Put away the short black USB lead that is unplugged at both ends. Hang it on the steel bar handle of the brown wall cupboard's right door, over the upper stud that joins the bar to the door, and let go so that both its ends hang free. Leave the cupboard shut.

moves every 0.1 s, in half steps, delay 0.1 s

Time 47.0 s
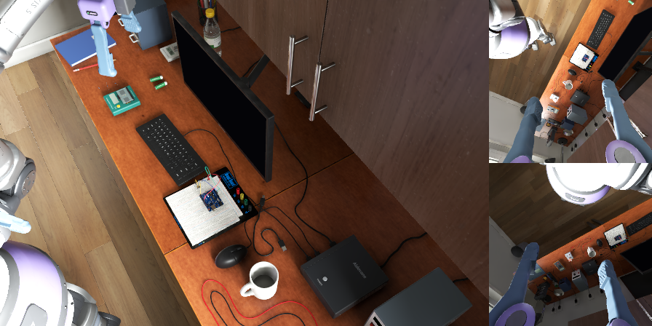C556 R418644308500600500524500597100e367627260 L443644409500600500524500597100e389627363

hold
R500504500 L500504500
R500516500e500516500 L500516500e500516500
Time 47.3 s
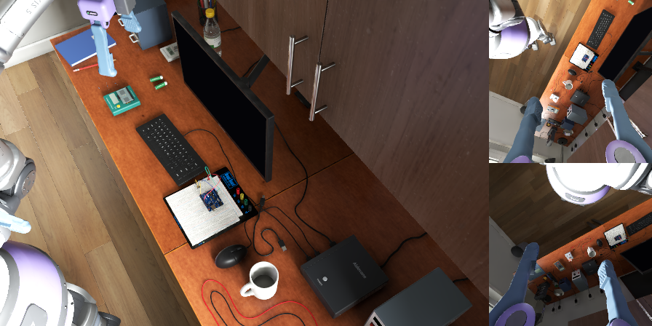C556 R418644308500600500524500597100e367627260 L443644409500600500524500597100e389627363

R500532500e500534500 L500532500e500534500
R500544500e499542497 L500544500e499542497
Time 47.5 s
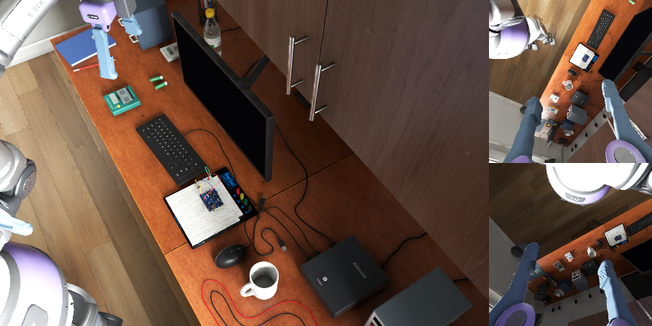C556 R418648308500600500524500597100e367630259 L443648409500600500524500597100e389630363

R500550500e499540493 L500550500e498542495
R500548500e498540495 L500548500e500542496
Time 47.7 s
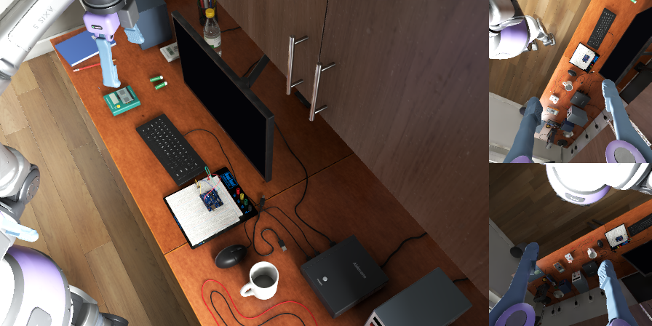C556 R418653308500600500524500597100e367635259 L443654409500600500524500597100e389635363

R500540500e500540500 L500540500e500540500
R500538500e500540500 L500538500e500540500
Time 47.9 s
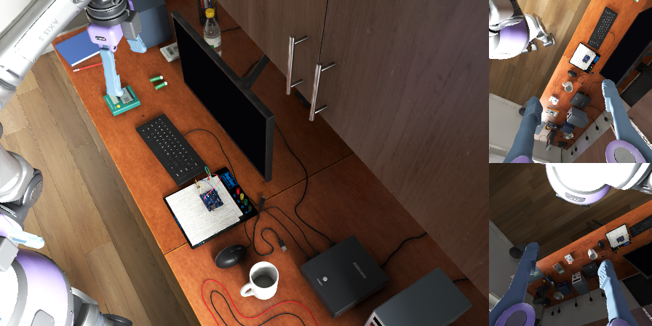C556 R418658308500600500524500597100e367639259 L443658409500600500524500597100e389640362

R500540500e500540500 L500538500e500540500
R500538500e499540502 L500538500e499540502
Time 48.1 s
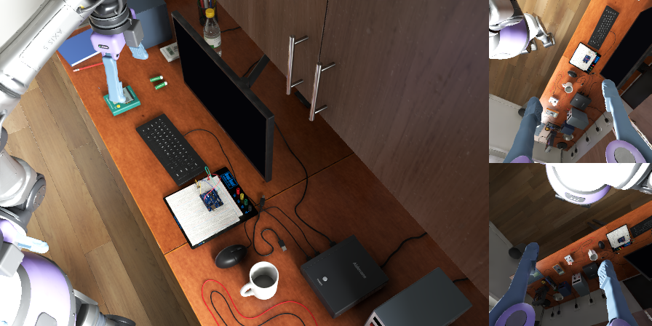C556 R418663308500600500524500597100e367644258 L443663409500600500524500597100e389644362

R500536500e501540503 L500538500e501540503
R500530500e503540508 L500530500e502538505
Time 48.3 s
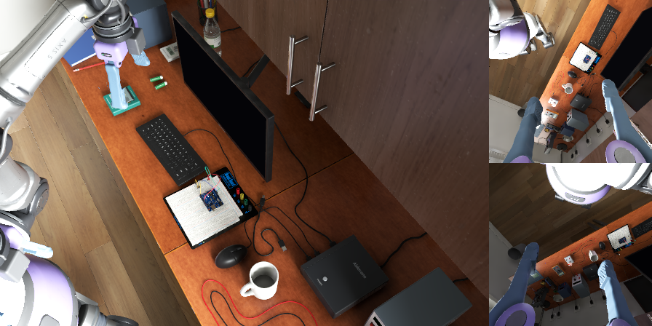C556 R418667308500600500524500597100e367648259 L443667409500600500524500597100e389649363

R500516500e503528508 L500514500e501526507
hold
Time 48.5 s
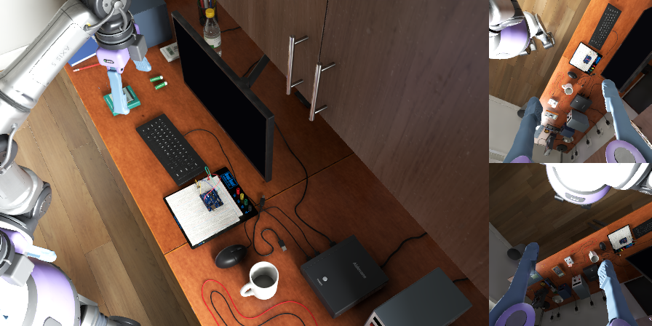C556 R418669308500600500524500597100e367652260 L443669409500600500524500597100e389652364

R500500500 L500500500
hold
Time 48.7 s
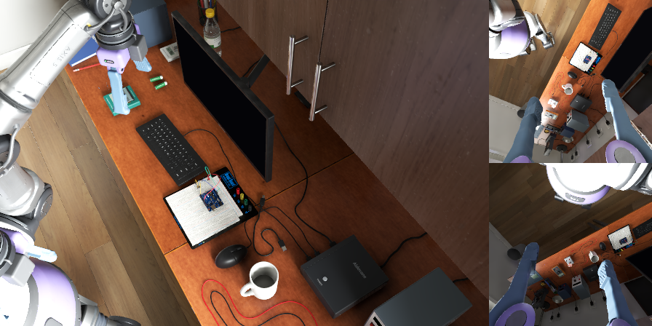C556 R418669308500600500524500597100e367652260 L443669409500600500524500597100e389652364

hold
L504510500500502500500
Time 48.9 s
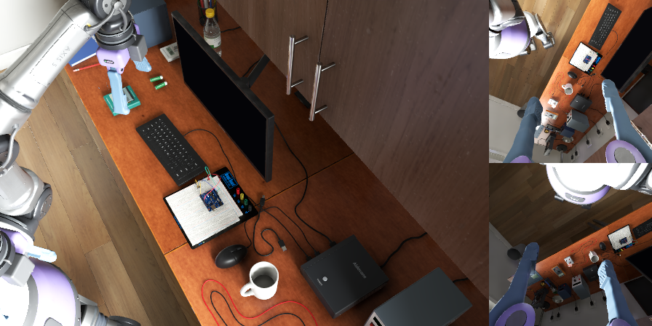C556 R418669308500600500524500597100e367652260 L443669409500600500524500597100e389652364

L511522501500504500460
L520538500500506500460
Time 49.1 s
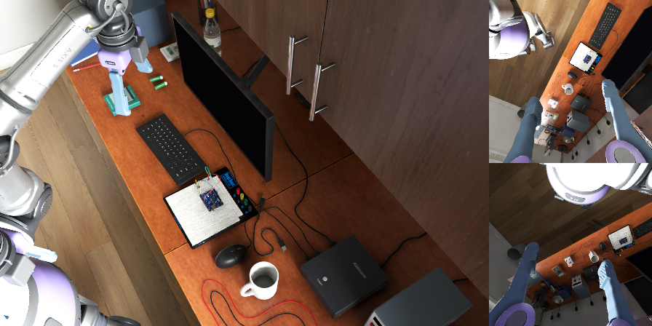C556 R418669308500600500524500597100e367652260 L444671409500600500526500597100e390652363

L529554500500508500460
L538574500500512500500e512506488
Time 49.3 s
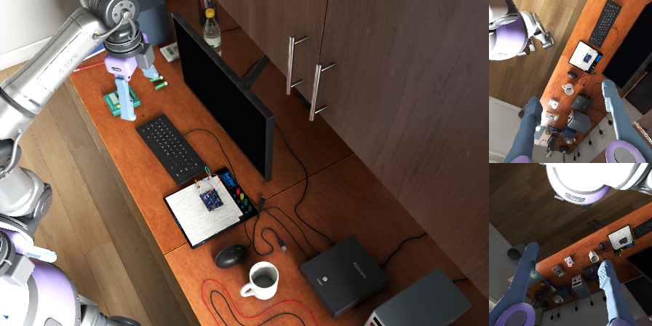C556 R418669308500600500524500597100e367652260 L447677409500600500529500596086e391653361

L544586501500514500460e514506489
L548592501500514500481e522510491
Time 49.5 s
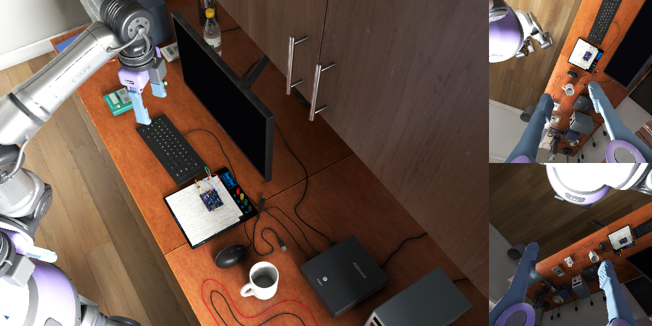C556 R418669308500600500524500597100e367652260 L452686409500600500534500594060e393654360

L550596502501516498500e529512494
L550598502501516498500e532514498
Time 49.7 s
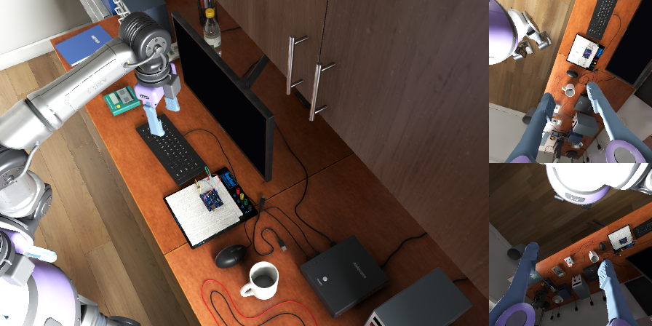C556 R418669308500600500524500597100e367652260 L457697410500600500540500592041e396655360

L548598501500514500500e537514502
L548598501500514500500e540514504
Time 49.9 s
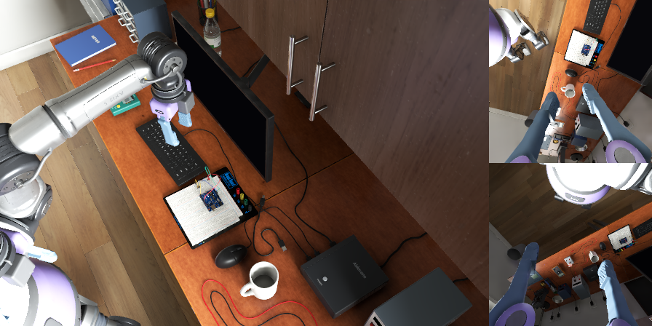C556 R418669308500600500524500597100e367652260 L463708410499600500545500589041e400657360

L550596502501516498500e543516507
L550596502501516498500e546520511
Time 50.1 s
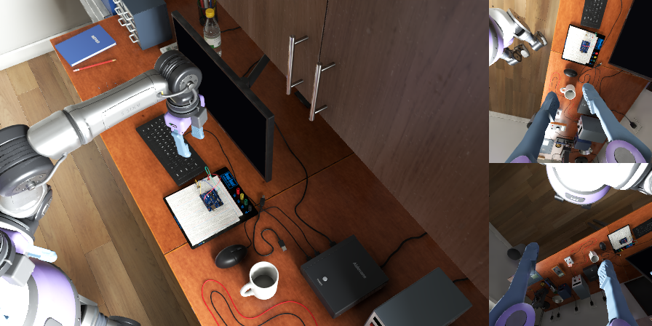C556 R418669308500600500524500597100e367652260 L468719410500600500550500587041e405658361

L551598500500516500500e549524512
L549596499500516500500e552526516
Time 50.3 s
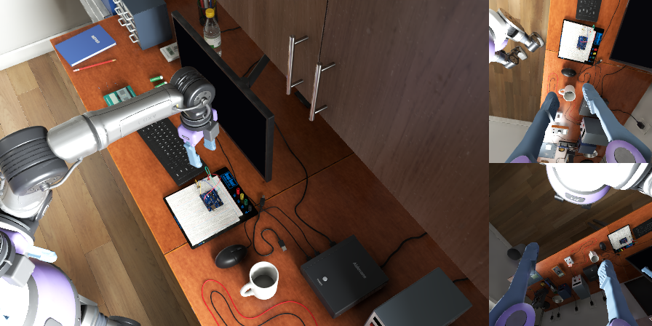C556 R418669308500600500524500597100e367652260 L474730410499600500555501583041e411661362

L548596501501516498500e552528516
L550596502501516498500e558540508
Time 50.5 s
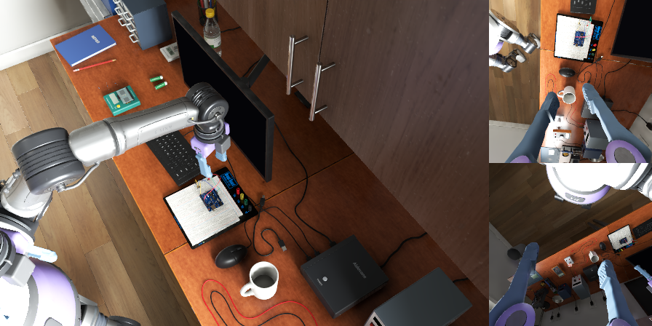C556 R418669308500600500524500597100e367652260 L479741410499600500560501580041e417664364

L551596500501514498500e565554498
L550596502501514498500e566566491
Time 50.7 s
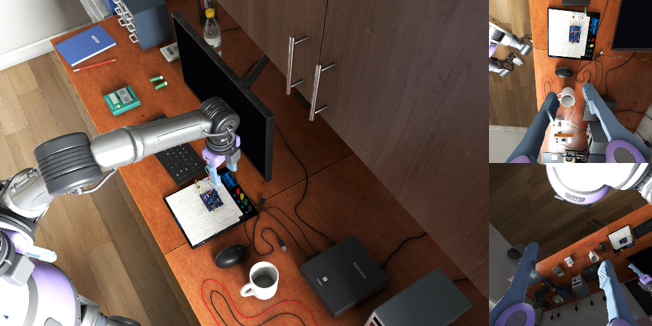C556 R418669308500600500524500597100e367652260 L485752410499600500565500576041e425670364

L550596502501516498500e566572491
L548596501501516498500e562576496
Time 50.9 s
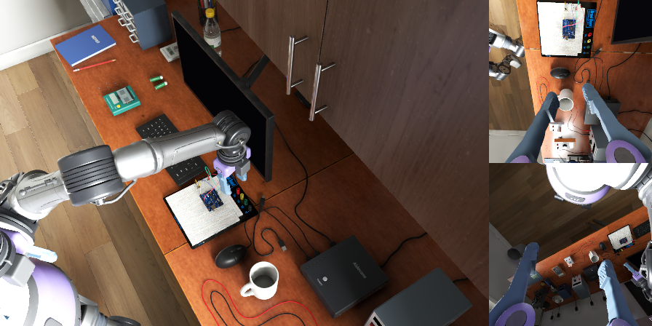C556 R418669308500600500524500597100e367652260 L491763410499600500569500572041e432679363

L548598501498516499500e556582498
L550598502498516499500e553590501
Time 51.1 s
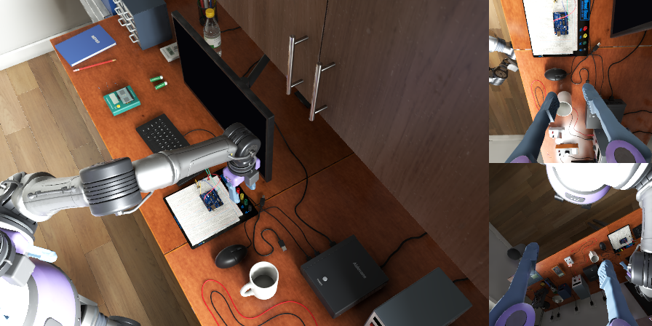C556 R418669308500600500524500597100e367652260 L496774410499600500574501568041e439688364

L551596500501516498500e546586506
L551596500501516498500e539584516
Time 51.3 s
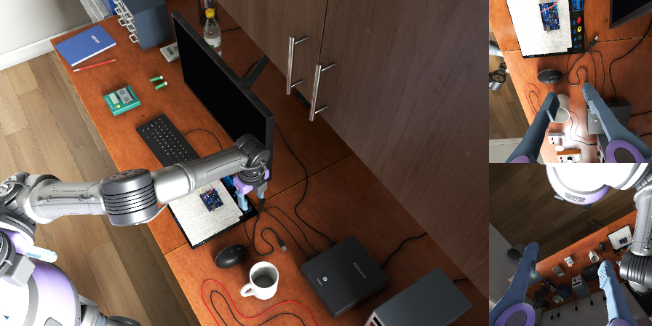C556 R418669308500600500524500597100e367652260 L502785410499600500578501563041e444698364

L550594502501514498500e537592520
L548594501501514498500e530592521
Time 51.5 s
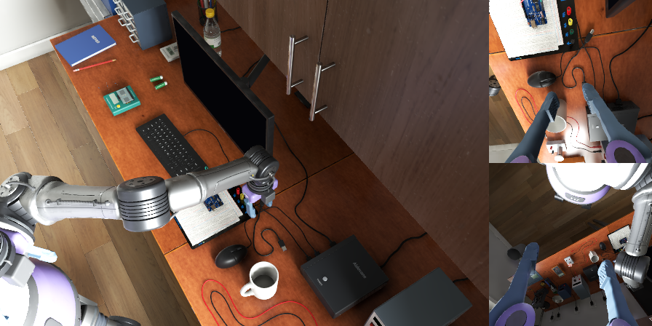C556 R418669308500600500524500597100e367652260 L507796410499600500581501558041e448708367

L547590500499514497500e525586532
L540576499499512497500e519580531
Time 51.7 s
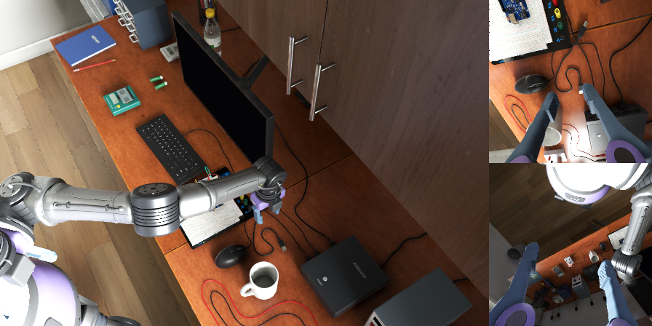C556 R418669308500600500524500597100e367652260 L512806411499600500584500554041e451718370

L533558500501510498500e510568525
L522540500501508498500e507548519
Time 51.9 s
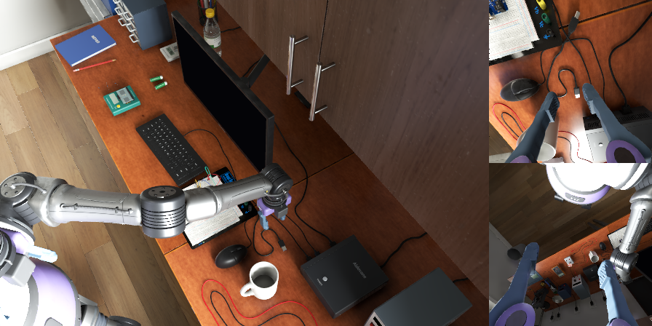C556 R418669308500600500524500597100e367653260 L516813411499600500586500550041e452726373

L513524500
L507510499
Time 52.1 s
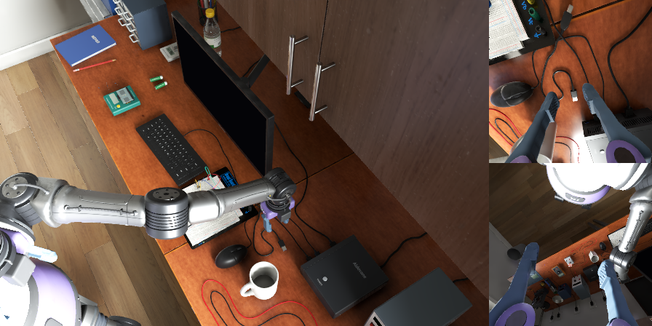C556 R418669308500600500524500597100e367652260 L517816411500600500587500549041e453730375

hold
hold
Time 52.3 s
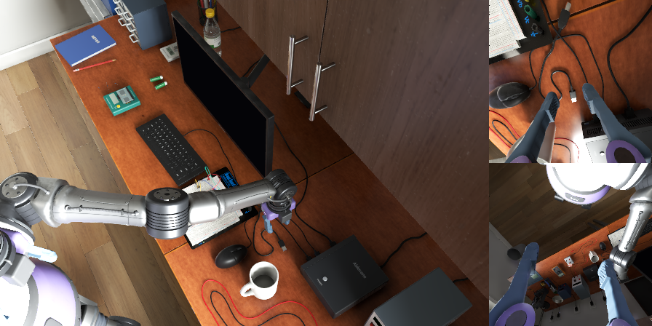C556 R418669308500600500524500597100e367652260 L518816411500600500587500549041e453730375

L500500500
L501502498500502500476
L501510498
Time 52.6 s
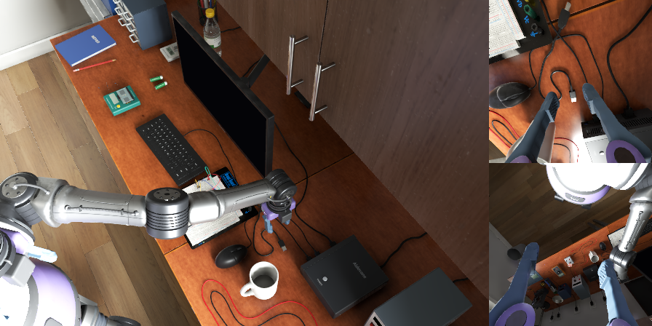C556 R418669308500600500524500597100e367652260 L518816410500600500588500548041e453730375

L501520498
L504536497500502500500
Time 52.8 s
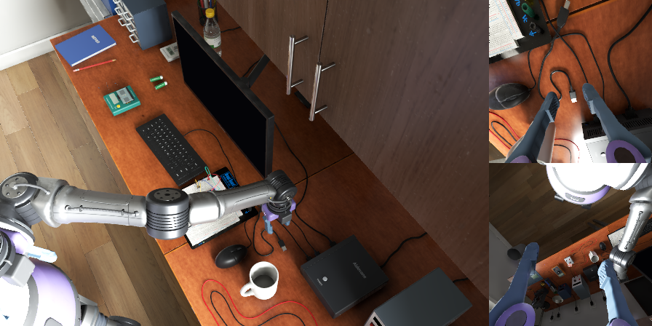C556 R418669308500600500524500597100e367652260 L518818410500600500588500548041e453732375

L504550495
L503552495500502500500
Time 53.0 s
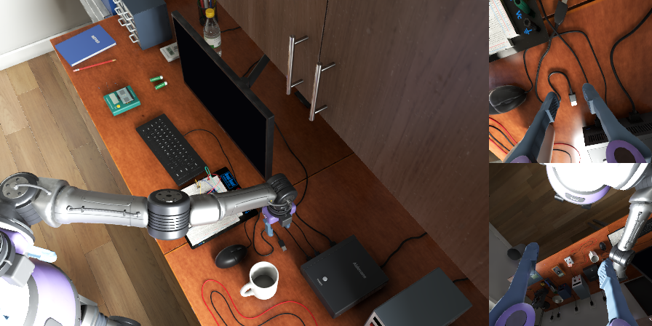C556 R418669308500600500524500597100e367652260 L518824410500600501588500547037e453736377

L503546495
L501538498
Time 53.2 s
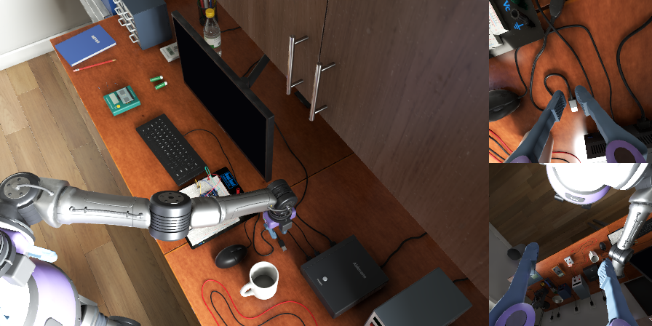C556 R418669308500600500524500597100e367652260 L519829409500600501588500547017e452741379

L500530500
L502520501
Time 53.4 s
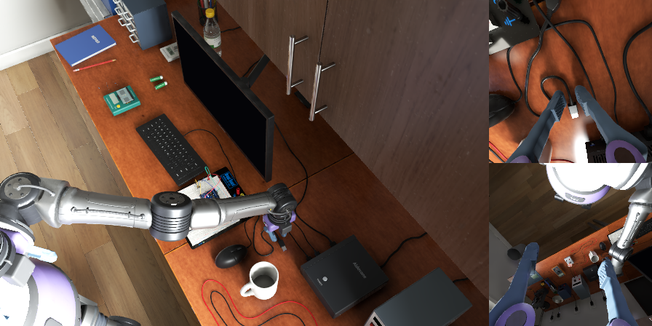C556 R418669308500600500524500597100e367652260 L519833409500600501588500547017e452744380

L502514501
hold
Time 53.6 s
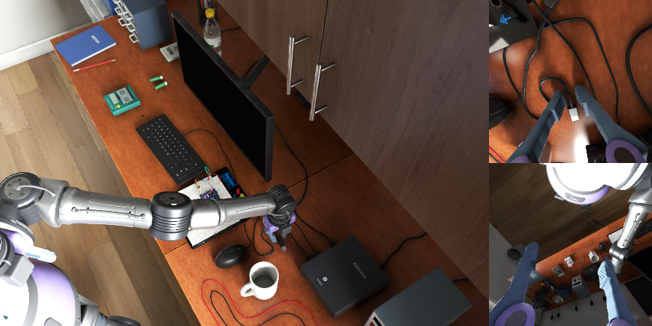C556 R418669308500600500524500597100e367652260 L519833409500600500588500547017e452744381

L502512501500500500491
L502512501500500500491
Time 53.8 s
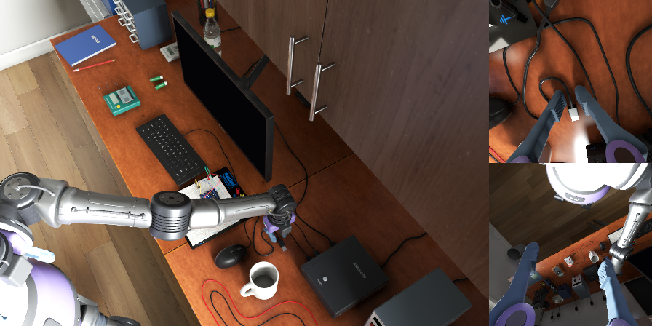C556 R418669308500600500524500597100e367652260 L519833409500600500588500547017e452744381

L502512501500500500491
L500512500500500500488
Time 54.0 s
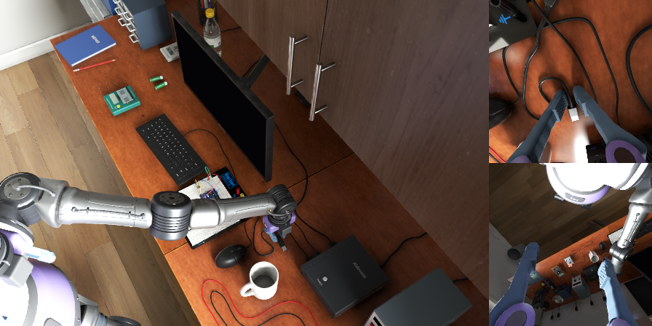C556 R418669308500600500524500597100e367652260 L519833409500600500588500547007e452745381

hold
hold
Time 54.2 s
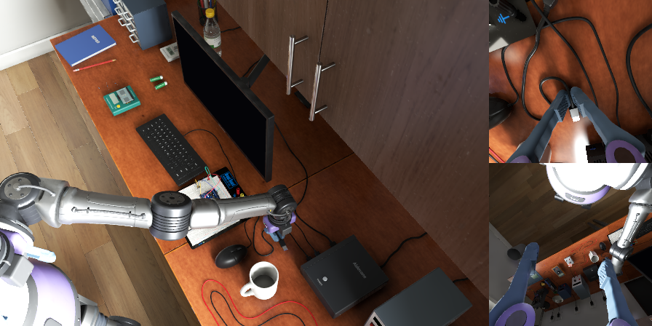C556 R418669308500600500524500597100e367652260 L519833409500600500589500547004e452745381

hold
hold
R502496501 L500506500
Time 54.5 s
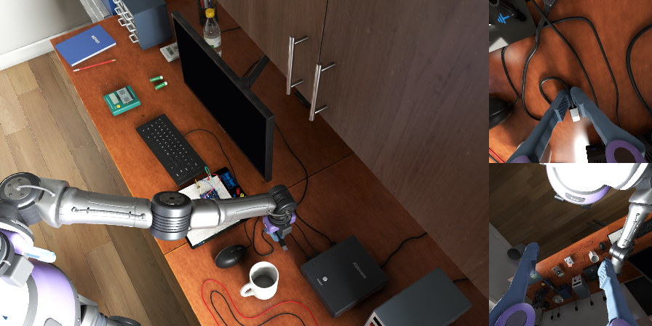C556 R418669308500600500524500597100e367652260 L519833409500600500589500547003e452745381

R502484501e498482499 L500494500e497492501
R504468502e498464499 L500476500e497474501
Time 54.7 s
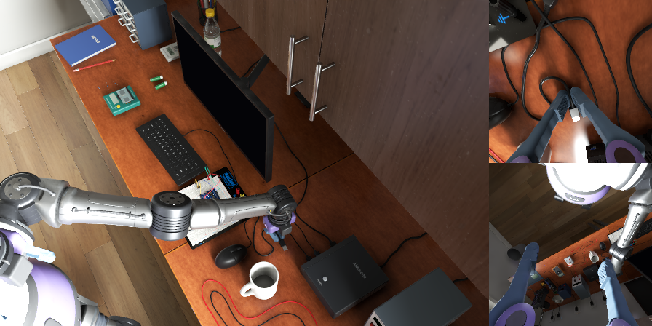C556 R418667308500600500524500597100e367651260 L519833409500600500588500547003e452744381

R500456500e502456501 L500454500e501456498
R498448499e490456515 L499444502e501448494
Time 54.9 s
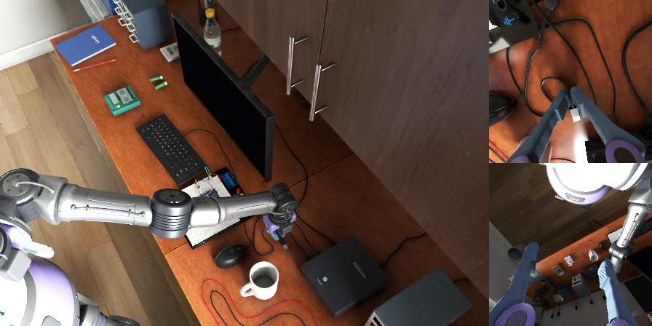C556 R418662308500600500524500597100e367646260 L519828409500600500588500547003e452739381

R500452500e490456515 L500450500e502452496
R499460502e498458504 L500460500e500458500
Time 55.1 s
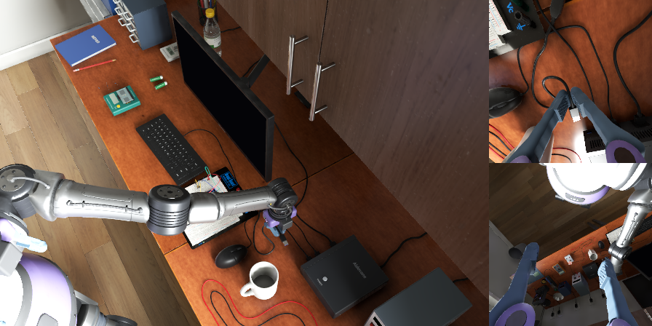C556 R418656308500600500524500597100e366641262 L519822409500600500588500547003e452734380

R500462500e501460498 L500462500e500460500
R501462498e502460496 L500460500e500462500
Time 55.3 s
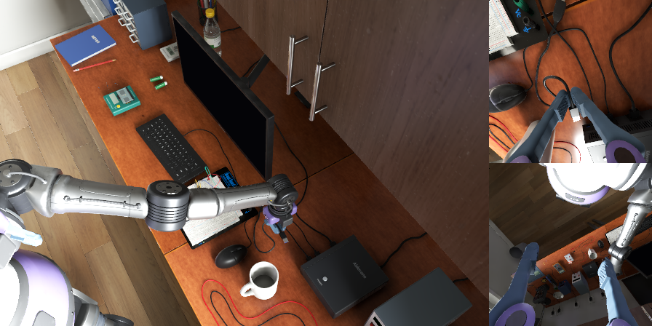C556 R418652308500600500524500597100e366637262 L519818409500600500588500547003e452729380

R500468500e510462485 L500468500e498468504
R500484500e506472483 L500484500e498482508
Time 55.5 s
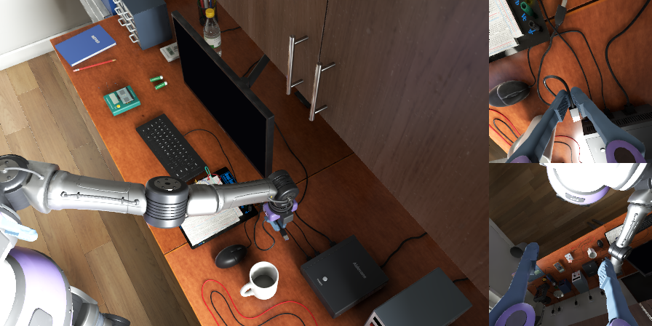C556 R418648308500600500524500597100e367632261 L519814409500600500589500547003e452725380

L500498500
hold
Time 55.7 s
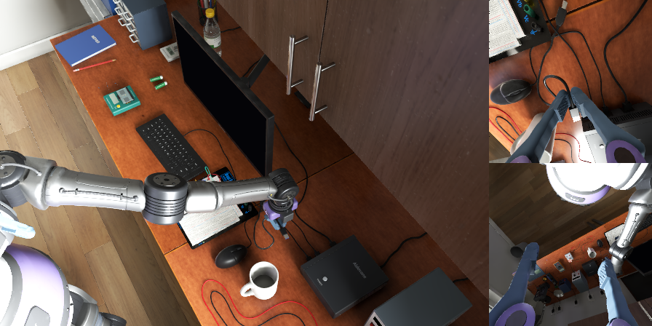C556 R418648308500600500524500597100e367631259 L519814409500600500588500547003e452725381

hold
hold
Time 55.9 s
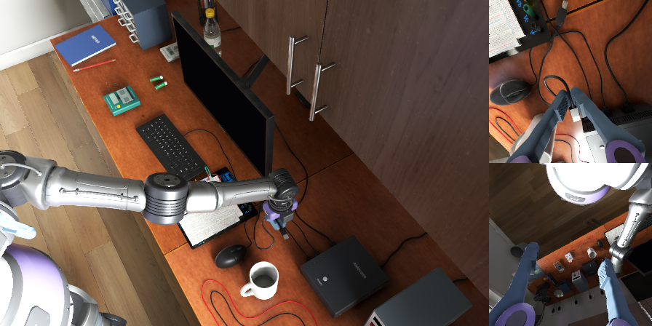C556 R418648308500600500524500597100e367631260 L519814409500600500588500547003e452725381

L500486500502502496500
L499470502503502493500
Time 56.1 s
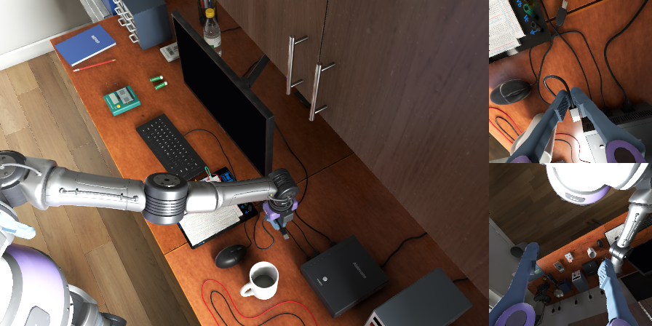C556 R418648308500600500524500597100e367631260 L519813409501600501589499546003e452723379

L499448502508504488500
L499426502511506485500
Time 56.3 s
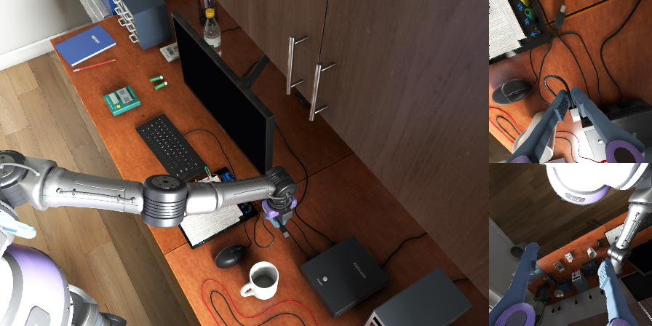C556 R418648308500600500524500597100e367631260 L519807409506600503589494545003e452717374

L498406504516506481500
L497394505517506477500
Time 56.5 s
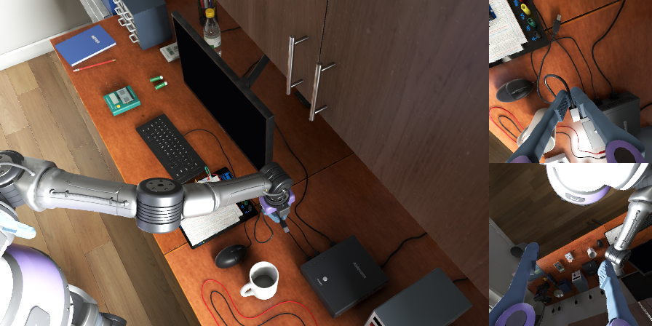C556 R418648308500600500524500597100e367631260 L519797410513599508589484542003e451707366

L497390505517508477500
L497390505517508477500
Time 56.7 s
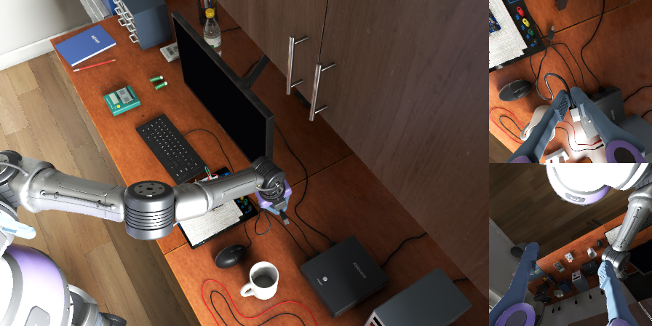C556 R418648308500600500524500597100e367631260 L518785410523596514589473538003e448698358

L497392505517508477500e465422452
L497390505517508477500e462424460
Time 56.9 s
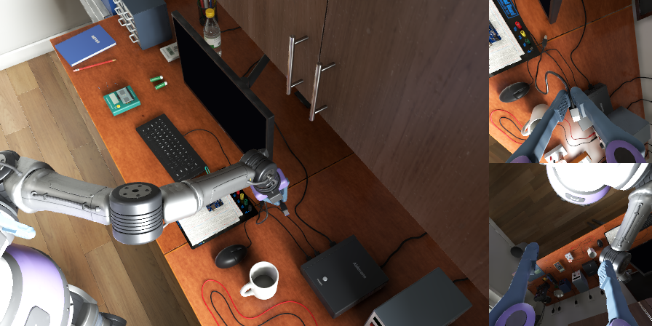C556 R418648308500600500524500597100e367631260 L518773411532593520587463533003e444689353

L497390505516506476500e460432463
L497390505516506476500e456438466
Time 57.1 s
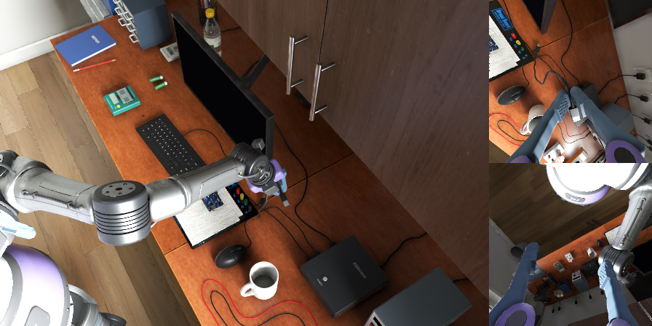C556 R418648308500600500524500597100e367631260 L518760412541588524584453528003e440681349

L498390504517508477500e455442470
L498392504517508477500
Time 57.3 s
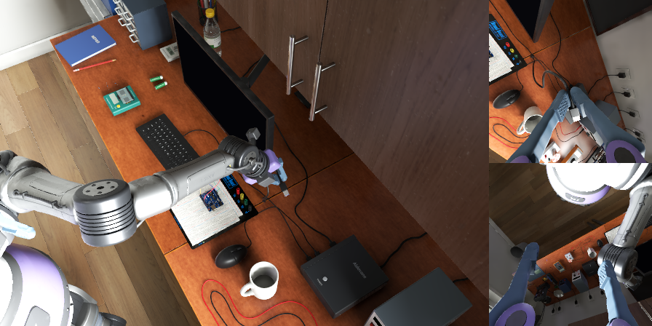C556 R418648308500600500524500597100e367631260 L517748412550582528580444522003e435674345

L498390504518508475500
L498390504516508475500e448428497
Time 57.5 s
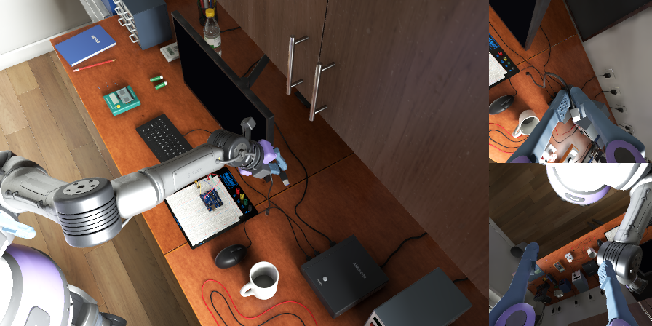C556 R418648308500600500524500597100e367631260 L517735412558575532575435515003e430669343

L496390503516506476500e441410521
L496388505516506476500e442422519
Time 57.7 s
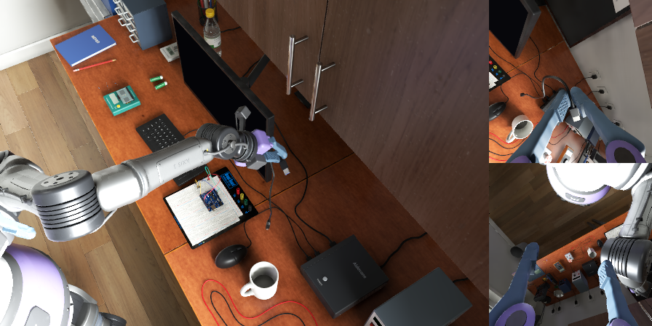C556 R418648308500600500524500597100e367631260 L517723413566567535568428509003e423659345

L496388505517508477500e447444510
L498388504518508475500e448454506
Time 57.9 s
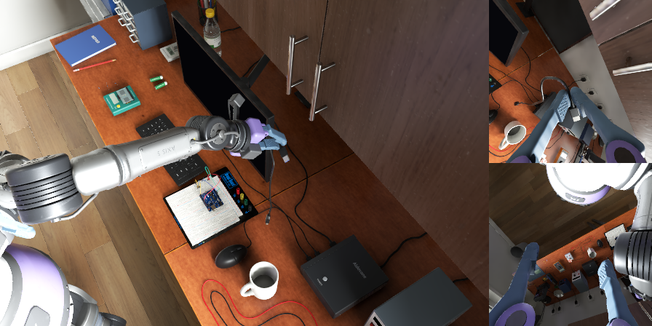C556 R418648308500600500524500597100e367631260 L516710413573558537562421502003e417652346

L499390502516508475500e452462504
L499388502516508475500e455466507
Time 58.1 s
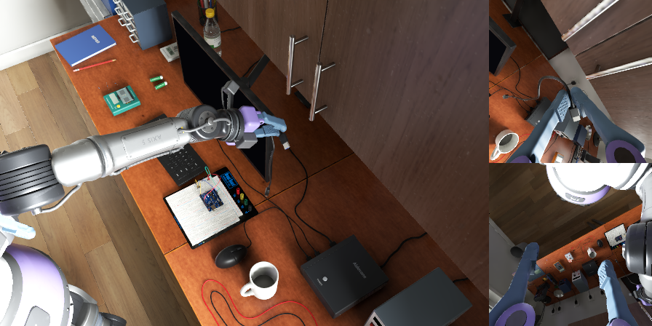C556 R418648308500600500524500597100e367631260 L516698414579548538554416495003e412648346

L496388503517508477500e460474501
L496390503517508477500e465484494
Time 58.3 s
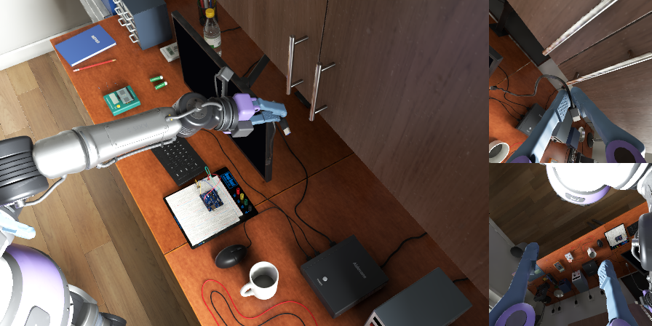C556 R418648308500600500524500597100e367631260 L516686414584538539546412488003e407644347

R500500500 L497400501515508478500e474490494
L497416501514506480500e480494495
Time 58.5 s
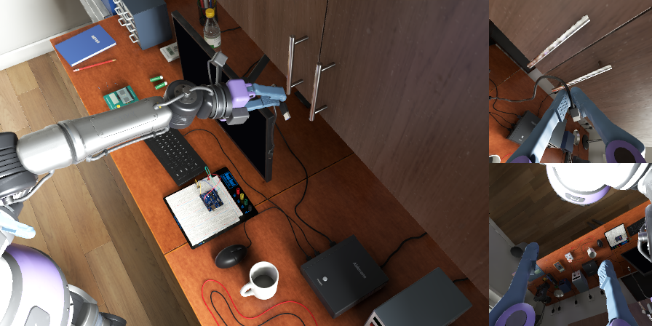C556 R418648308500600500524500597100e367631260 L515674414588529538538409482003e403643347

L499440502509504486500e488496497
L499462502506502492500e495498497
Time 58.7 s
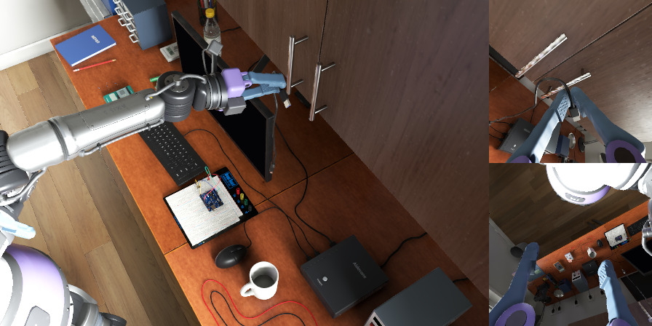C556 R418648308500600500524500597100e367631260 L515667414590523538532408478003e402642346

L500482500504502495500e496498498
Le499500497
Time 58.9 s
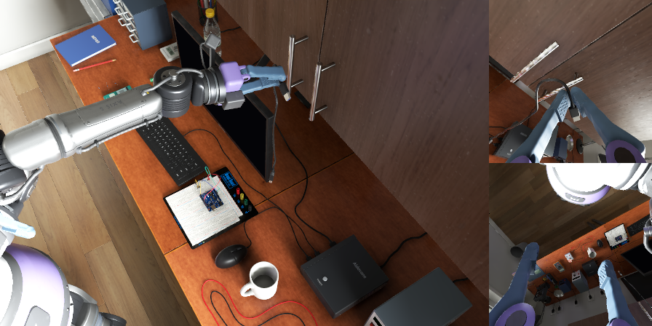C556 R418648308500600500524500597100e367631260 L515665415591520537530408476003e401642346

hold
hold
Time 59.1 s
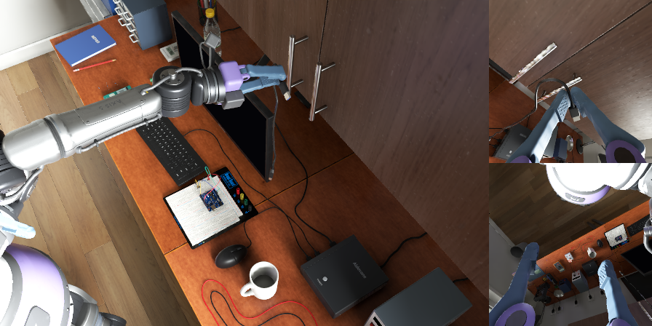C556 R418648308500600500524500597100e367631260 L515665415591520537530408476003e402642346

hold
hold
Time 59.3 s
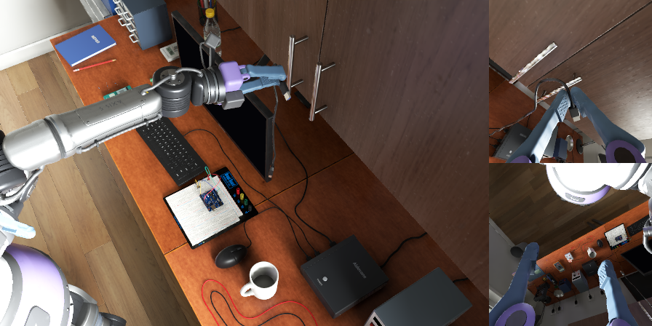C556 R418648308500600500524500597100e367631260 L515665415591520537530408476003e402642346

hold
hold
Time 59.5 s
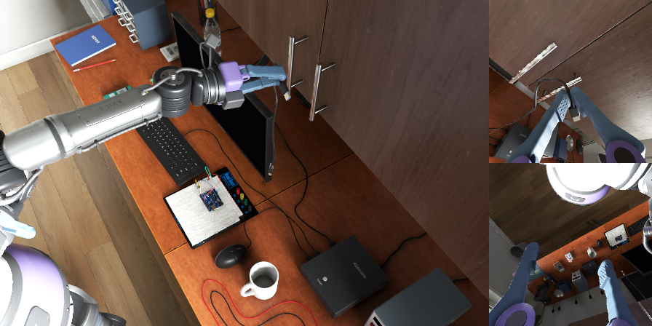C556 R418648308500600500524500597100e367631260 L515665415591520537530408476003e402642346

hold
hold
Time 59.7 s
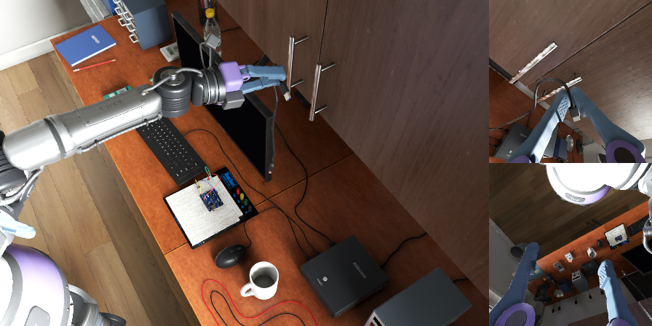C556 R418648308500600500524500597100e367631260 L515665414591520537530408476003e402642346

hold
hold
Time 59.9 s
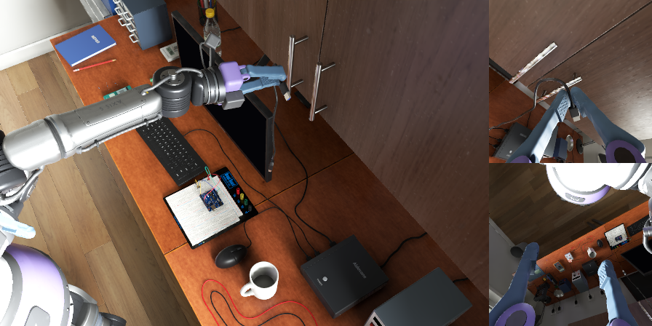C556 R418648308500600500524500597100e367631260 L515665414591520537530408476003e402642346

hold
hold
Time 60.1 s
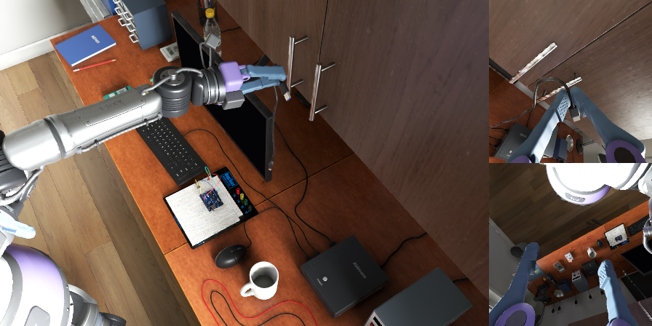C556 R418648308500600500524500597100e367631260 L515665414591520537530408476003e402642346

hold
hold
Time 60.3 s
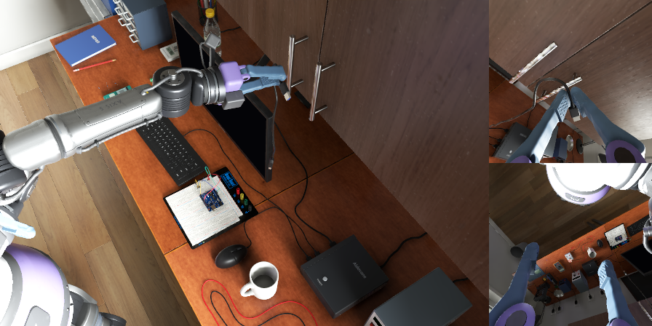C556 R418648308500600500524500597100e367631260 L515665415591520537530408476003e402642346

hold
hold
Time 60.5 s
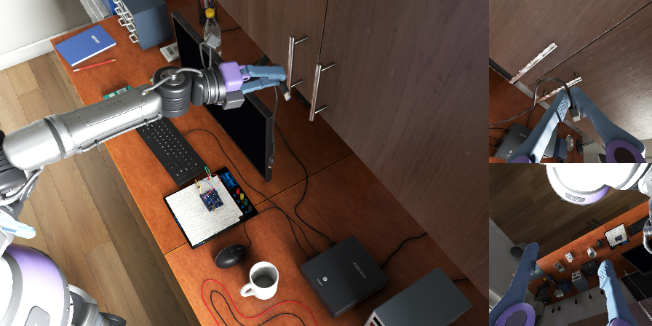C556 R418648308500600500524500597100e367631260 L515665415591520537530408476003e402642346

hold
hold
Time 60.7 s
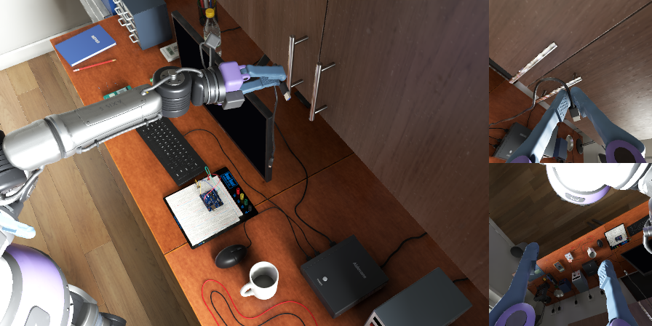C556 R418648308500600500524500597100e367631260 L515665415591520537530408476003e402642346

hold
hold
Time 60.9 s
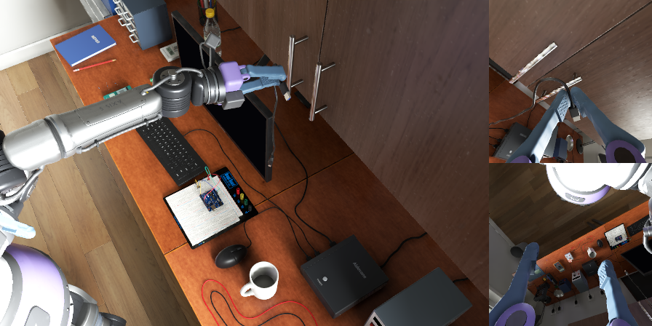C556 R418648308500600500524500597100e367631260 L515665415591520537530408476003e402642346

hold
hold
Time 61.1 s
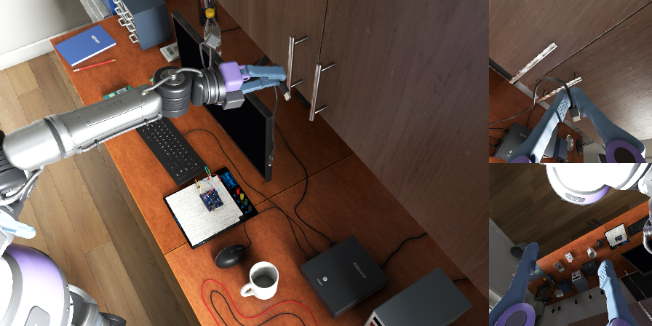C556 R418648308500600500524500597100e367631260 L515665415591520537530408476003e402642346

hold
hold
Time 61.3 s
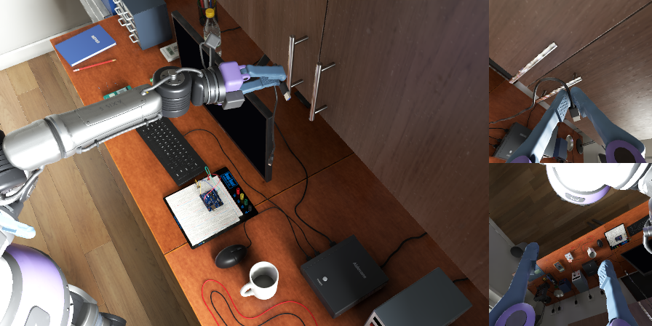C556 R418648308500600500524500597100e367631260 L515665415591520537530408476003e402642346

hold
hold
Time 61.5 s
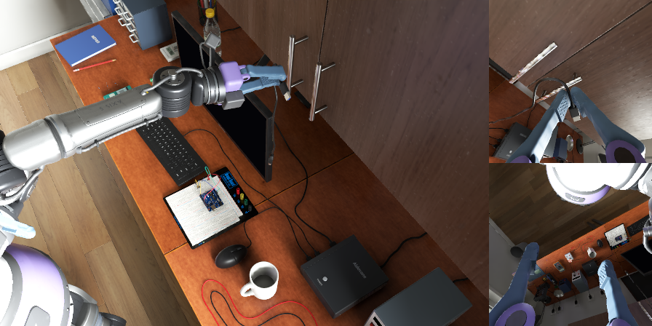C556 R418648308500600500524500597100e367631260 L515665415591520537530408476003e402642346

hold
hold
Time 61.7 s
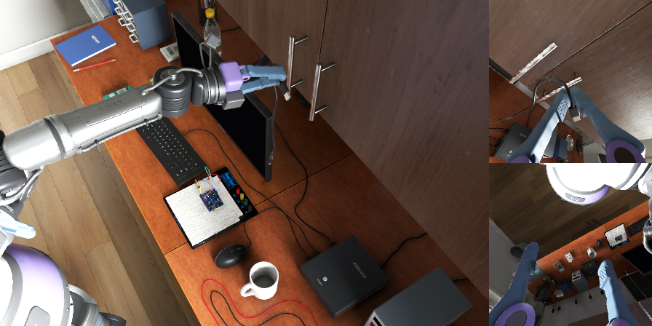C556 R418648308500600500524500597100e367631260 L515665415591520537530408476003e402642346

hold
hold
L505494503
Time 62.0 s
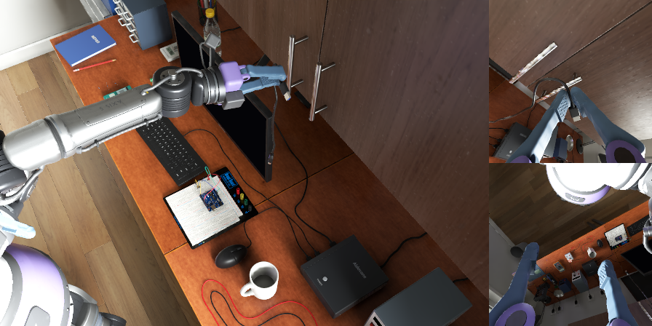C556 R418648308500600500524500597100e367631260 L515665415591520537530408476003e402642346

L514486504
L524474509
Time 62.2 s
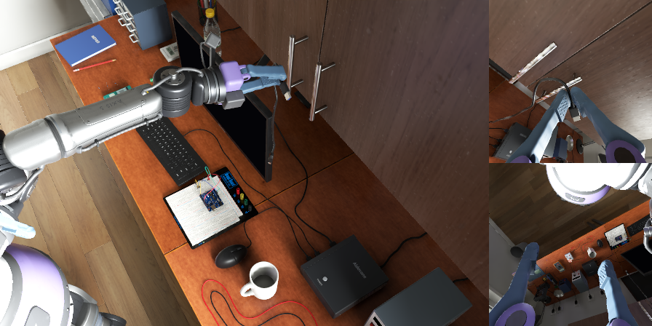C556 R418648308500600500524500597100e367631260 L516664415591520537530408476003e402641348

L533466515
L542464520
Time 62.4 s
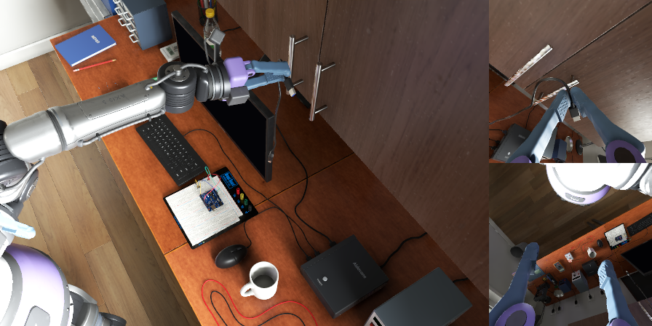C556 R418648308500600500524500597100e367631260 L519661416590520537530408476003e402638355

L547466522
L541476522e506480605
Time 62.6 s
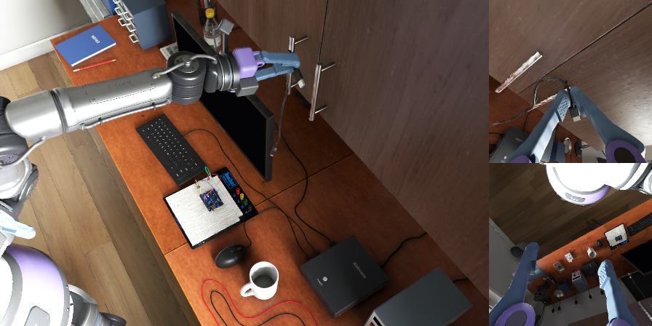C556 R418648308500600500524500597100e367631260 L524657418590520538531408476003e402634369

L533484520e519502549
L531492515e527510517
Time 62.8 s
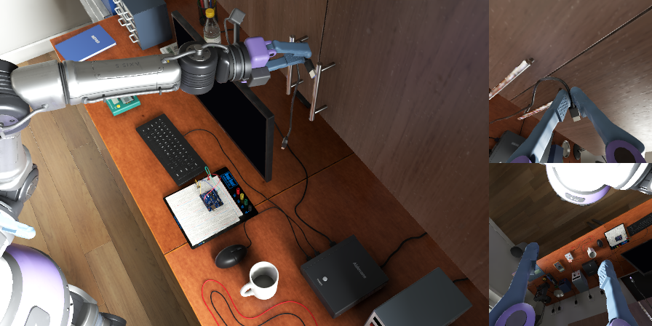C556 R418648309500600500524500597100e367631260 L528655421590520537530408477003e404633376

L534496507e532514511
L539500501e539518503
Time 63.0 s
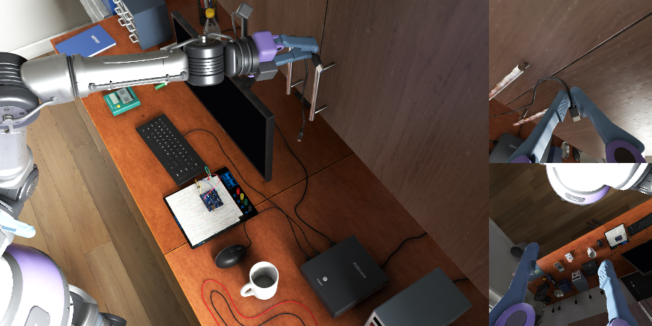C556 R418648308500600500524500597100e367631260 L532654422591520537530408477003e407635377

L542504491504500502500e538522494
L538504471
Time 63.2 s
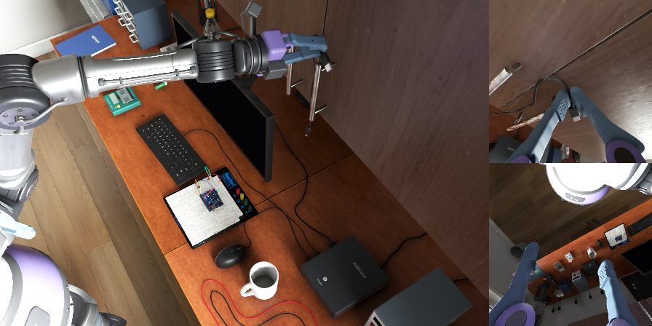C556 R418648308500600500524500597100e367631260 L537654422590520537531408476003e411637377

L532510460505500503500
L522520462509500504500
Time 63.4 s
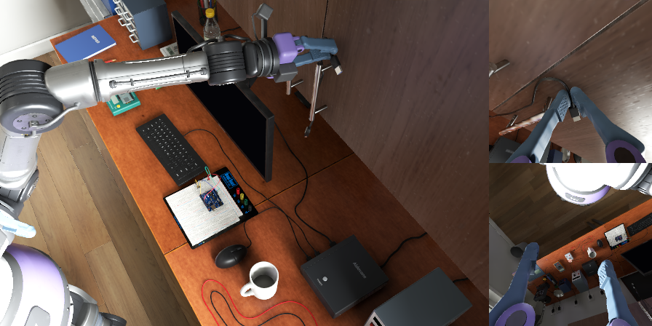C556 R418648309500600500524500597100e367631260 L541655419590521538531408475003e415640374

L515534474513500506500
L509548486516502508500
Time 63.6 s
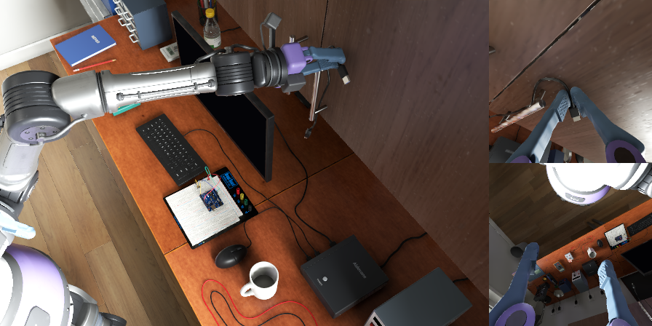C556 R418648308500600500524500597100e367631260 L543658415590521538533410471003e417642370

L504558495520502509500
L502564496523500511500
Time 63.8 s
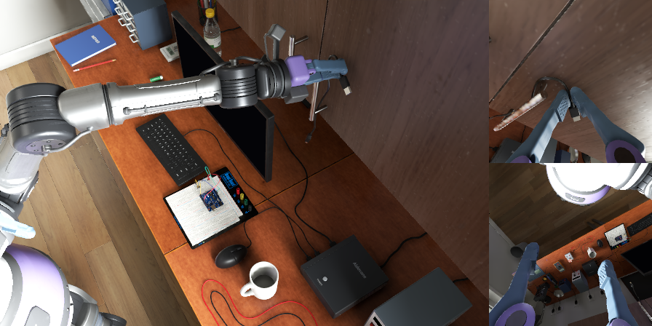C556 R418648308500600500524500597100e367631260 L544664414589521539536414465003e419644366

L501568494527500513500
L503570495528502516500
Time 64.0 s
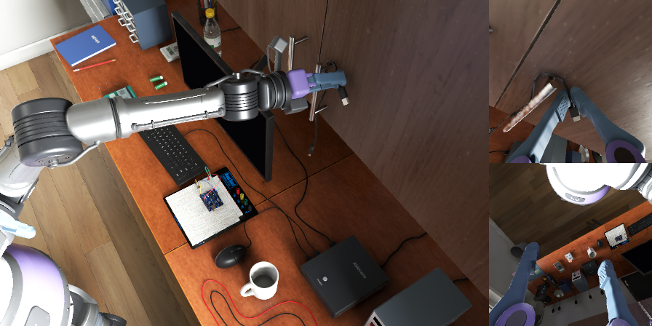C556 R418648308500600500524500597100e367631260 L544671413589521541540419457003e422649360

L502572496528502516500
L501576498530502516500
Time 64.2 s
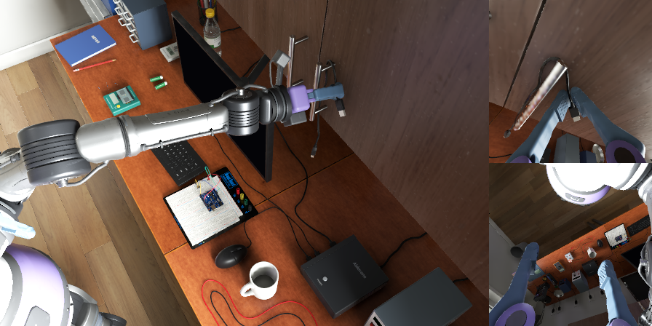C556 R418648308500600500524500597100e367631260 L544679413588522543544427448003e425654355

L501580498531502515500
L500582500527502513500e534590438
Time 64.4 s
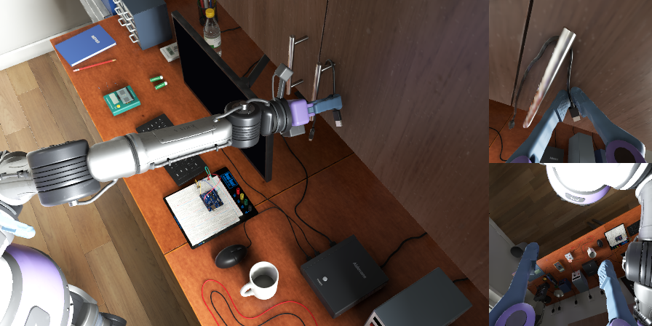C556 R418648308500600500524500597100e367631260 L544687413587522545548436439003e428662348

L497578501524502514500
L496570505521502512500
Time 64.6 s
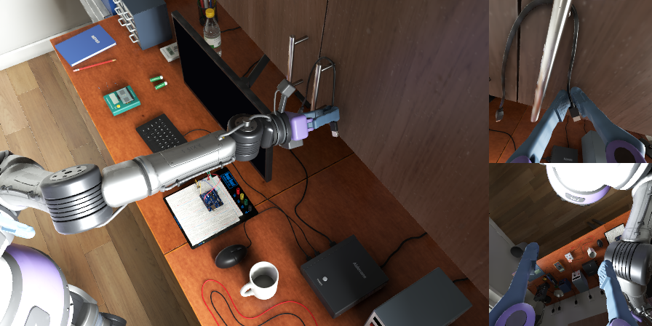C556 R418648308500600500524500597100e367631260 L544696413586522546550446433003e432672342

L495554506516502508500
L496536503511502505500e509540486
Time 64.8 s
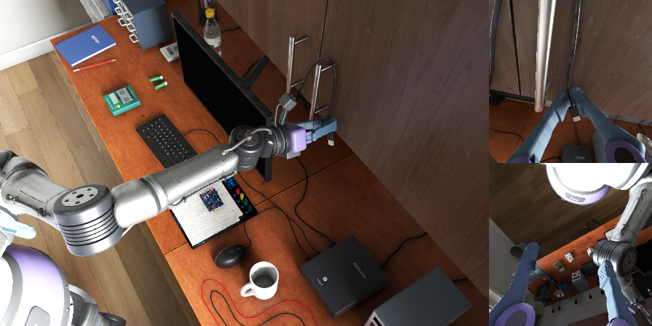C556 R418648308500600500524500597100e367631260 L543703414586522547551453428003e433679339

L497520501507500503500e504512497
hold
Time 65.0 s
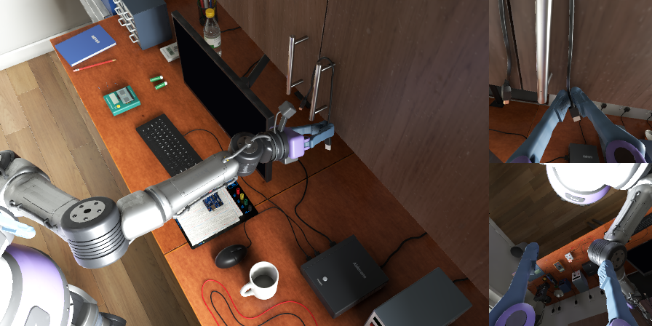C556 R418648308500600500524500597100e367631260 L543707414585522547552457426003e434681339

L500502500
hold
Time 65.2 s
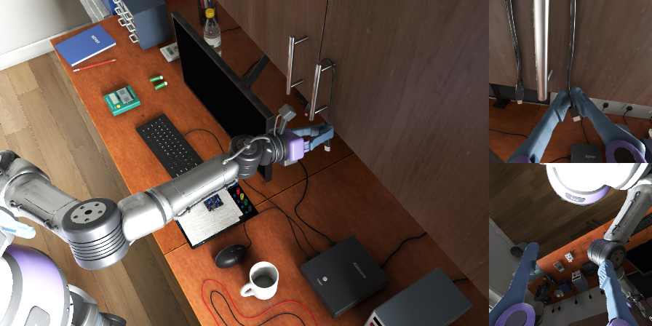C556 R418648308500600500524500597100e367631260 L543707414585521548552457426003e434681339

hold
hold
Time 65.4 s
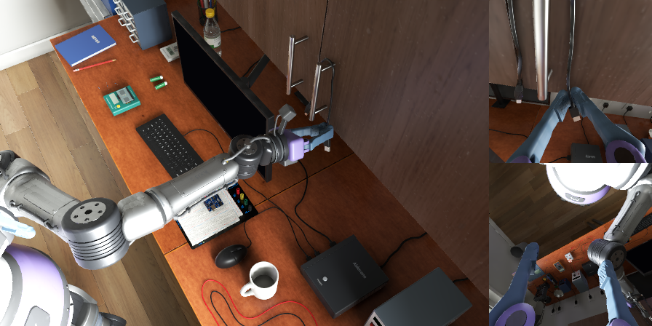C556 R418648308500600500524500597100e367631260 L543707414585522548552457426003e434681339

L500500500500500500517
hold
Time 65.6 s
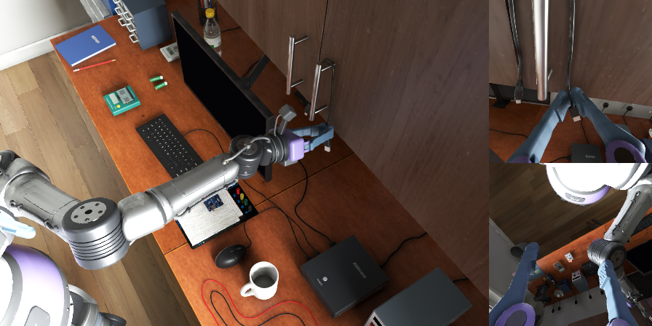C556 R418648308500600500524500597100e367631260 L543707414585522548552457426003e434681339

hold
hold
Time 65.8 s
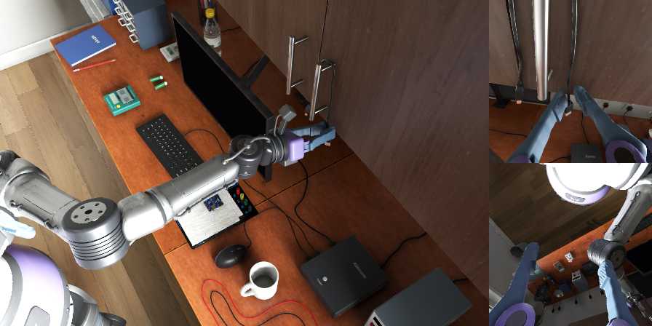C556 R418648308500600500524500597100e367631260 L543707414585521548552457426023e434681339

hold
hold
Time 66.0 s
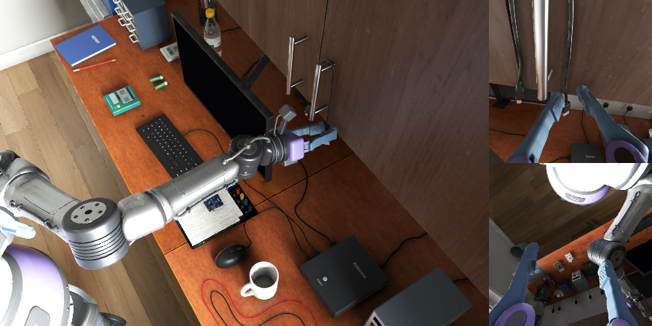C556 R418648308500600500524500597100e367631260 L543707414585521548552457426023e434681339

Le499488506
hold
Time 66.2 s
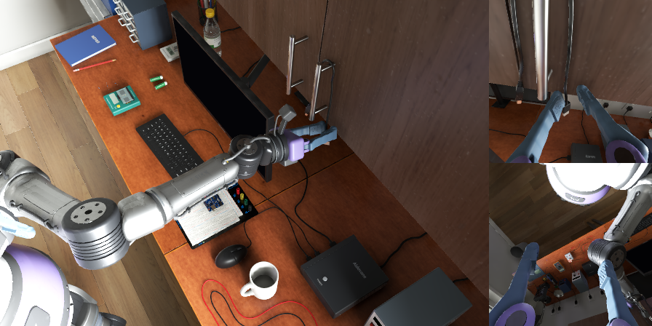C556 R418648308500600500524500597100e367631260 L543707414585521548552457426023e434680339

L497500496499504502500
L491502491497506505500
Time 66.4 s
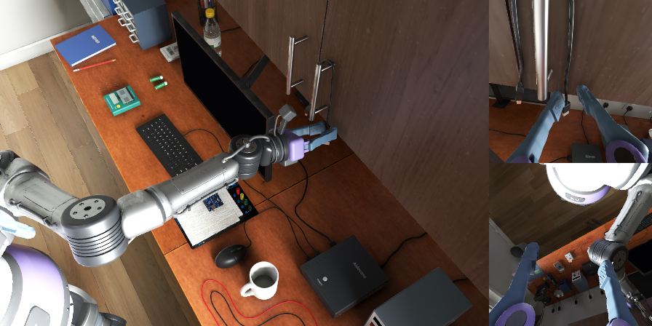C556 R418648308500600500524500597100e367631260 L543707414585522547552457426023e433679340

L484504483496510509500
L479504474497516512500
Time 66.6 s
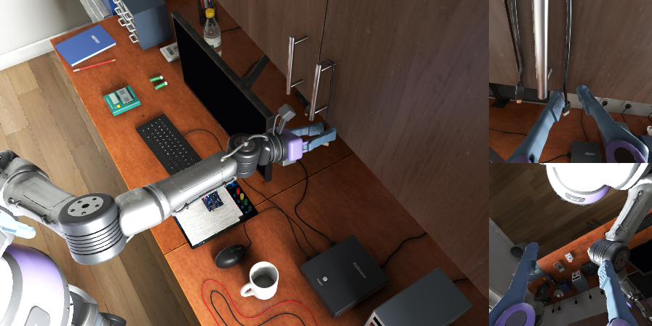C556 R418648308500600500524500597100e367631260 L542707412586524545551458425023e432675340

L474506466495520515500
L471508459494522517500e466428524
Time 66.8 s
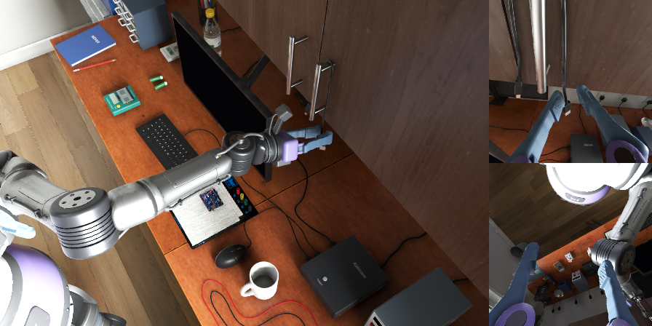C556 R418648308500600500524500597100e367631260 L539708409588529538548459422023e429669341

L471510453493524519500e465430528
L471512449493524519500
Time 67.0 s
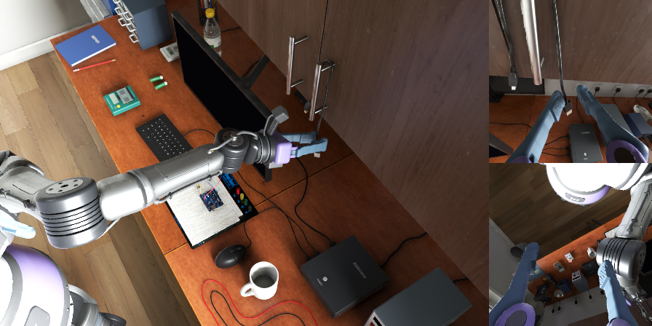C556 R418648308500600500524500597100e367631260 L536708404589535530543460419023e425661343

L469512448493524519500
L469510448493522519500
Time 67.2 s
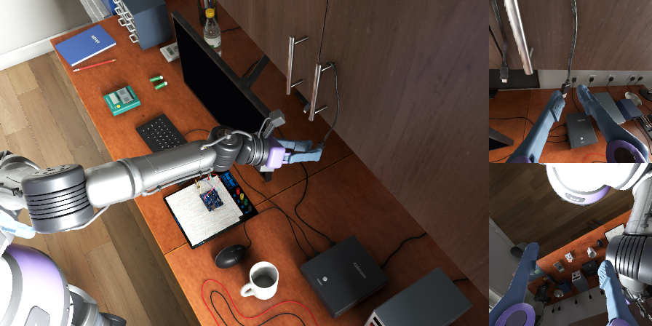C556 R418648308500600500524500597100e367631260 L532710398588542521538461416023e421656346

L473508454494520517500e471450537
L478508463496518514500e477460535
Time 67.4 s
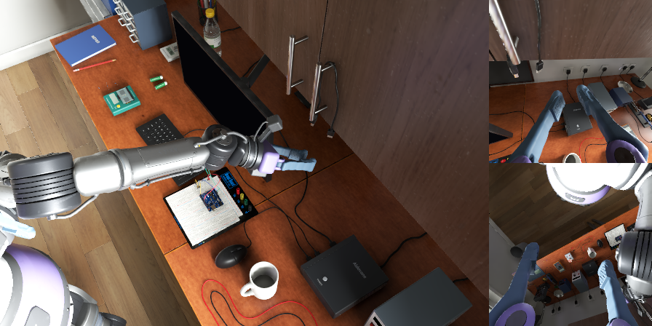C556 R418648308500600500524500597100e367631260 L529711392586549513534462414023e417650349

L483508474497514512500e485474526
L490506484498508508500e490486515
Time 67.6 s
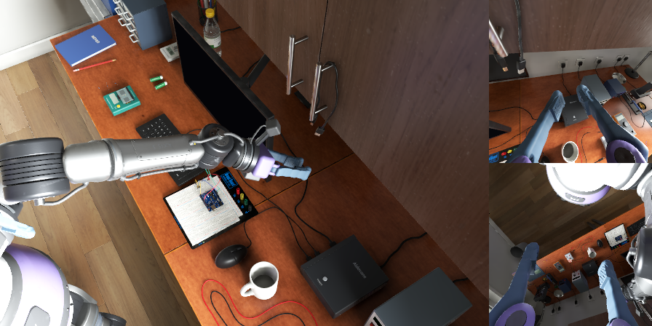C556 R418648308500600500524500597100e367631260 L527712389585553506530462412023e416647352

L497502492
L499500497
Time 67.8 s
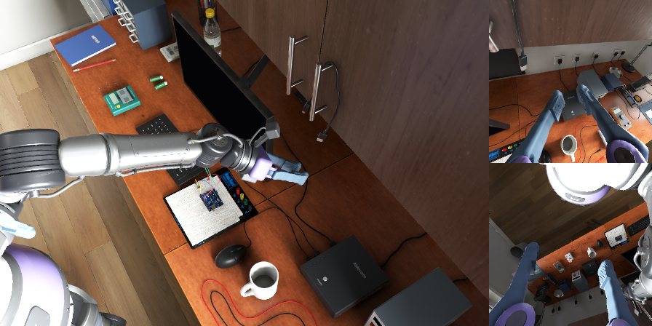C556 R418648308500600500524500597100e367631260 L526712387583555504529463412023e415647353

hold
hold
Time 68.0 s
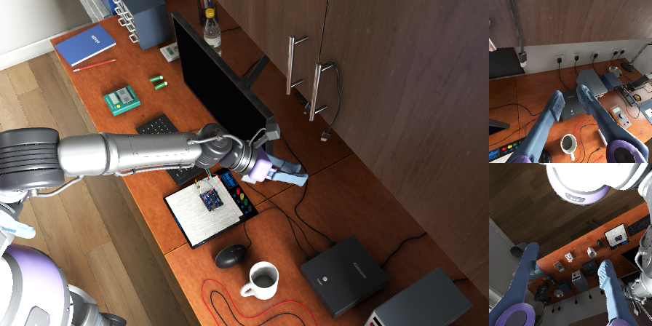C556 R418648308500600500524500597100e367631260 L526712387583555504529463412023e415647353

hold
hold
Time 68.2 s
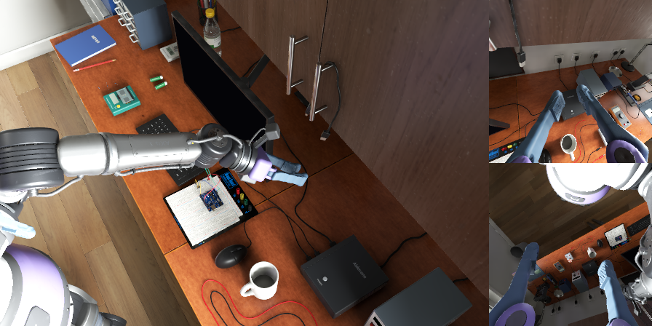C556 R418648308500600500524500597100e367631260 L526712387583555504529463412023e415647353

hold
hold
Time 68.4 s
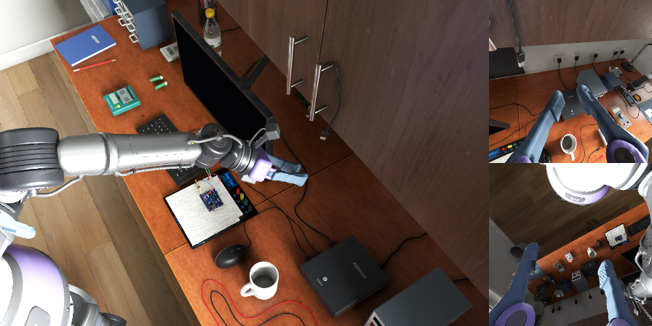C556 R418648308500600500524500597100e367631260 L526712387583555504529463412023e415647353

hold
hold
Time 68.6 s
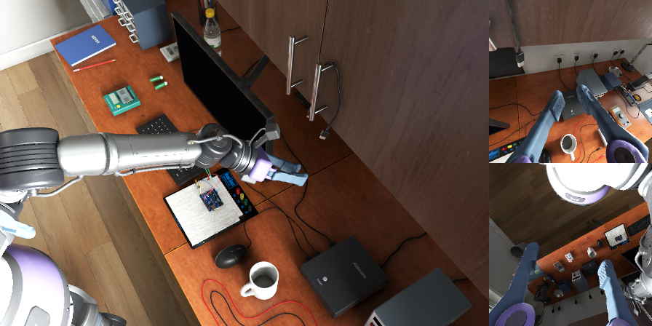C556 R418648308500600500524500597100e367631260 L526712387583555504529463412023e415647353

hold
hold
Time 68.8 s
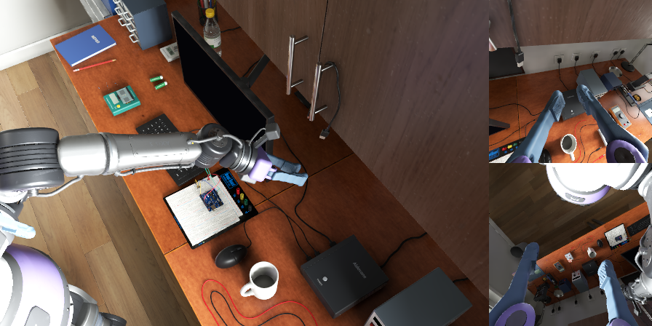C556 R418648308500600500524500597100e367631260 L526712387583555504529463412023e415647353

hold
hold
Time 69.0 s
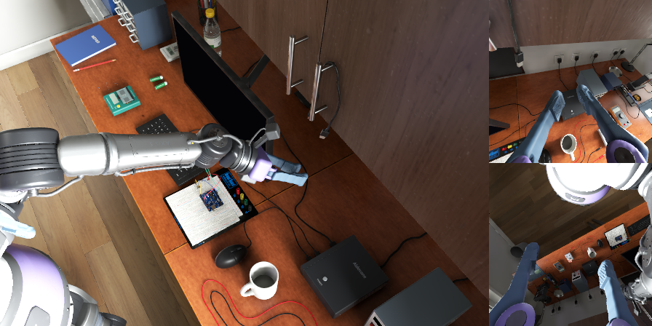C556 R418648308500600500524500597100e367631260 L526712387583555504529463412023e415647353

hold
hold
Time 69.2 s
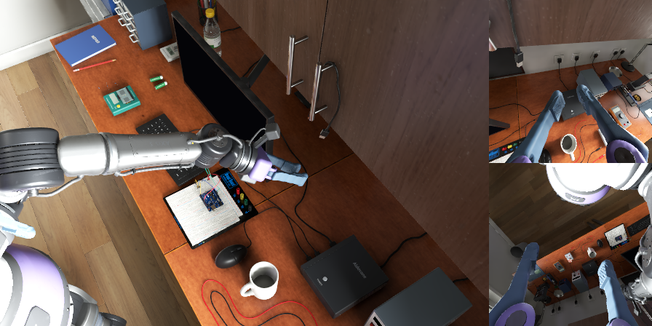C556 R418648308500600500524500597100e367631260 L526712387583555504529463412023e415647353

hold
hold
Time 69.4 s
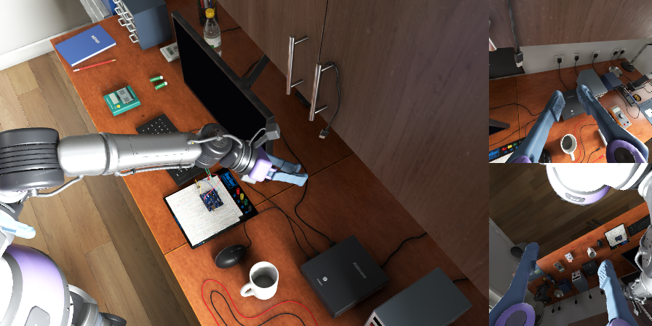C556 R418648308500600500524500597100e367631260 L526712387583555504529463412023e415647353

hold
hold
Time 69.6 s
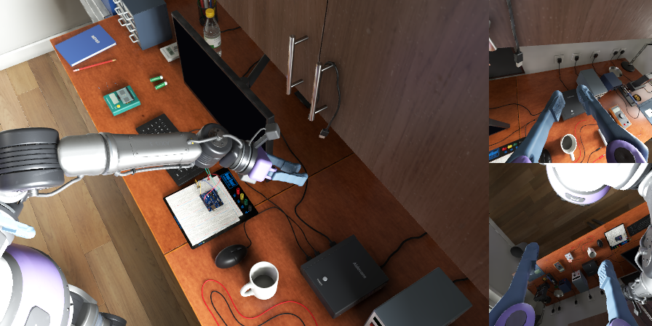C556 R418648308500600500524500597100e367631260 L526712387583555504529463412023e415647353

hold
hold
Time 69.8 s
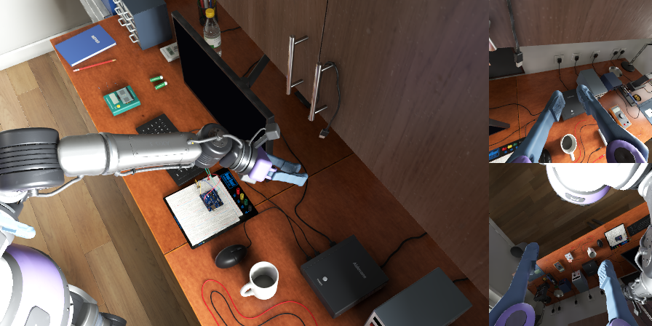C556 R418648308500600500524500597100e367631260 L526712387583555504529463412023e415647353

hold
hold
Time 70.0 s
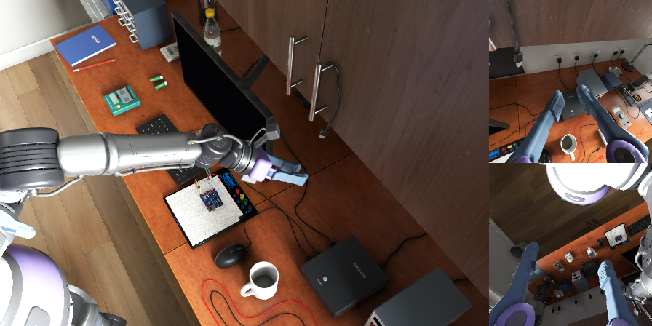C556 R418648308500600500524500597100e367631260 L526712387583555504529463412023e415647353

done
